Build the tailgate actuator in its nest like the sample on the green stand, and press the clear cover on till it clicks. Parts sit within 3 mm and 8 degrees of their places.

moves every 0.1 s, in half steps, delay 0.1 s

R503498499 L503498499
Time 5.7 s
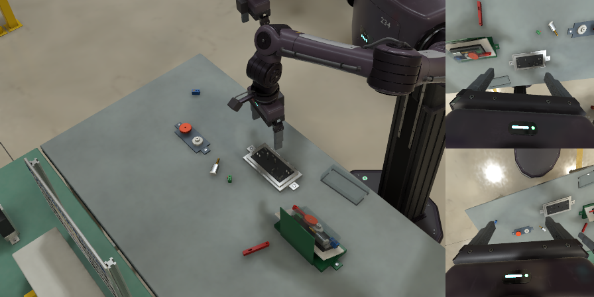C549 R499756576500600500544500410110e532679645 L503778499500600500456500590110e569696465

R503492499 L503494499
R504480500e498480495 L503480499e496484503
R504466500e496464495 L504464500e497466501
R504460500e494458494 L504458500e497460501
R505466498e494464494 L505468498e497468501
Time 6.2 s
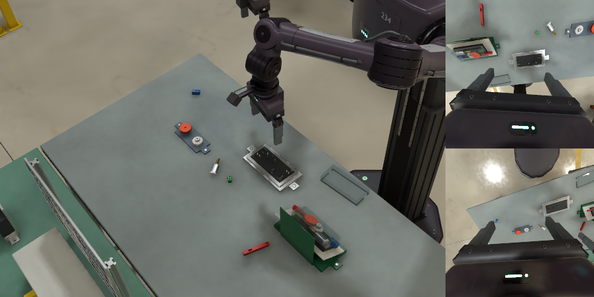C549 R499749576500600500544500410110e532673645 L503771499500600500456500590110e569690466

R503482499e494480494 L503482499e496484503
hold
L503500499
hold
R505496498
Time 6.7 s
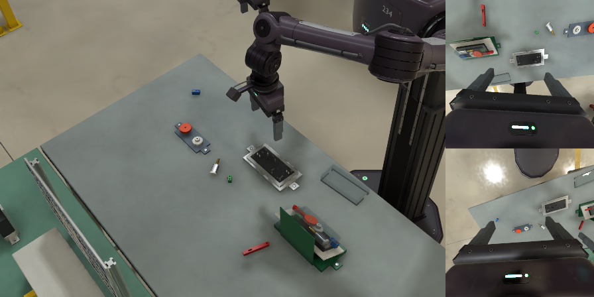C549 R498747576500600500544500410110e531671645 L503769499500600500456500590110e569688465

hold
B502505506
B508516521
B514529538
B519540552
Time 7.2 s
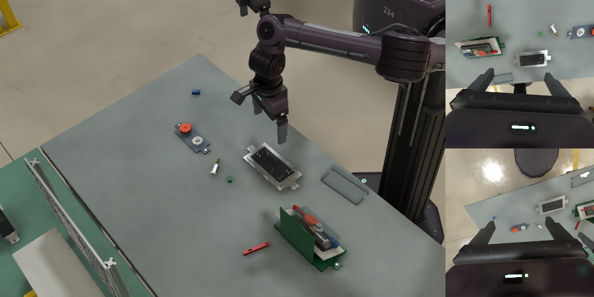C549 R498747564500600499549499413110e527670632 L508769488500600499451501587110e575688456

B521547561
B522548562
B520543556
B516534544
B509521528
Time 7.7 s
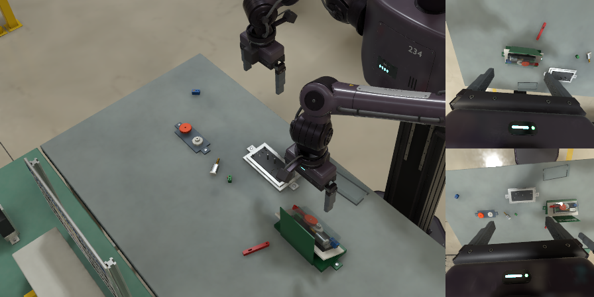C549 R505747510500600501567501425110e517671588 L530770438500600501433499574110e602687425

B503508511
hold
hold
hold
hold
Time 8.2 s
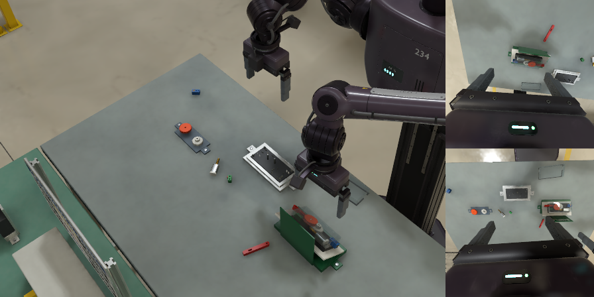C549 R504747510500600499568500427110e517671584 L531769438501600500432501573110e604688423

hold
hold
hold
hold
hold
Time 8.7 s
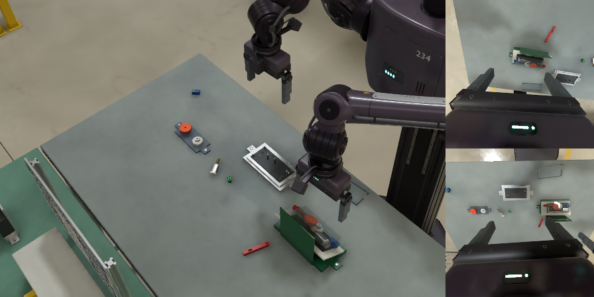C549 R505747508500600500568500427110e517671584 L532769436500600500432500573110e604688423

E497500
E479499
E449496
E416494
E392492
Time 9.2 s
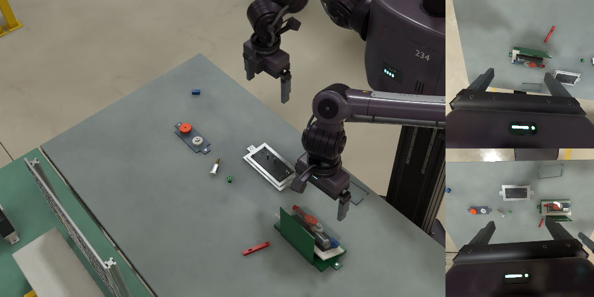C549 R505747508500600500568500427110e516671584 L532769436500600500432500573110e604688423

E384492
E395493
E423495
hold
hold
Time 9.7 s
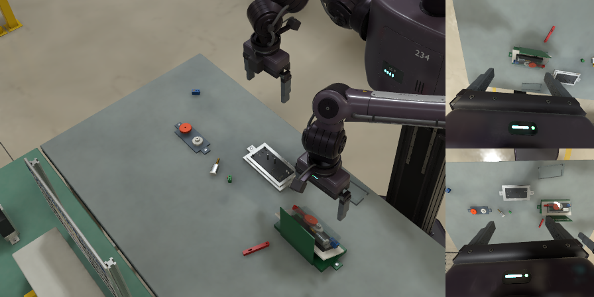C549 R505747508500600500568500427110e516671584 L532769436500600500432500573110e604688423

hold
hold
hold
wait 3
R500498502
R495498506
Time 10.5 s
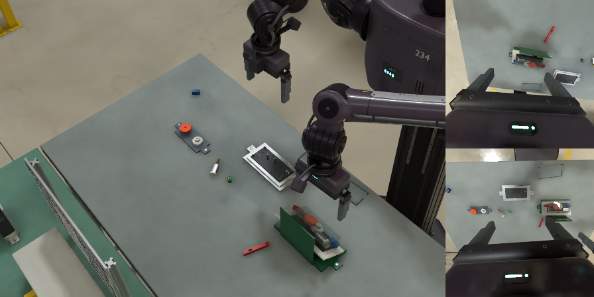C549 R505747508500600500568500427110e516671584 L532769436500600500432500573110e604688423

R489496511498498502500
R483496514496498504500
R478496520494496503500e508504521
R474496526494496501500e512504525
R471496528494496503500e508508527
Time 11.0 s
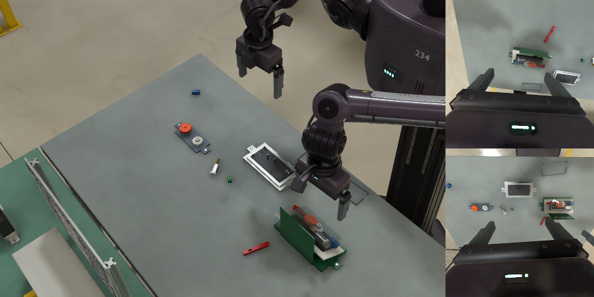C549 R499746513499600496570498429110e518672590 L532769436500600500432500573110e604688423

R467498531494494503500e507512531
R465500535492492503500e509516535
R464502539492490503500e508520539
R466506543492488503500e508524539
R468512543491486505500e508530541
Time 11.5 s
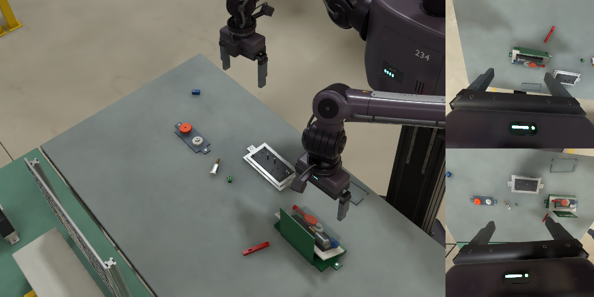C549 R488747523497599487576494435110e521678601 L532769436500600500432500573110e604688423

R472518542490484503500e506534541
R474524540490482503500e504538541
R478530538490480503500e501544538
R485538533490476503500
R490544525490472503500
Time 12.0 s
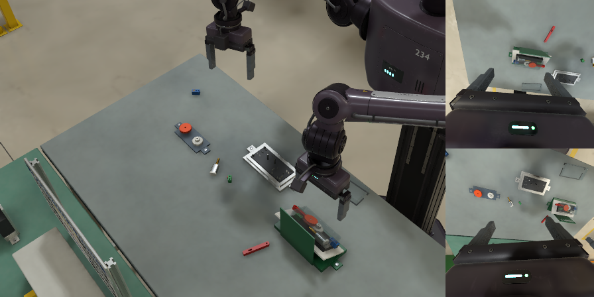C549 R481755534498597476587490452110e522691614 L532769437500600500432500573110e604687423

R494550518490468503500e492556523
R501554508490464503500e486562519
R508556497490460503500e481562512
R515558487489458505500e477564506
R520560480489454507500e476566502
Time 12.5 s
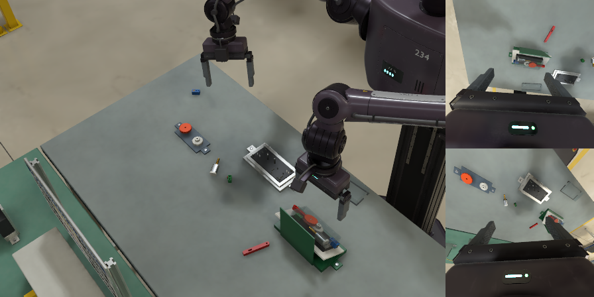C549 R481771534506594467599489487110e519707619 L532769436500600500432500573110e604688423

R525558470489450507500e469566491
R529556465491448509500e465562483
R532552459491444511500e464552477
R534548457493442511500e461542470
R536546457495442514500
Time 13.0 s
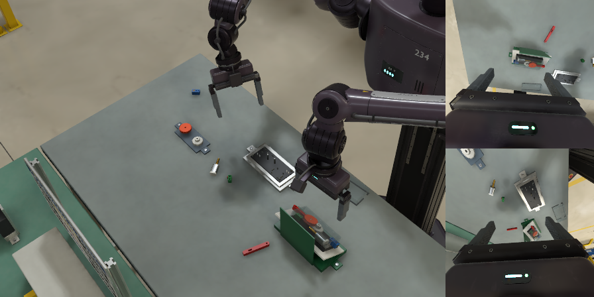C549 R488786524517592464592498539110e511722615 L532769436500600500432500573110e604688423

R536542459495440516500
R534538461497440516500e464524459 Le496502502
R531534467498442518500e464514457
R531534467498434522500e458506452
R526530474500438520500e462500452
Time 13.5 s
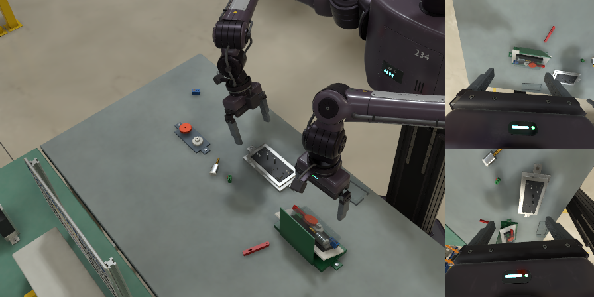C549 R496797514520594472556512582110e502727604 L532769437500600500432500573110e604688423

R520526484502444518500e470494455 Le496502502
R513522489504448518500e474490457
R509518495506452519500e478486458
R504516498507454517500e480482460
R500514502507456517500e483480462 Le494500503
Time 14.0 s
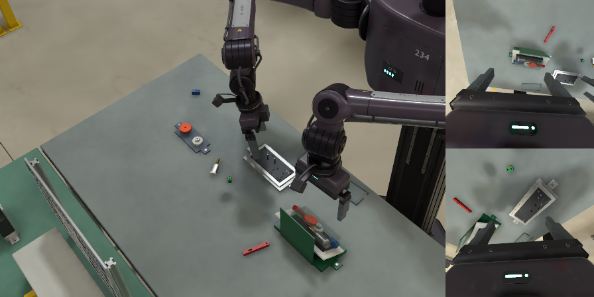C549 R498804511515598486507513599110e495724593 L532769436500600500432500573110e604687423

R496510504507460515500e487478465
R493506505509466515500e487478469
R491504507509470513500
R493504509507474511500e492480475
R493504509505478511500e496480482
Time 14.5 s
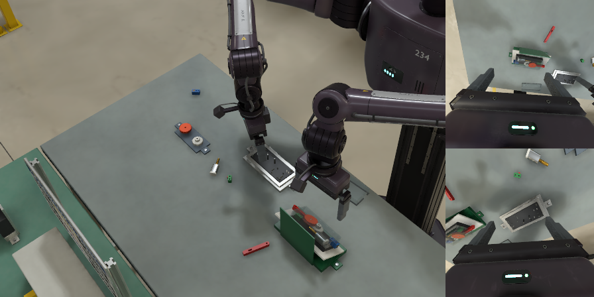C549 R496806513505600496473505596110e492719586 L532769436500600500432500573110e604687423

R491500507505482509500e495484484
R495500506505488507500e495490486
R498498504504492504500
R500498502
hold
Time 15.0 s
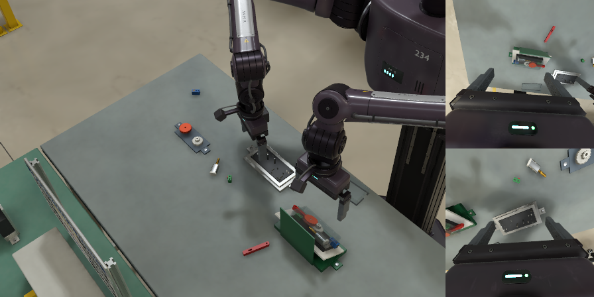C549 R494806514500600500463500593110e492716584 L532769436500600500432500573110e604687423

R504498500500500500500
R504498500
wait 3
R504498500
R506496499
hold
R504498500
hold
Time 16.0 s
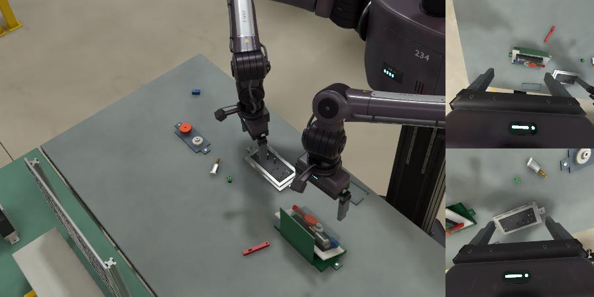C549 R494806514500600500463500593110e492716584 L532769436500600500432500573110e604687423

R504498500500500500460
R503502484500500500460 L515500493500506500500
R501506464500500500460 L532500483500512500500e526482496
R497512440500500500460 L551498471500520500500e547468496
R498516417500500502460 L568498462500528502500e561468492
R497520399500500502460 L572498460500532502500e566482486
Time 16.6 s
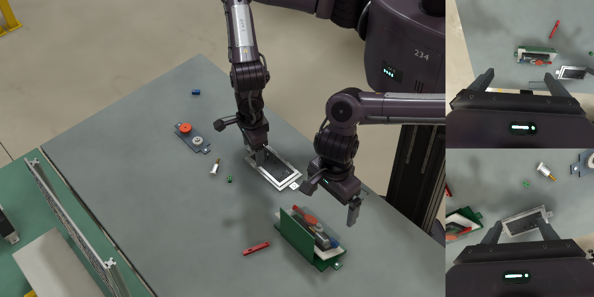C549 R493809502500600500463500593070e489715570 L541769431500600500444500583110e615682421

R496522387500500500460 L568498462500530500500e558494485
R495524383500500500460 L555500471500522498500e543498488
R493524381498500502473 L538500481500516500500
R493526383 L523498490500510500500
R492524387 L514498497
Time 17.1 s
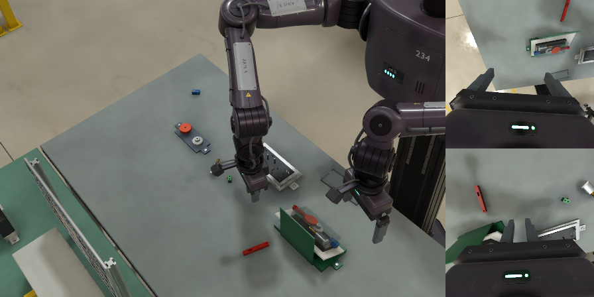C549 R491816469500600501463500593023e491719538 L554769423499600500461500592110e628681418

R493520397 L508498501500502500500
R496518411
R496514433
R496508455
R496504476
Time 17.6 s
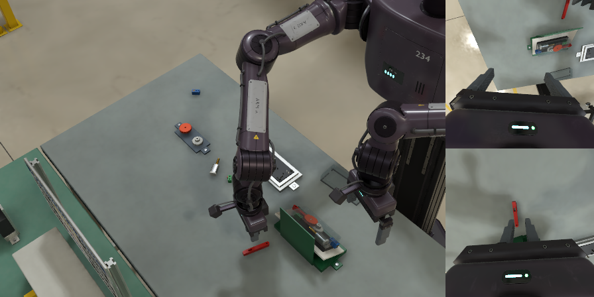C549 R490821446500600500463500593023e502725515 L555769423499600500462500593110e628681418

R499502490
hold
hold
hold
hold
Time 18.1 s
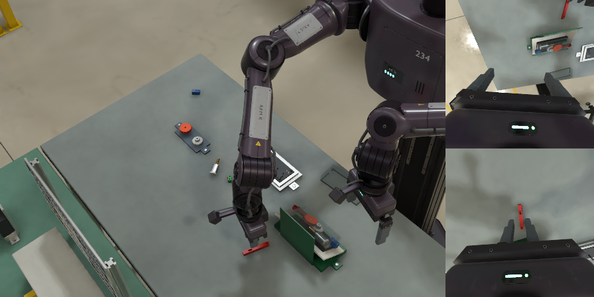C549 R489822445500600500463500593023e504725513 L555769423499600500462500593110e628681418

hold
hold
R499498506
L502498504
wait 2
R500502504 L502498502
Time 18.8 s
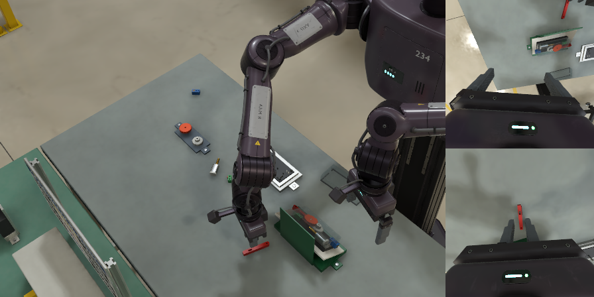C549 R489822445500600500463500593023e504725514 L555769423500600500462500593110e628681418

R500516504
R498532504
R498542504
R498546504
R500538504
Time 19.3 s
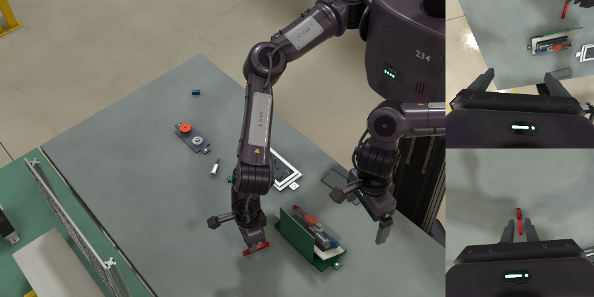C549 R488831445500600500463500593023e505731512 L555769423499600500462500593110e628681418

R502526502
R502514502
R502506504
R502502504500500498500
hold
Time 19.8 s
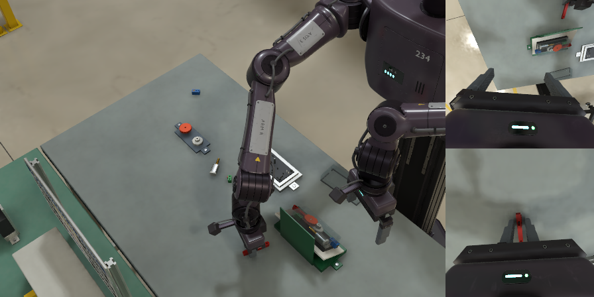C549 R488835445500600500463500593023e507734510 L555769423499600500462500593110e628681418

hold
hold
R502498504500500502477
hold
hold
hold
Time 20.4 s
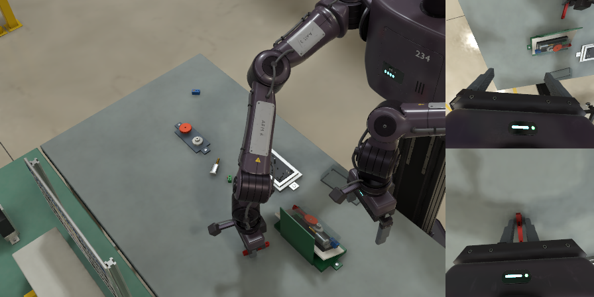C549 R488835445500600500463500593023e507734510 L555769423499600500462500593110e628681418

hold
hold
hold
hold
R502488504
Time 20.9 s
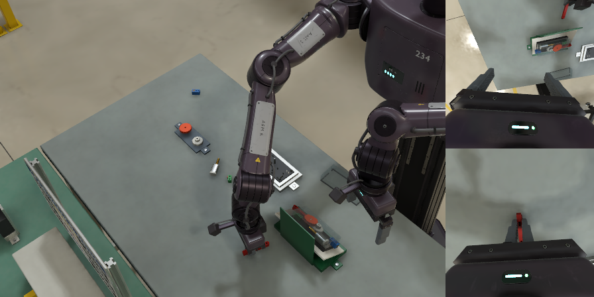C549 R488835445500600500463500593009e507734510 L555769423499600500462500593110e628681418

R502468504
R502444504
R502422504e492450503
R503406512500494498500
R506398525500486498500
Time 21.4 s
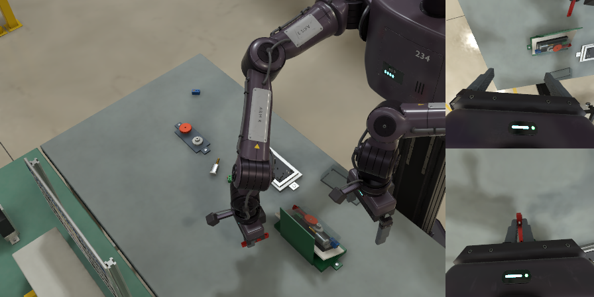C549 R488819446500600500461500592010e503722514 L555769423499600500462500593110e628681418

R510418549500470500500
R516458584500448500500 L502498504
R520488608500432498500
R522498614502426498500
R522500612500426500500
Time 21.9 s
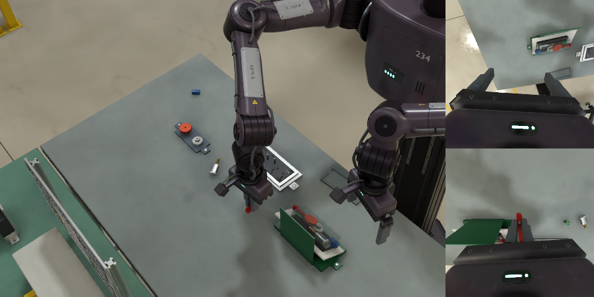C549 R492807468500600500421500562009e493710537 L555769423500600500462500593110e629681418

R522500610500428500500
R522500610502428498500
R522500610502426498500e496484588
R522500610500426500500e504486593
R522498608500428500500e507500599
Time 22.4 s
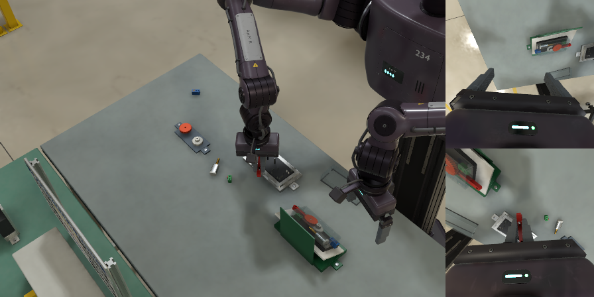C549 R498808498500600499400500496009e490706565 L555769423500600500462500593110e628681418

R522498608500428500500e512524606
R520500608502430500500e518536610
R518512590502440500500e522532590
R514532564500456498500e517536556
R509544537502474500500e506540527
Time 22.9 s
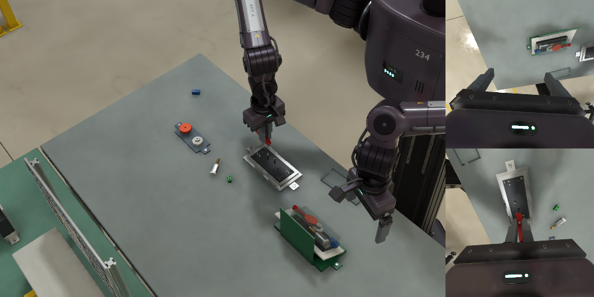C549 R503811524501600499419500441009e495715592 L555769424500600500462500593110e628681418

R505546514e497534506
R502542502500498500500e495528491
R502540500e495522493
R504538500e493518487
R504534500
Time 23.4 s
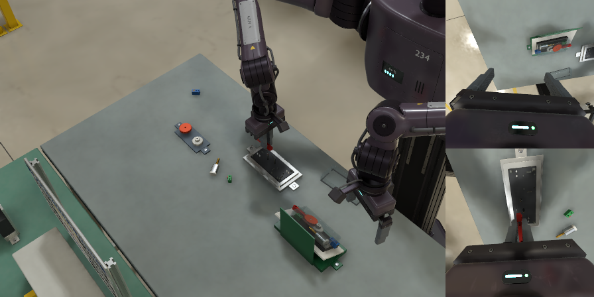C549 R503823526501600500422501437009e494722592 L554769423500600500462500593110e628681418

R502524500
R502514500
R502506500
hold
hold
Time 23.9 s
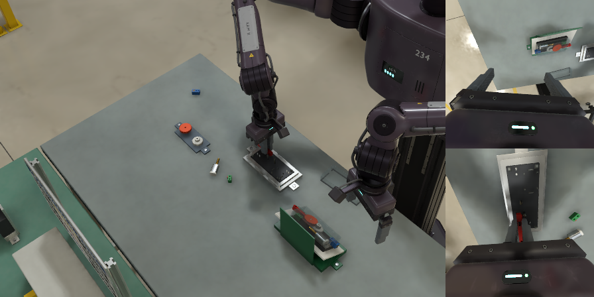C549 R503828526500600500422500438009e494723590 L555769424500600500462500593110e628681418

hold
hold
R504498498
R504498496
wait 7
R502500500
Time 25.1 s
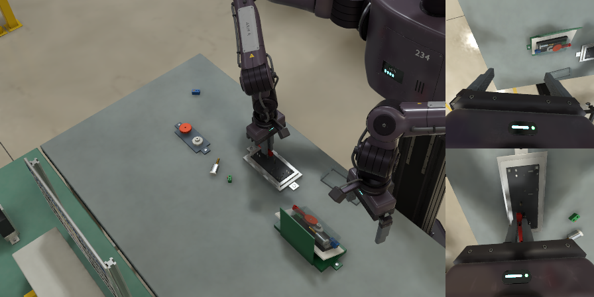C549 R503827525500600500422500438009e494723590 L555769424500600500462500593110e628681418

R502502500
R504504500
R504506502
R502508502
R502508500
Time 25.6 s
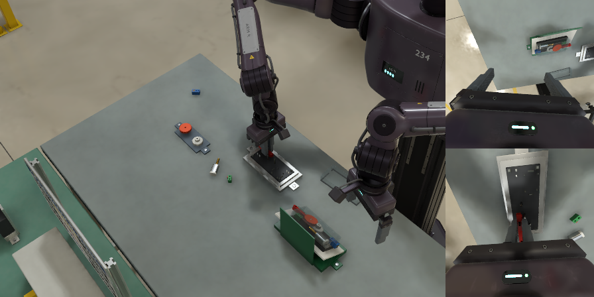C549 R503829525500600500422500438009e493724589 L555769424500600500462500593110e628681418

R502506500
R502504500
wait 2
R504500500500500500510
R504500500500500500508
hold
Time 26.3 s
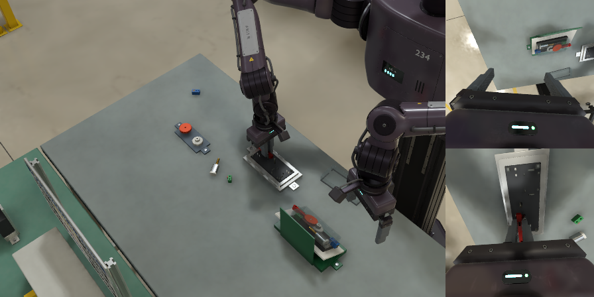C549 R503830525500600500422500438009e493724589 L555769424500600500462500593110e628681418

hold
R502500500
hold
R502488500
R502468500
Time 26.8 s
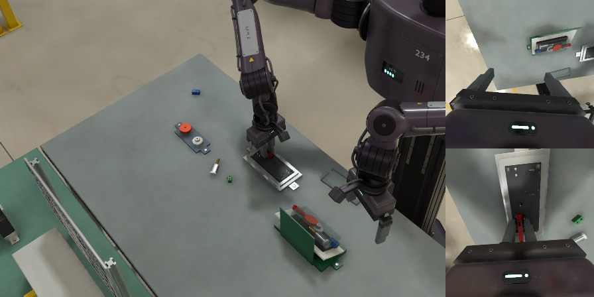C549 R503830525500600500422500438017e493724589 L554769424500600500462500593110e628681418

R492450497500506500500
R474438494500518500500
R449452487500536500500
R418484478500558500500
R398506471502570500500
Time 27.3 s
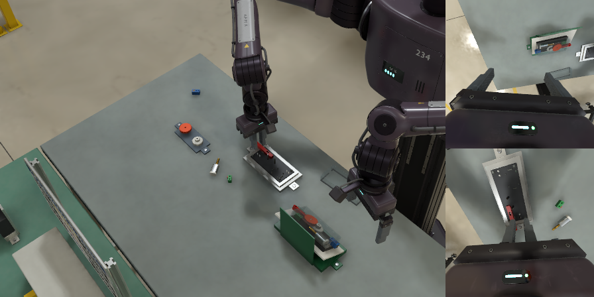C549 R491819522500600499408500461017e494721591 L555769424499600500462500592110e628681418

R396512470502570500500
R406510473500564502500
R420506479500556502500
R439504484500544502500
R459504490500532502500
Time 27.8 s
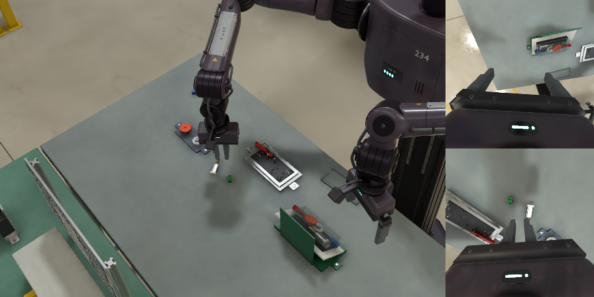C549 R467822515500600500402500517017e490722579 L554769424500600500462500593110e628681418

R474502494500520502500
R486500497500510502500
R496498498
hold
hold
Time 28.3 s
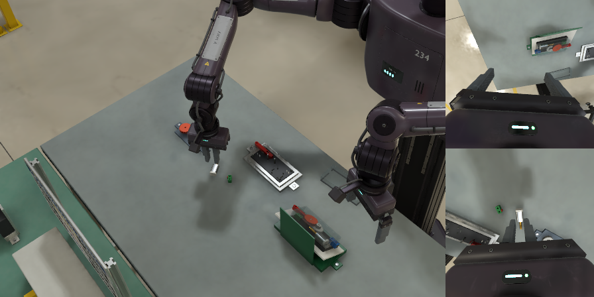C549 R462822514500600500404500527017e489723577 L554769424500600500462500593110e628681418

hold
R502514502500502500516
R502532502
R504542500
R504542500
R502534500
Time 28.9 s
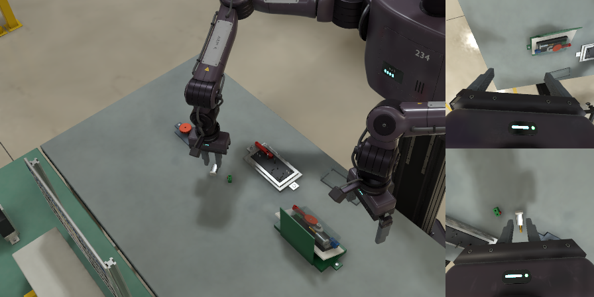C549 R463830514500600500404500528033e489726575 L554769424500600500462500593110e628681418

R502524500
R504512500
R504504500
R502500500
hold
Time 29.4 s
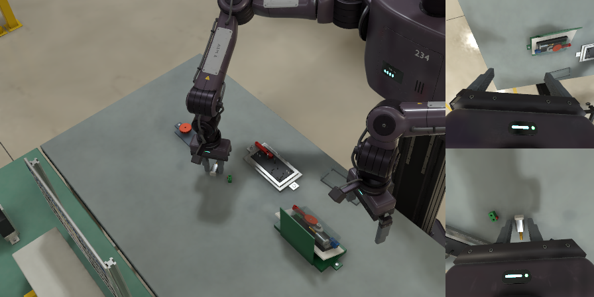C549 R463835514500600500404500528033e489728574 L555769424500600500462500593110e628681418

hold
hold
R504498500500500500467
hold
hold
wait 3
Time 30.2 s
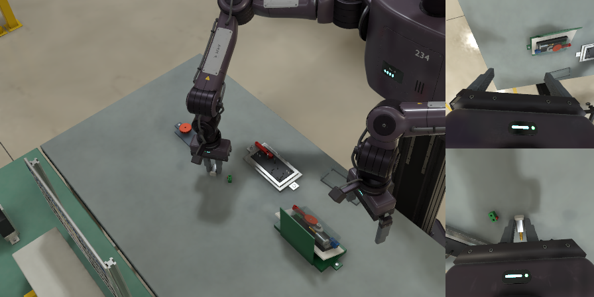C549 R463835514500600500404500528019e489728574 L555769424500600500462500593110e628681418

hold
hold
R502486500e497490492
R502468500
R508446499500498500500
R518428498500492500500
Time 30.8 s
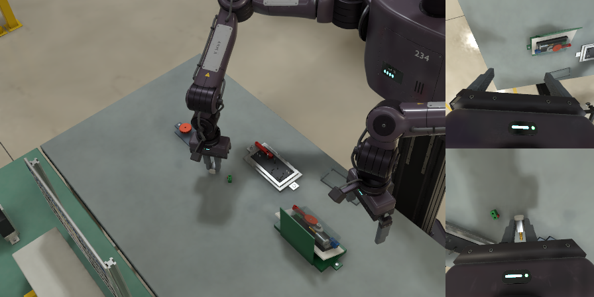C549 R463829514500600500404500527019e489725575 L554769424500600500462500593110e628681418

R545436494502476500500
R583464488502452500500
R610486480500438500500
R618496479500434500500
R616498481500434500500e494490473
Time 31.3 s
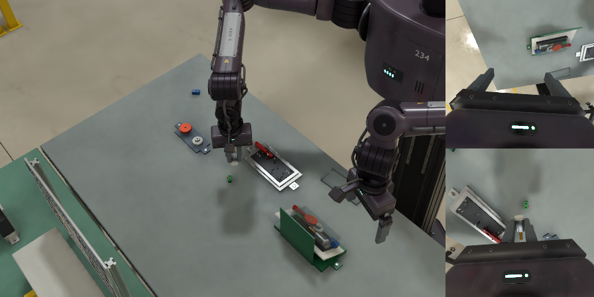C549 R485820510499600500402499483019e490721578 L555769424500600500462500592110e628681418

R614500480500434498500e493494465
R602504481500442498500e492498461
R581512487500454500500
R553520491500470500500
R526530498500488498500
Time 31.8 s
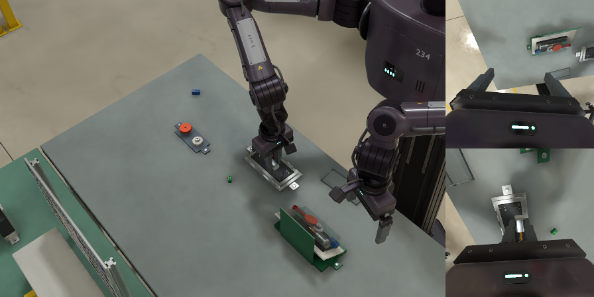C549 R509822506499600500421500439019e488721569 L555769423500600500462500593110e628681418

R506524501
R502516502500500500500
hold
R502500502
hold
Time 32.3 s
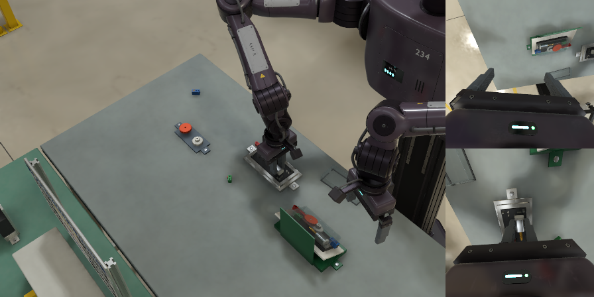C549 R510826506500600500422500438019e488723568 L555769424500600500462500593110e628681418

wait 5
R502500500
R502500498
R502502498
R502504500
R502506502
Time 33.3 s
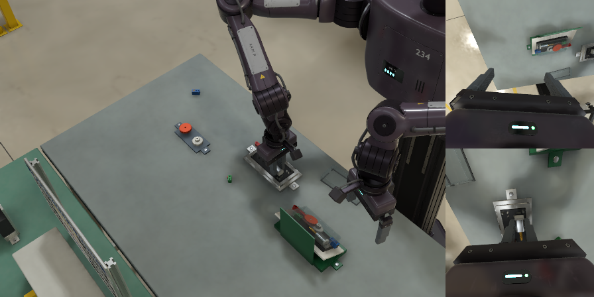C549 R510827506500600500422500438019e488724567 L555769423500600500462500593110e628681418

R502506502
R502506500
R502506500
R502506500
R502506500
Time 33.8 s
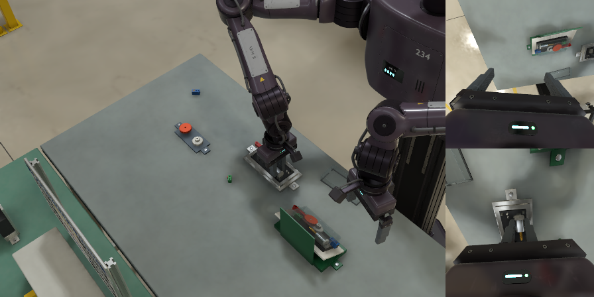C549 R510829506500600500422500438019e488725567 L555769423500600500462500593110e628681418

R502504500
hold
hold
R502498500
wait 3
R502498502500500500510
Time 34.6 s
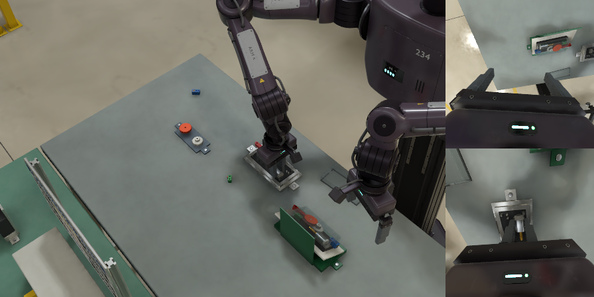C549 R510830506500600500422500438019e488725566 L555769423500600500462500593110e628681418

R502500502500500500508
hold
R502498500
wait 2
R502492500
R502472502
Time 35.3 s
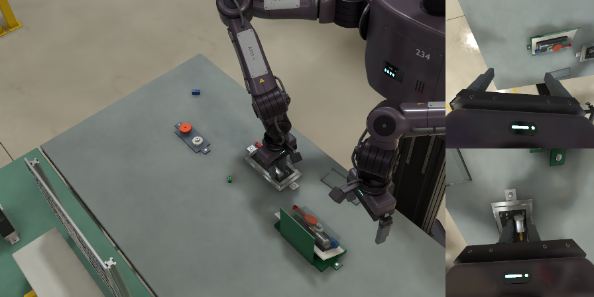C549 R510830506500600500422500438027e488725566 L555769423500600500462500593110e628681418

R499454508500506500500
R490442521500522500500
R479448536500542500500
R467472551500562500500
R460494561500572500500
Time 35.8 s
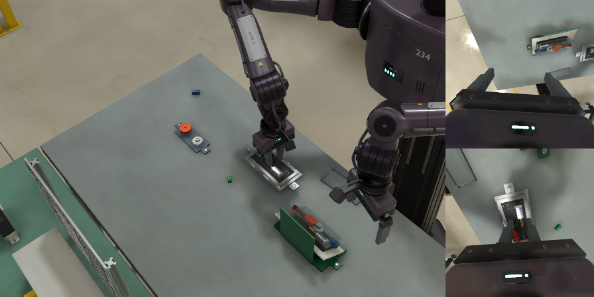C549 R506818511500600500409500457027e490721580 L555769423499600500462500593110e628681418

R458502562500576500500
R458502562502576500500
R460502563502576500500
R460502563500576502500
R460502563500574502500
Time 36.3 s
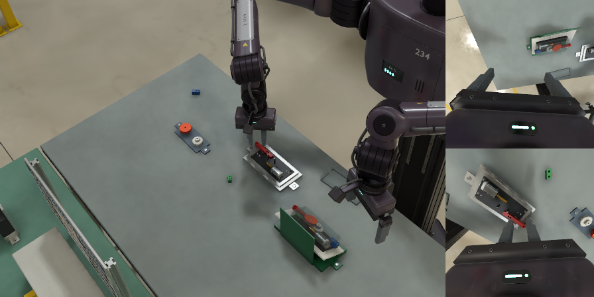C549 R494818529500600500404500529027e499724599 L554769424500600500462500593110e628681418

R460502563500574500500
R460502561502576500500
R460502561502576500500
R460502561500574502500
R460502563500574502500
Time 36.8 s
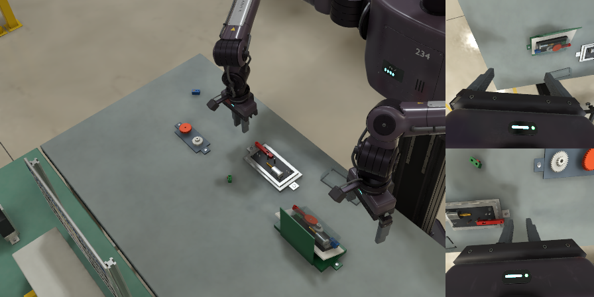C549 R482819546500600500448500586027e508726612 L554769424500600500462500593110e628681418

R462502563500576500500
R460500561502576500500
R460500561502574500500
R460502561500574500500e517508512
R460502563500576502500e513508509
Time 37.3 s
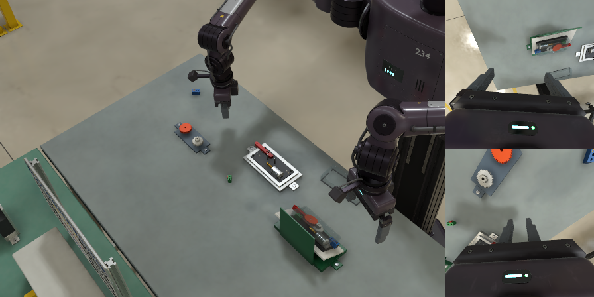C549 R470820563501600500518500598027e514727618 L554769424500600500462500593110e628681418

R460500563502576502500e510504505
R460500563502576500500e502502500
R460502563500576500500e500504500
R460502561500574500500
R460500561502574500500
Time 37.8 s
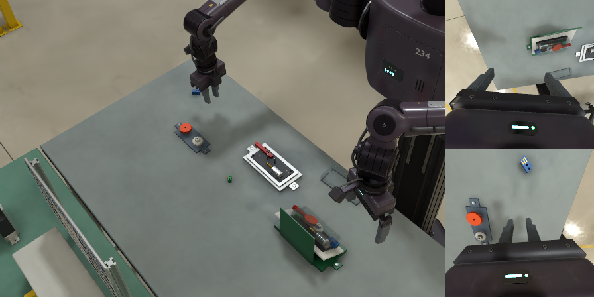C549 R458821581501600500580500561027e516728619 L555769424500600500462500593110e628681418

R460500561502574502500
R465502557500570502500
R469500551500562500500
R476500540502550500500
R483498529502534500500
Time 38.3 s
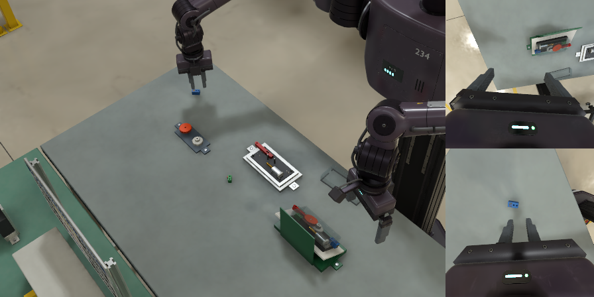C549 R448822596501600500600499500027e513727617 L555769424500600500462500593110e628681417

R490498519500522500500
R495498510500512502500
R500498504502506502500
hold
R504498500500500500500
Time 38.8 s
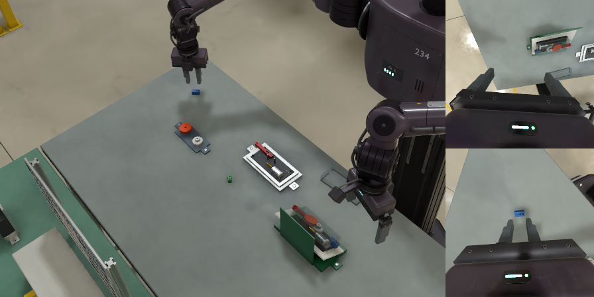C549 R445822600500600500599500484027e513727616 L555769424500600500462500593110e628681417

hold
hold
R504514500500500500513
R504530502
R504540504500498500500
R504544504
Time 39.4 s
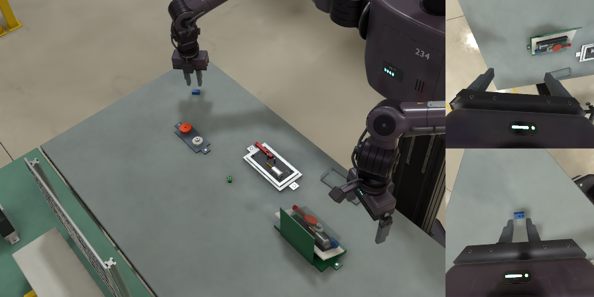C549 R445827600501600500599499484027e511727614 L555769424500600500462500593110e628681417

R504536500
R502522500
R504512500
R504506498498500502500
hold
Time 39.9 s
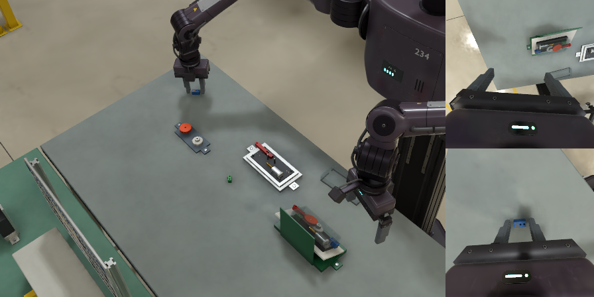C549 R445835600501600500599499485040e509727612 L554769424500600500462500593110e628681417

hold
hold
R502496500500500500460
hold
hold
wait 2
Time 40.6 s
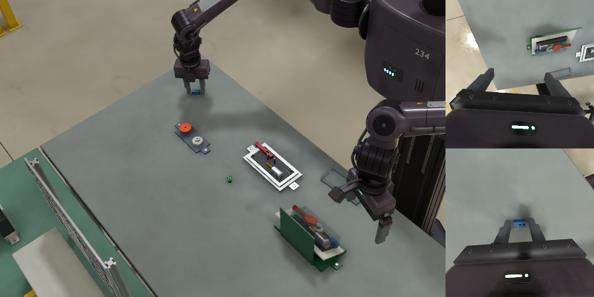C549 R445835600500600499599500485027e509727612 L554769424500600500462500593110e628681418

hold
R502488500
R502466500
R509444495500496500500
R518426484500488500500
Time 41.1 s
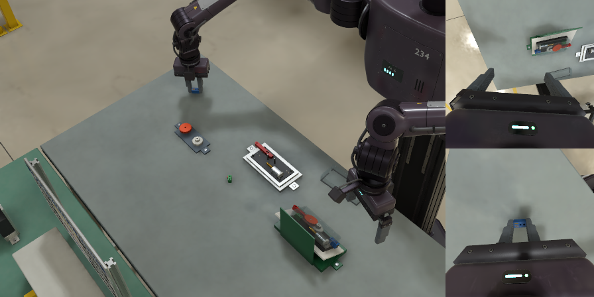C549 R445831600500600499599500485026e511727615 L554769424500600500462500593110e628681417

R534436459502472500500
R557466429502450500500
R573490408500434500500
R577498403500428500500e510506505
R577500403500430498500
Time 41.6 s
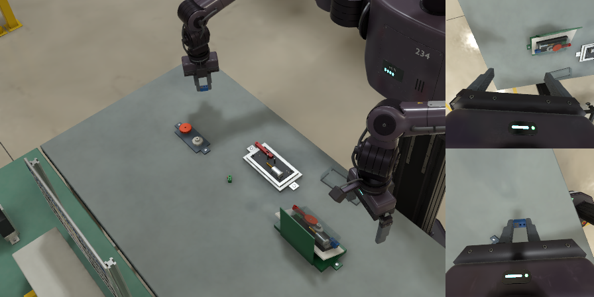C549 R458820583499600500596500528026e518727621 L555769424500600500462500592110e628681418

R577498403498430498500
R577498403498430498500
R577498403498430500500
R577498403498430500500
R577498403500430500500
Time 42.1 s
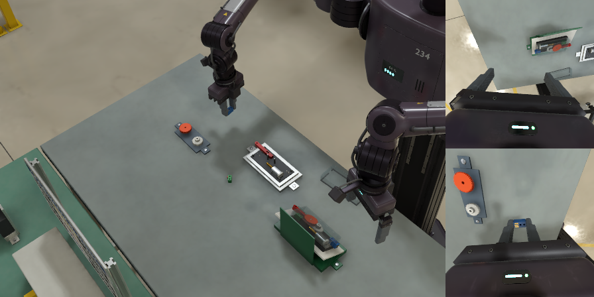C549 R479820556500600500557500582026e512726616 L555769424500600500462500593110e628681418

R577498403500430500500
R577500405500430500500e438492430
R575498404498430500500e436488414
R575498402498430500500e439488400
R575498404500432500500
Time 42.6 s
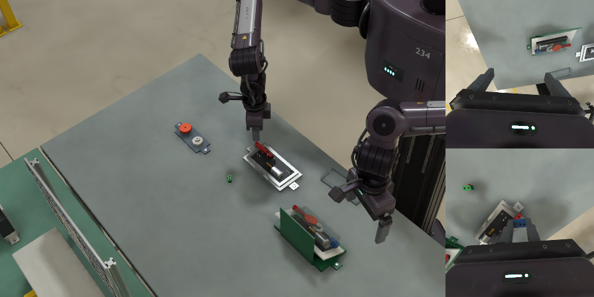C549 R499820529500600500493500600026e496724595 L554769424500600500462500592110e628681417

R575498406500432498500
R570502416498438498500
R559508431498450500500
R538518453500466500500e487504422
R518528480500484500500
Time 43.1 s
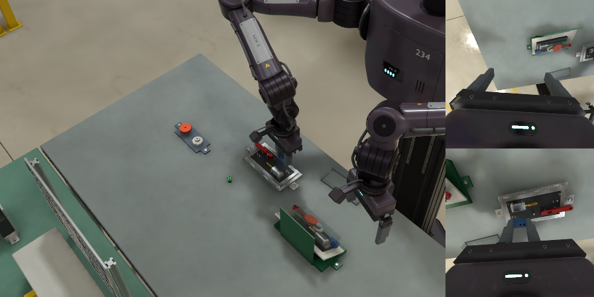C549 R517822507500600500440500580026e488725566 L555769423500600500462500593110e628681418

R504528496
R500518502
R502508502
hold
hold
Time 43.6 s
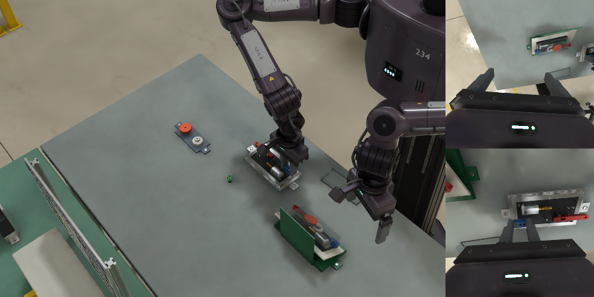C549 R518827505500600500437500578026e488727564 L555769424500600500462500593110e628681418

hold
hold
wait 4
R500498502
hold
R502500502
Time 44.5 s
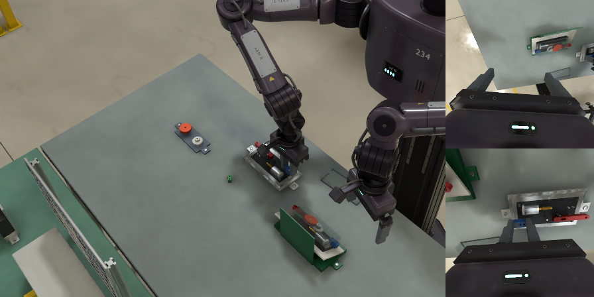C549 R518827505500600500437500578026e488727565 L555769423500600500462500593110e628681417

hold
hold
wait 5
R504502502
R504506502
R502508500
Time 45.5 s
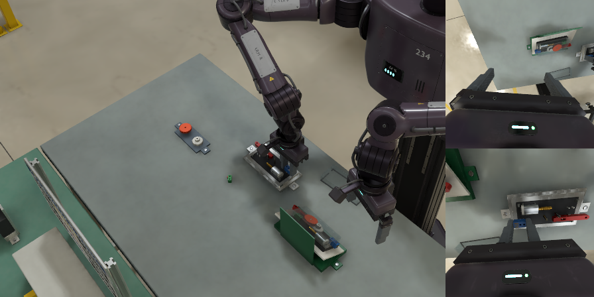C549 R518828506500600500437500578026e488727565 L555769423500600500462500593110e628681417

R502508500
R502508502
R502508502
R502506500
R502502500
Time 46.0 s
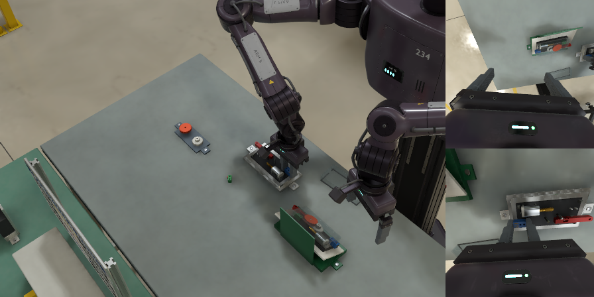C549 R518830506500600500437500578026e488728564 L555769423500600500462500593110e628681417

R502502500
hold
hold
R502498500
hold
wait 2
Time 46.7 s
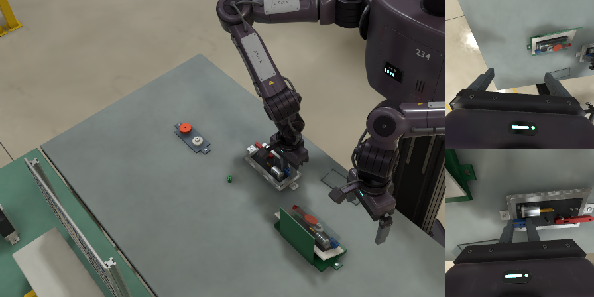C549 R518830506500600500437500578026e488728564 L555769423500600500462500593110e628681418

R502500502500500500510
R502500502500500500508
hold
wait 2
R502498500
R502490500
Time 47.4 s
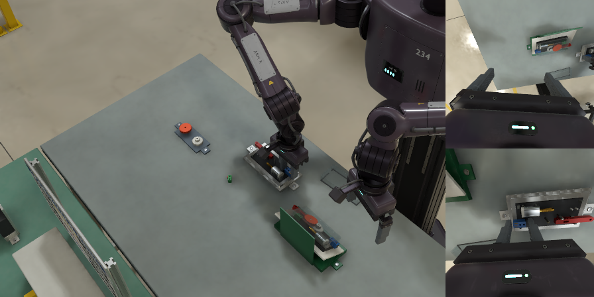C549 R518830506500600500437500578034e488728564 L555769423500600500462500593110e628681418

R502474500
R494456501498504500500
R476442502500512500500
R450448501500524500500
R416478500500540500500
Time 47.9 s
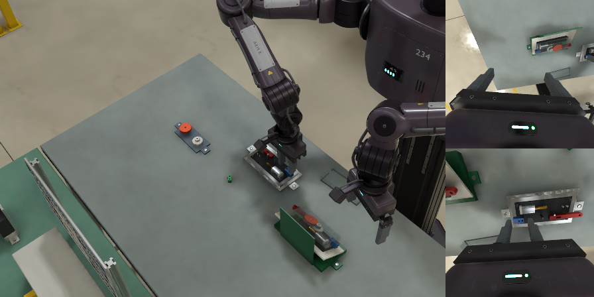C549 R514820506500600499443501582034e488723570 L555769423500600500462500593110e628681417

R392502500500550500500
R385512502500554500500
R392512500500552502500e500498500
R407508502500544502500
R428504501500534502500
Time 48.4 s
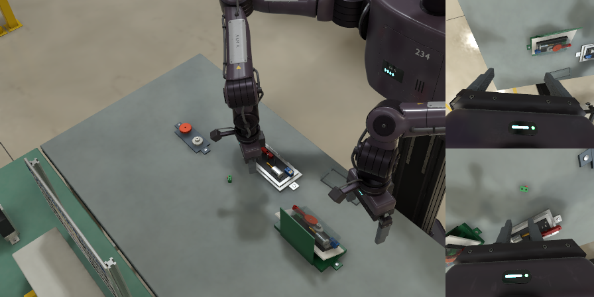C549 R485821506500600499486501599034e489723574 L554769424500600500462500593110e628681417

R450504501500524500500
R468502499500516500500
R482500500500510502500
R494500499
R500500500
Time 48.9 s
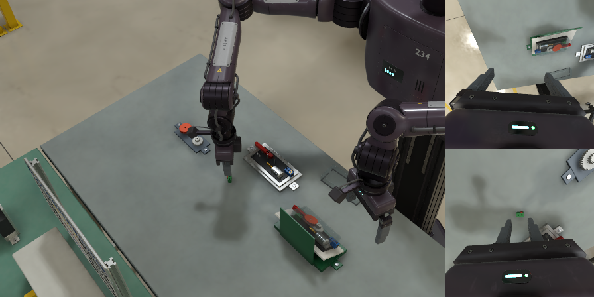C549 R474822506500600499504501600034e489724573 L554769424500600500462500593110e628681417

hold
hold
R502514502500502500500
R502532502
R502542502502500500500
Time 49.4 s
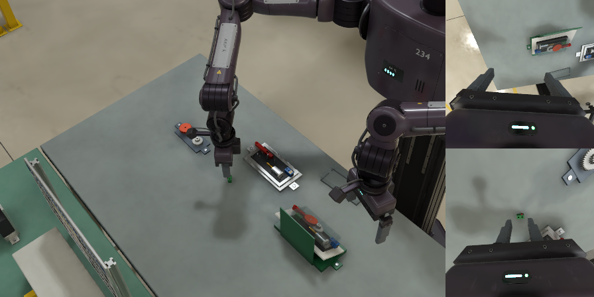C549 R473826506500600499505501600034e488726572 L555769424500600500462500593110e628681418

R502542500
R504536500
R504526500
R502514500
hold
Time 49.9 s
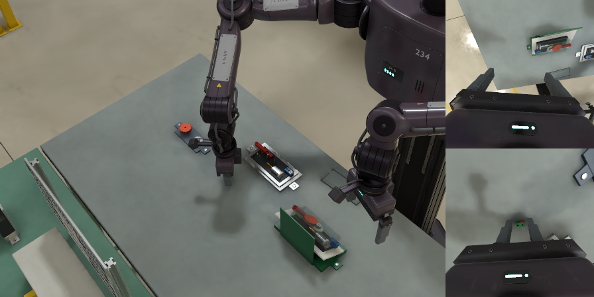C549 R473835506500600500505500600034e488729569 L555769424500600500462500593110e628681418

R502500500
hold
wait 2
R504498502500502500466
hold
R502498500
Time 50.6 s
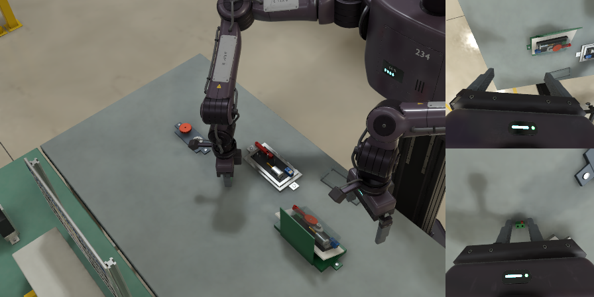C549 R473835506500600500505500600034e488730569 L555769424500600500462500593110e628681418

hold
hold
hold
R504486502
R504464502
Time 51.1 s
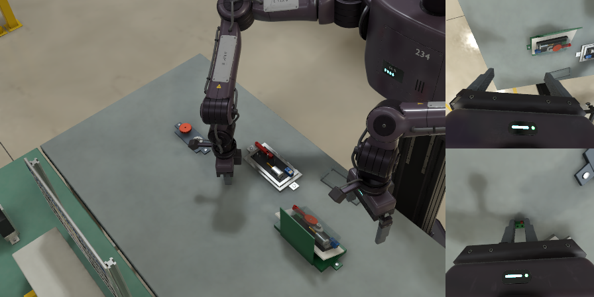C549 R473835506500600500505500600019e488729570 L555769424500600500462500593110e628681417

R504444502500508500500
R511434507502522500500e501472512
R517442512502542500500
R525466516500562500500
R528486521500574500500
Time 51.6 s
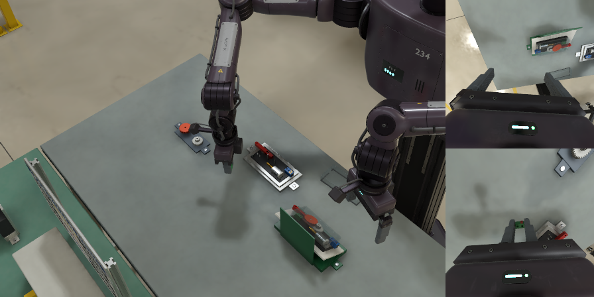C549 R476821508500600500529500596019e489725576 L555769424500600500462500593110e628681417

R528496521500576498500
R526498520500576498500
R528498521500576500500
R528498521500578500500e505502516
R528500521502578500500e505498516
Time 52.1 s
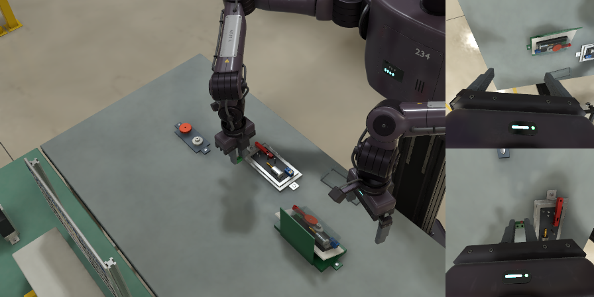C549 R483820513500600500585500552019e491726583 L554769424500600500462500593110e628681417

R528498521502576500500
R530498521500576500500
R528498523500578500500
R528498521500578498500
R528498521500576498500
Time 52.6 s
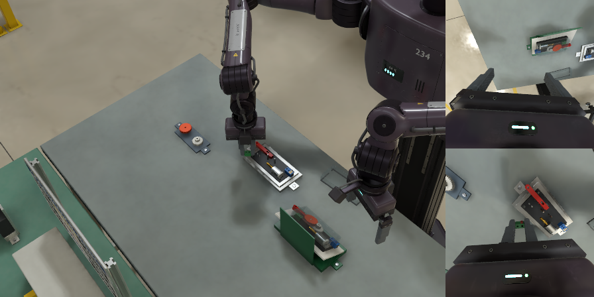C549 R490820519500600500598500480019e493728589 L555769424500600500462500593110e628681417

R528500521500576500500
R526504518500570500500
R523510516500560500500
R517518512500542500500e500498498
R510528505500522500500e497502494
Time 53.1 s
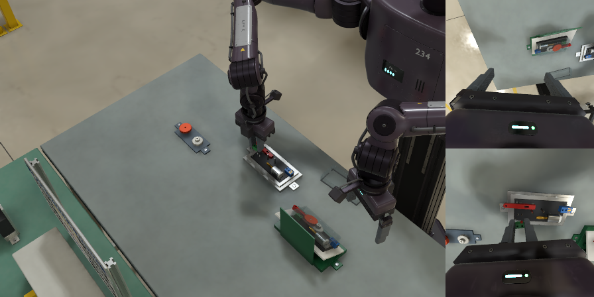C549 R496822524501600500567499426019e495728594 L555769424500600500462500593110e628681417

R504528500
R504520500
R502508500
hold
hold
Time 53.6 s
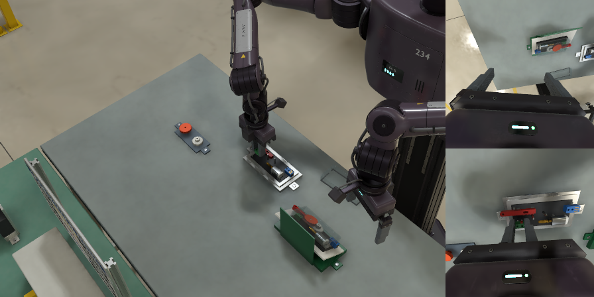C549 R497828525501600500563499422019e495730593 L554769424500600500462500593110e628681418

hold
hold
hold
R504498500500502502500
R504498498
R504498498500500500500
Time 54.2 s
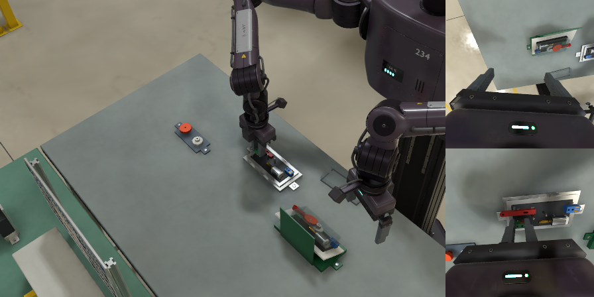C549 R497828524500600499562500422019e495730593 L554769424500600500462500593110e628681418

hold
R502498500
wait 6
R504500502
R504502504
R504504502
R502506500
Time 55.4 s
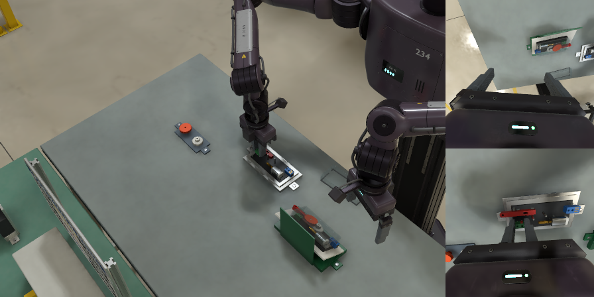C549 R497828525500600499562499422019e495730593 L555769424500600500462500593110e628681418

R502508500
R502508500
R502506500
R502504500
hold
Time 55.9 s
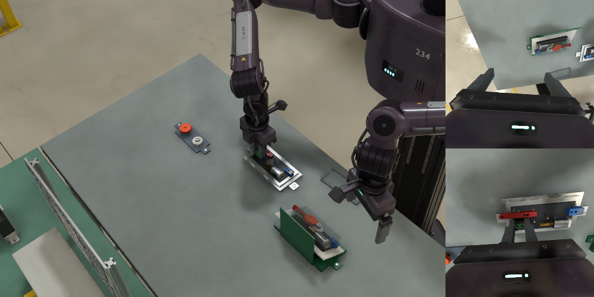C549 R497830525500600500562499422019e495731592 L554769424500600500462500593110e628681418

hold
R502500500500500500510
R502500500500500500507
hold
hold
R504496500
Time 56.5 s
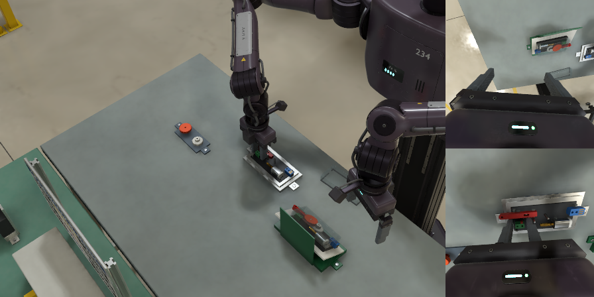C549 R497831525500600500562499422027e495731592 L555769424500600500462500593110e628681418

R504478500
R500456502500498500500
R485440507500484500500
R469438513500468500500
R448460521502448500500
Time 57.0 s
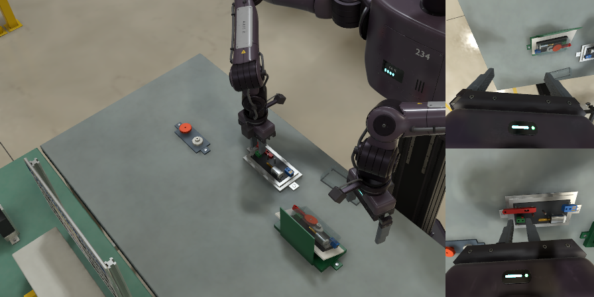C549 R494821526500600499569499427026e497728596 L555769424500600500462500593110e628681418

R431486528502434500500
R423500529500428500500
R421502529500424502500
R423502529500424502500
R425502529500426502500e495492493
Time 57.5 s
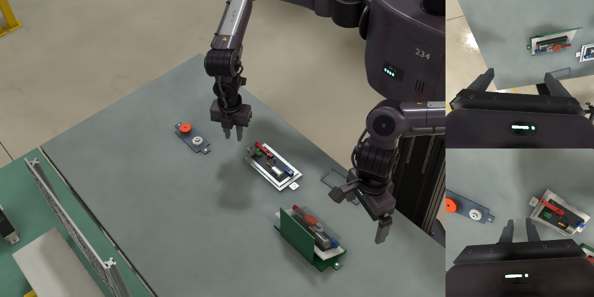C549 R474818533501600500599499484026e498727599 L554769424500600500462500593110e628681418

R427502529500426502500
R427500527500428502500
R437500526500436500500
R448500521500446502500
R463500515500460502500
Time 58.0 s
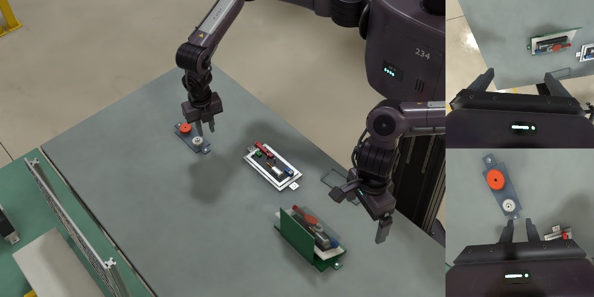C549 R454819541501600500588499547026e497726596 L554769424500600500462500593110e628681417

R475498510500472502500
R487498507500484502500
R496498504500494500500
R500498500500498500500
R502498500
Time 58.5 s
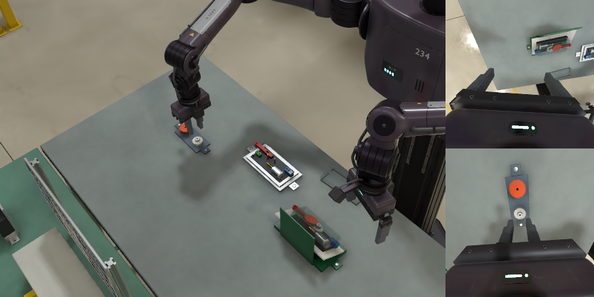C549 R449819543500600500578500562026e496726595 L555769424500600500462500593110e628681417

hold
hold
R504514500
R504530500
R504540500
R504542500
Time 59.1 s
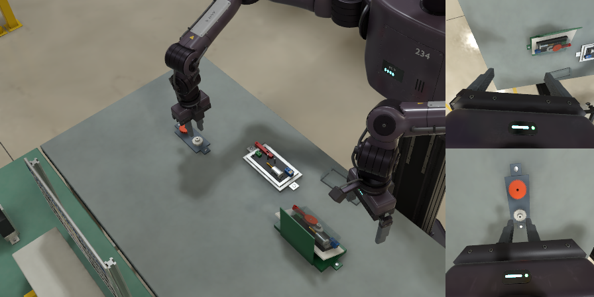C549 R449824543500600500578500563026e495727593 L555769424500600500462500593110e628681417

R504534502
R504522500502500502500
R502512498
R504506500
hold
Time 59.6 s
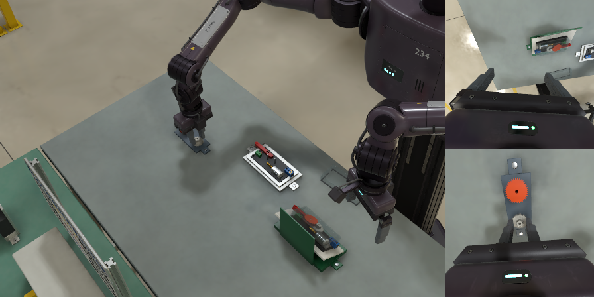C549 R449831543500600501578500563026e495729592 L555769424500600500462500593110e628681417

hold
hold
hold
R502498500500500500474
hold
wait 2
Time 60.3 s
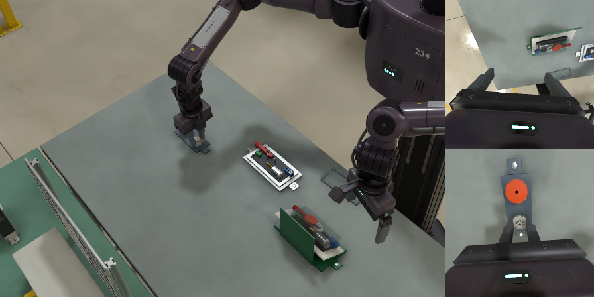C549 R449832543500600501578500563018e495729592 L554769424500600500462500593110e628681417

hold
hold
R502494500
R502476500
R504456498
R517438493e505478512
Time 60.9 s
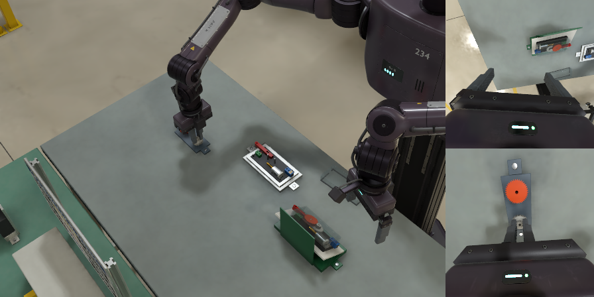C549 R449829543500600501578500563012e495728593 L554769424500600500462500593110e628681417

R533430487
R565452472
R594480458
R609496452
R611498450
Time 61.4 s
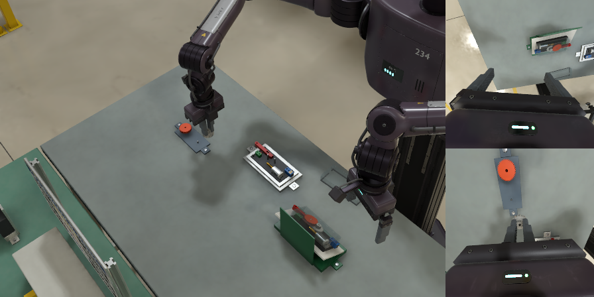C549 R465817536499600501578500563012e497725598 L555769424500600500462500592110e628681418

R611500452
R609500452
R609498452498500498500e481498464
R607498454
R592498458
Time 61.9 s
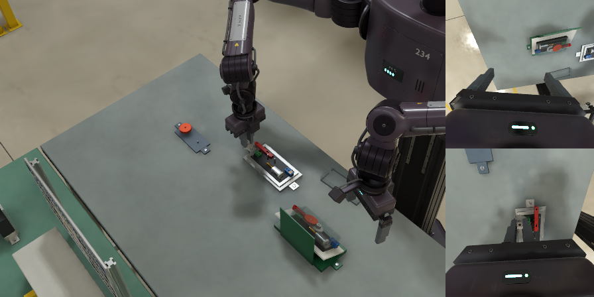C549 R494817522500600500578500562012e494726591 L554769424500600500462500593110e628680417

R575502469
R548514480
R523524492
R508520499
R502510500
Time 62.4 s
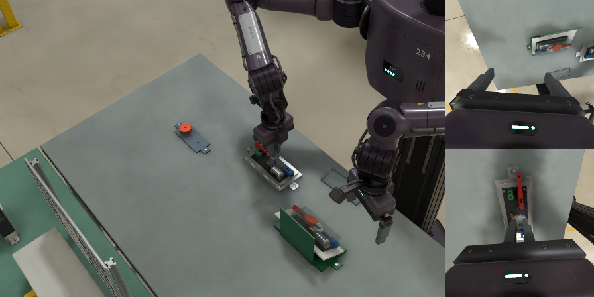C549 R508821516500600500578500562012e491729583 L555769423500600500462500593110e628681417

hold
hold
hold
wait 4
R502500500
R502502500
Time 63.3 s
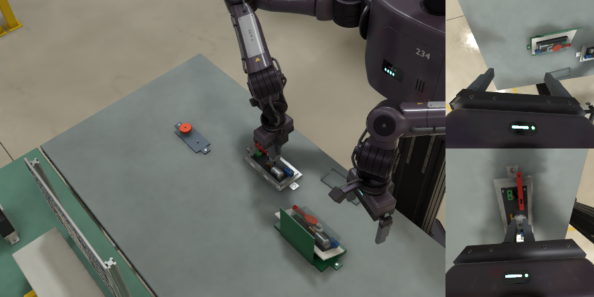C549 R508822516500600500578500563012e491729583 L555769424500600500462500592110e628680417

R504506500
R504508500
R502508500
R502508500
R502508500
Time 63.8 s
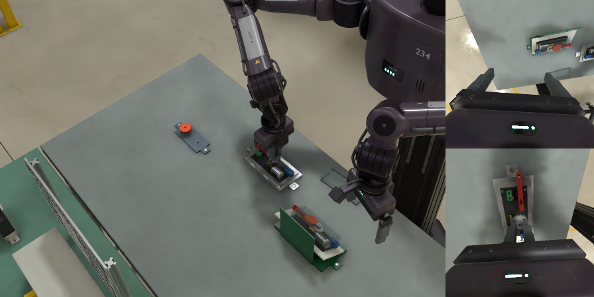C549 R508824516500600500578500563012e491730583 L555769424500600500462500593110e628680417

R502508500
R502508500
R502508500
R502508500
R502508500
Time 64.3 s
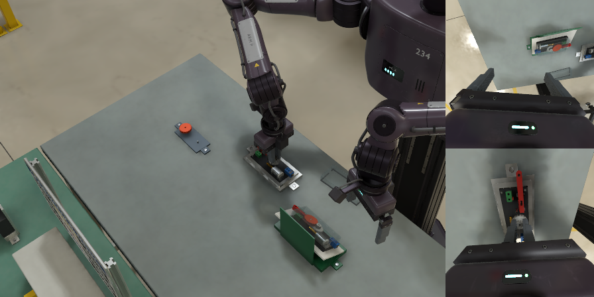C549 R508827516500600500578500562012e491731582 L555769424500600500462500593110e628680417

R502508500
R504506500
hold
hold
R502500500500500500512
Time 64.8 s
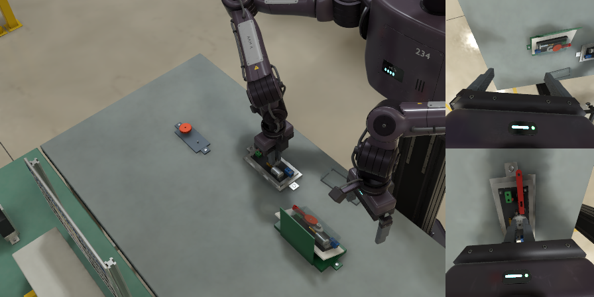C549 R508828516500600500578500563012e491731582 L555769424500600500462500593110e628680417

hold
hold
hold
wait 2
R502496502
R502476502
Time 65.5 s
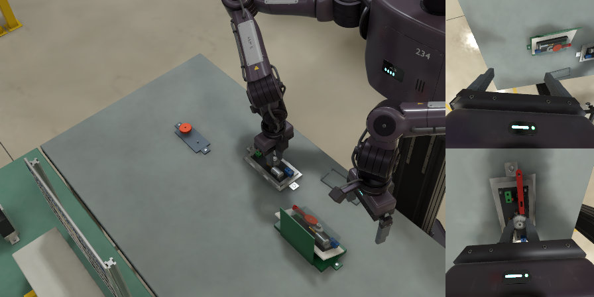C549 R508828516500600500578500563024e491731582 L555769423500600500462500593110e628681417

R498456504e499476510
R474448516
R447452531
R421472547
R400492559
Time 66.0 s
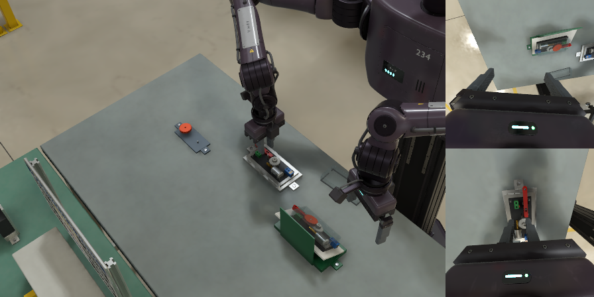C549 R497817522500600500578500562024e495726592 L555769423499600500462500593110e628681418

R392500562
R392502562
R394502563
R394502561
R394500561
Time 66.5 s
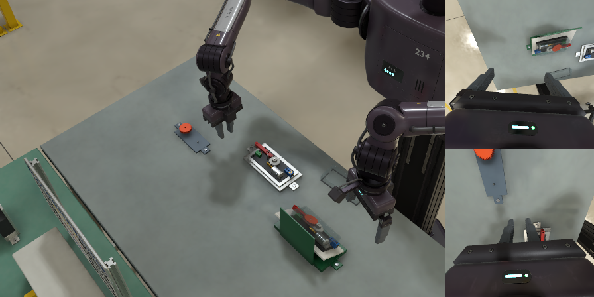C549 R466818540501600500578500563024e500726601 L554769424500600500462500593110e628681418

R396500561e491496487
R409500554e486494479
R422500545
R443500533
R462498523
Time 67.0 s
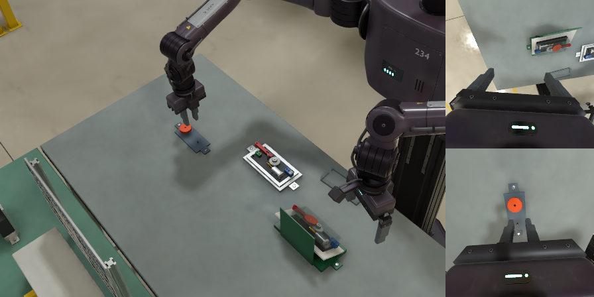C549 R442819553501600500578500563024e497725597 L554769424500600500462500593110e628681417

R481496512
R493498505
R500498502
hold
R502498500
hold
R504500500500500500526
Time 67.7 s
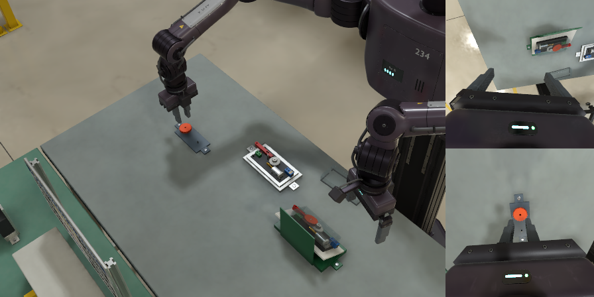C549 R439819555500600500578500563024e496726595 L554769424500600500462500593110e628681417

R504514502
R504528502
R504538502
R502542500
R502534500
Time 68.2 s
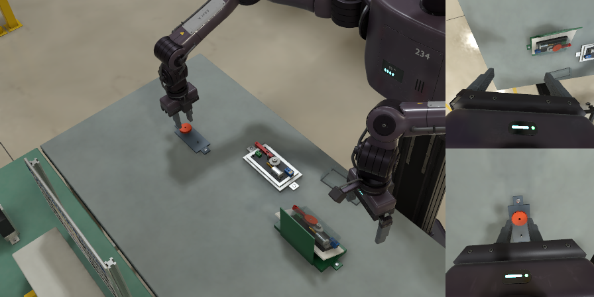C549 R439827556501600500578500563047e495728593 L554769424500600500462500593110e628681417

R504522500
R504512500
R502504500
R504500500
hold
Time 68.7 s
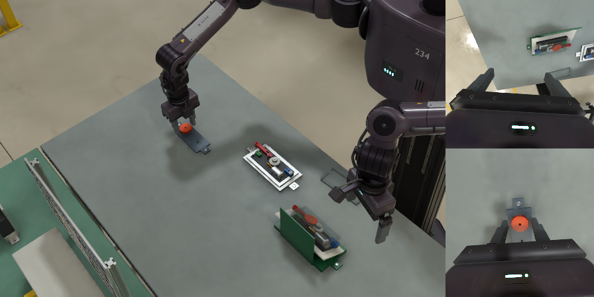C549 R439831556500600500578500563050e495729592 L555769424500600500462500593110e628681417

hold
R502498500
R502498500500500502460
R504498500500500502460
R504496500500500500460
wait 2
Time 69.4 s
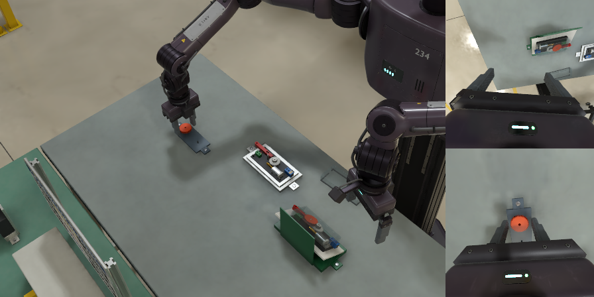C549 R439831556500600500578500563050e495729593 L555769424500600500462500593110e628681417

hold
hold
R504498500500500500460
R504498500500500500464
hold
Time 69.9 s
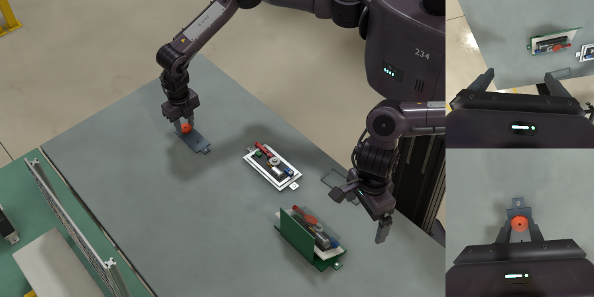C549 R439831556500600500578500563036e495729593 L554769424500600500462500593110e628681417

R502494500
R502476500
R506454499
R521436490
R542430480
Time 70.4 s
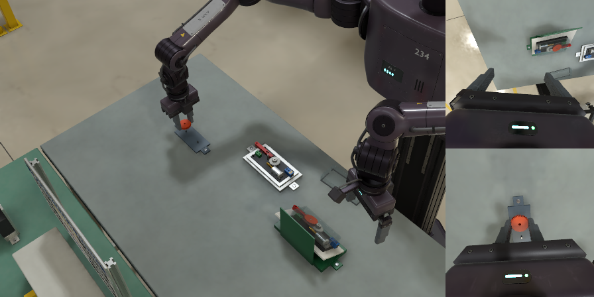C549 R440823555500600500578500563036e497727596 L554769424500600500462500593110e628681417

R574454463
R601484445
R612496438
R614498438e500496502
R614500438e491496491
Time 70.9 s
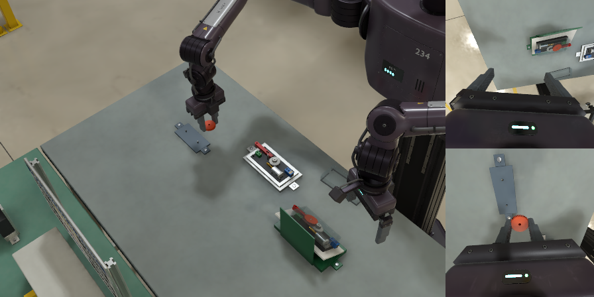C549 R466817541499600500578500563036e500725602 L555769424500600500462500592110e628680417

R612500438e488500481
R612498440500500500500e481502470
R612498440
R599498447
R584502456
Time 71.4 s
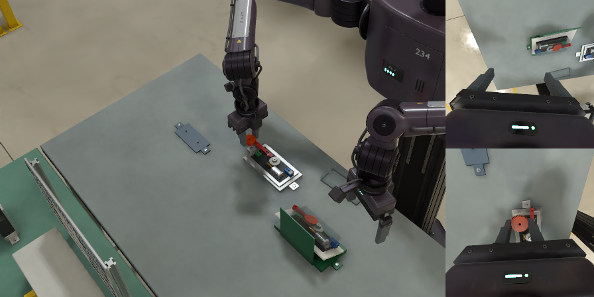C549 R495817524499600500578501563036e496726594 L555769424500600500462500593110e628681418

R557512471
R529522487
R512520495
R504512500
hold
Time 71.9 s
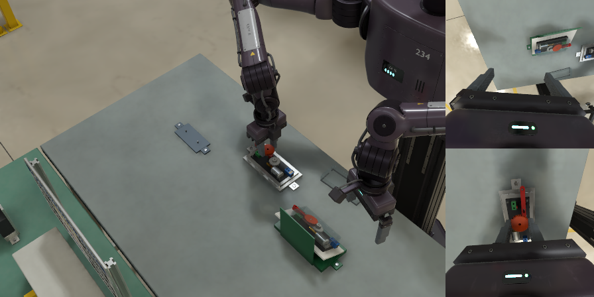C549 R503821520500600500578500562036e493728588 L554769424500600500462500593110e628681418

hold
hold
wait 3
R502500500
hold
R502502498
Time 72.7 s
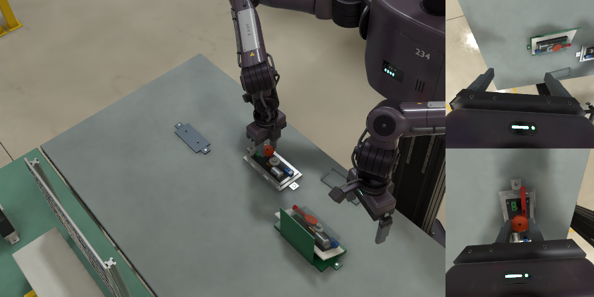C549 R503822520500600500578500563036e493728588 L555769424500600500462500593110e628681418

R502506498
R504508500
R504508500
R502510500
R502508500
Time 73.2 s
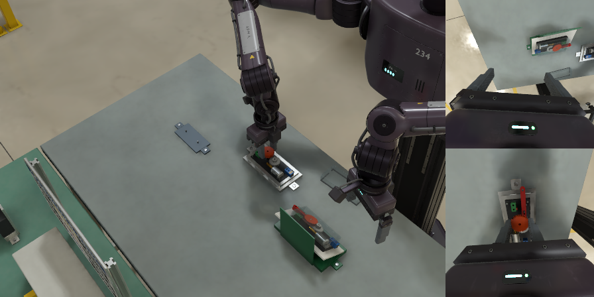C549 R503824520500600500578500563036e493729588 L555769424500600500462500593110e628681418

R502508500
R502508500
R502508500
R504508500
R504508500
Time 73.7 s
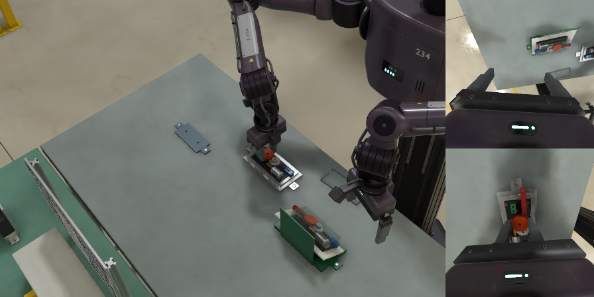C549 R503827520500600500578500563036e493730587 L555769424500600500462500593110e628681418

R502508500
R502506500
hold
R502498500
hold
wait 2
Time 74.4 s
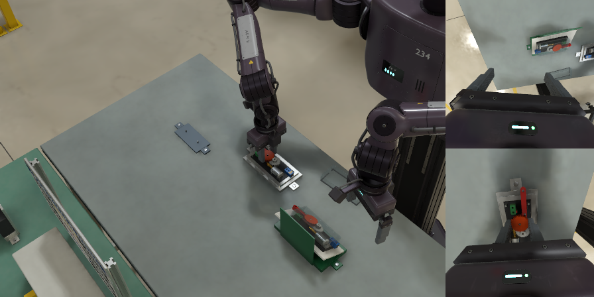C549 R503828520500600500578500562036e493730587 L555769424500600500462500593110e628681418

hold
hold
R504498500500500500524
hold
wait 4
R502490500
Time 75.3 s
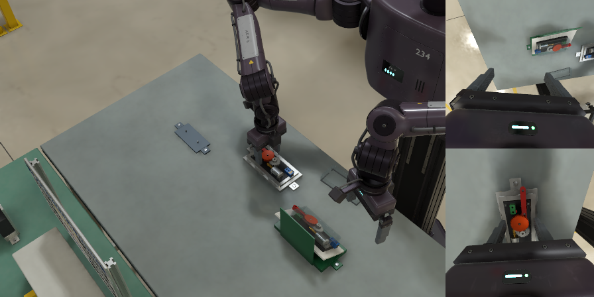C549 R503828520500600500578500563060e493730587 L555769424500600500462500593110e628681418

R502470500
R512456495
R538452483500498500500
R565462470500496500500e481476448
R590486458500496500500e474472411
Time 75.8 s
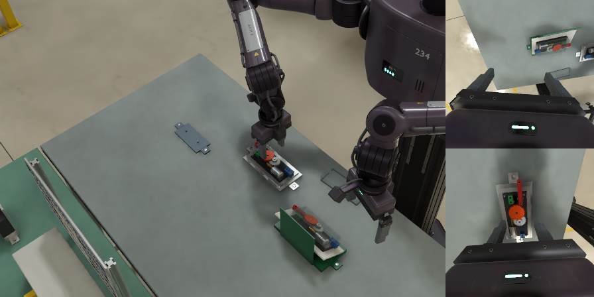C549 R511818517500600500577500564060e491726583 L555769424500600500462500593110e628681418

R603502451502494500500e472486385
R609508452502494500500e482490366
R609508452500494500500e497496361
R609508452498494500500e511492356 Le496502502
R600508457500494500500e525496364
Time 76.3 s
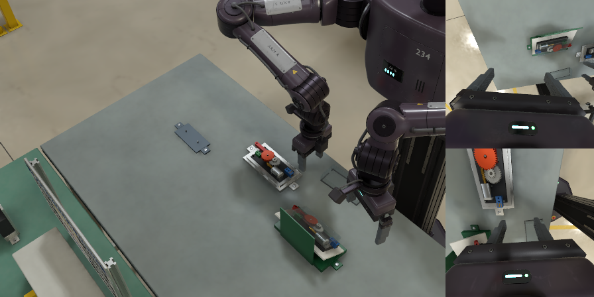C549 R539820503499600500574500568060e489723547 L555769423500600500462500592110e628681418

R586504464500496500500e530504390 Le496500500
R569504472500496498500e527510420
R548504480e523504444
R531500487498498500500e520490462
R516500495e512484477
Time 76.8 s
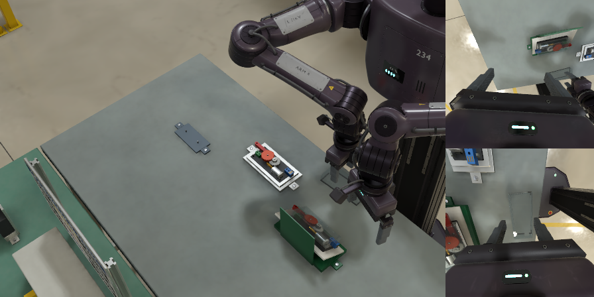C549 R556821495499600500571500570060e496723524 L555769423499600500462500593110e628681418

R508500501e505490490
Re502494500
hold
R500498502
hold
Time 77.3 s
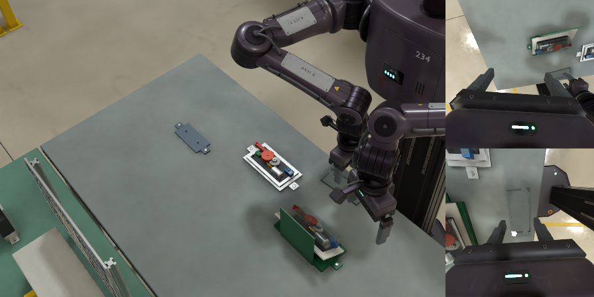C549 R557821495499600500571501570060e497722523 L555769423499600500462500593110e629681418

hold
hold
R500500504
hold
R500500504
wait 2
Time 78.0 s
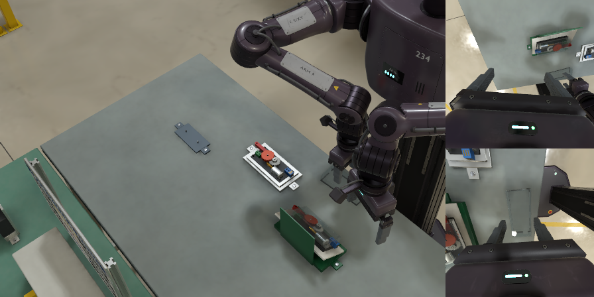C549 R557822495499600500571500570060e497722523 L555769423500600500462500593110e628681418

R502516502500500500511
R504532502
R504540502500502498500
R502542502
R500536502
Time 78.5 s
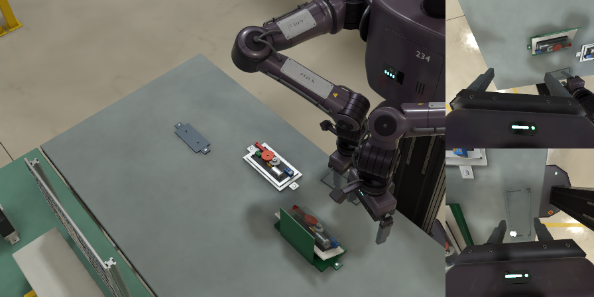C549 R557829495500600500572500570061e497728523 L555769423499600500462500593110e628681418

R502524502
R502514502
R502506502
R502502502
hold
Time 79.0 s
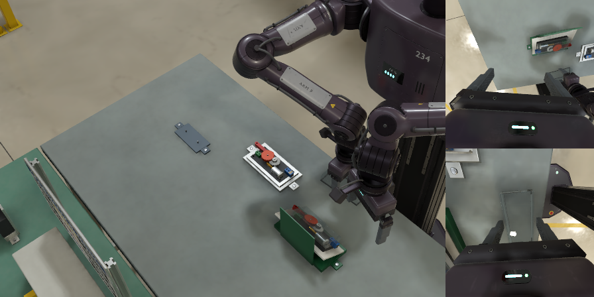C549 R557834495500600500572500570071e498731522 L555769423499600500462500593110e628681418

hold
hold
R502498500500500500460
R502498500500500500460
R500500502500500500460
R500500502500500500460
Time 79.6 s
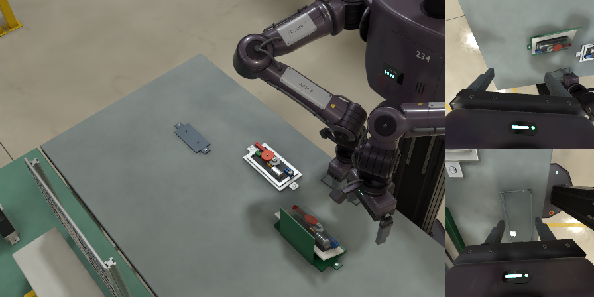C549 R557834495500600500572499570058e498731522 L555769423499600500462500593110e628681418

R500500502500500500490
R500500502500500500490
R500500502500500500490
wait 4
R502478502
R500454504
R489434507e488450521 Le494502499
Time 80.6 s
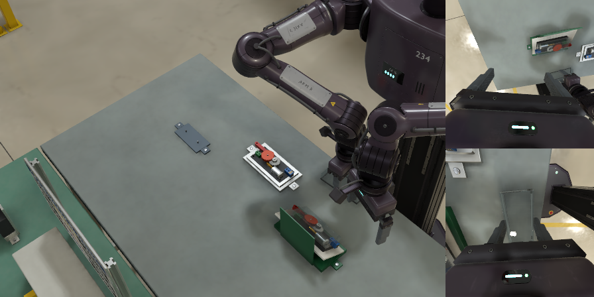C549 R557829495501600500572499570057e497728523 L555769423500600500462500593110e628681418

R473426514500502500500e480442542
R437448528500504500500e466454583
R404480541500506500500
R387496548500506500500
R385500550500506500500
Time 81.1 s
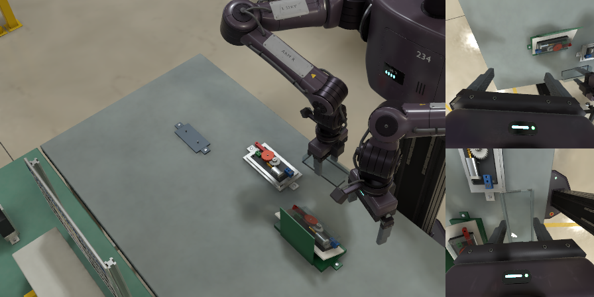C549 R537818503501600500574499567057e489717548 L555769423499600500462500593110e629682418

R387498550500506502500e494492632
R393498546500506502500e506492615
R406498540500506502500
R421502533500504502500
R448514521
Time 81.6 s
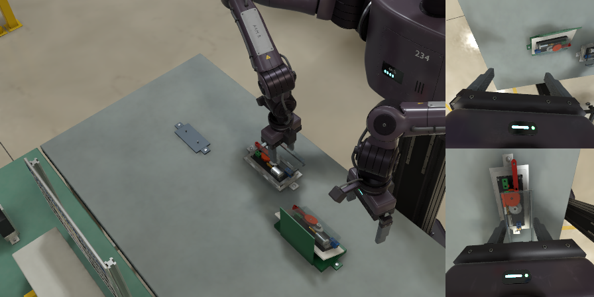C549 R509819515501600499578500563057e490717579 L555769424499600500462500593110e629682418

R475522510500502502500
R494520503e498518496
R502510500e498518498
Re498508496
hold
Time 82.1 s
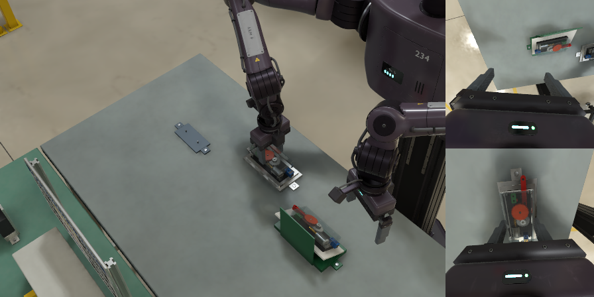C549 R506823516500600500578500562057e490721580 L555769423500600500462500593110e628681418

hold
R502500500
hold
hold
hold
hold
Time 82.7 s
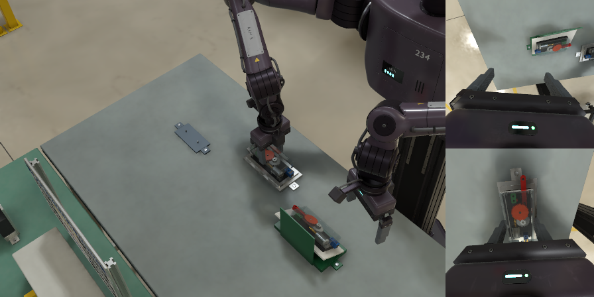C549 R506823516500600499578501562057e490721580 L555769424500600500462500593110e628681418

hold
hold
R504496498
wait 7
R502500500
R502502500
R502506500
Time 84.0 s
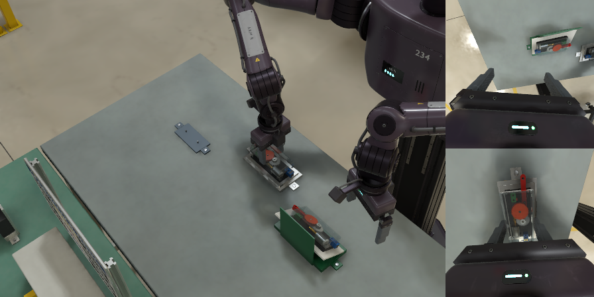C549 R506823516500600499578501562057e490721580 L555769424500600500462500593110e628681418

R502508500
R502508500
R502508502
R502508502
R502508500
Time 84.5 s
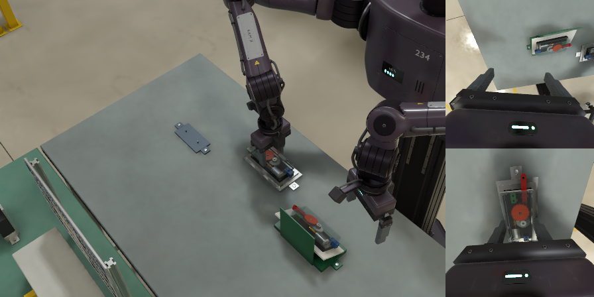C549 R506826516500600499578500562057e490722579 L555769424500600500462500593110e628681418

R504508500
R504508500
R502508500
R502508502
R502508502
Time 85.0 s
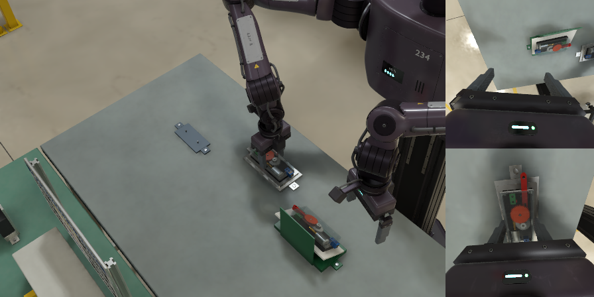C549 R506828516500600499578500562057e490723578 L555769424500600500462500593110e628681418

R502506500
R502498500
hold
hold
hold
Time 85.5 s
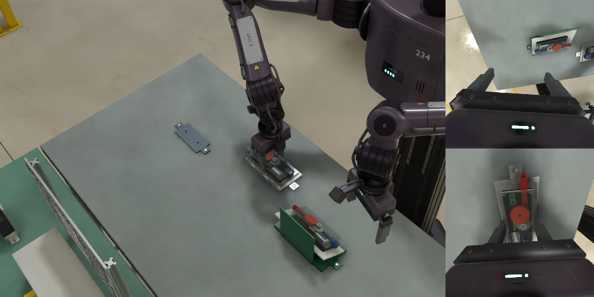C549 R506829516500600500578500562057e490723578 L554769423500600500462500593110e628681418

hold
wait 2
R502504500
R502508500
R502514500
R502518502
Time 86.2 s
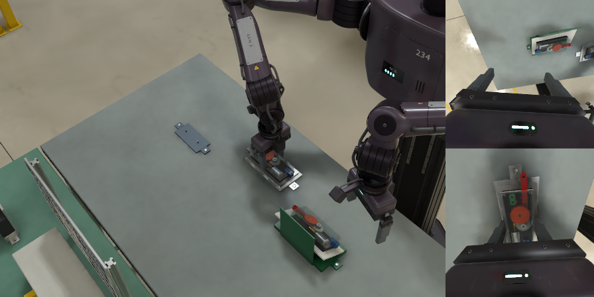C549 R506829516500600500578500562057e490723578 L555769424499600500462500593110e628681418

R502520502
R502520502
R502522502
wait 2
R500500500500500500515
R502498500
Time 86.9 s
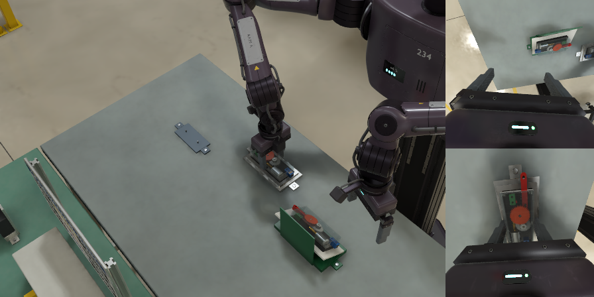C549 R506829516500600500578500562057e490723577 L555769424499600500462500593110e628681418

hold
hold
R504498502
R504494502
R502480500
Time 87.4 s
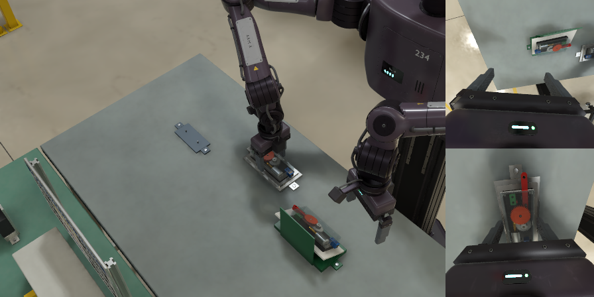C549 R506829516500600500578500562072e490723578 L555769424500600500462500592110e628681418

R500464500
R497446506
R491432515
R477430530
R464436543
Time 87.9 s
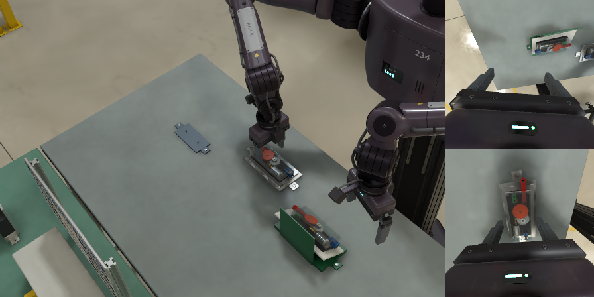C549 R504816518500600500578500562072e493719587 L555769423500600500462500593110e628681418

R462446543
R468458537
R478470526
R486480517
R493488509
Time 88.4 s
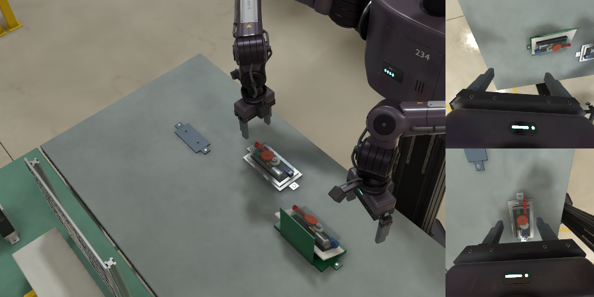C549 R495804527500600500578500562072e499720599 L554769424500600500462500593110e628681418

R497492506
hold
hold
hold
hold
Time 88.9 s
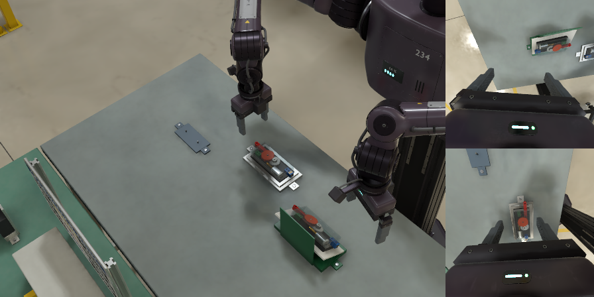C549 R494802529500600500578500562072e499720600 L555769424500600500462500593110e628681418

hold
hold
hold
hold
hold
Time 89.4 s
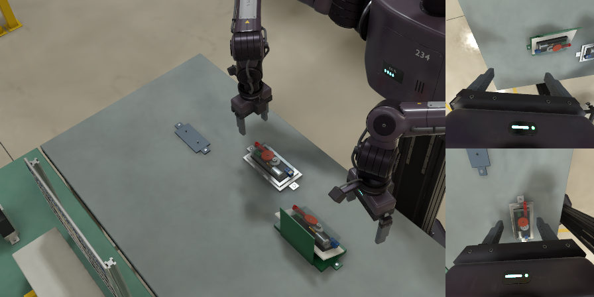C549 R494803529500600500578500562072e499720600 L555769424500600500462500593110e628681418

R502498500
done
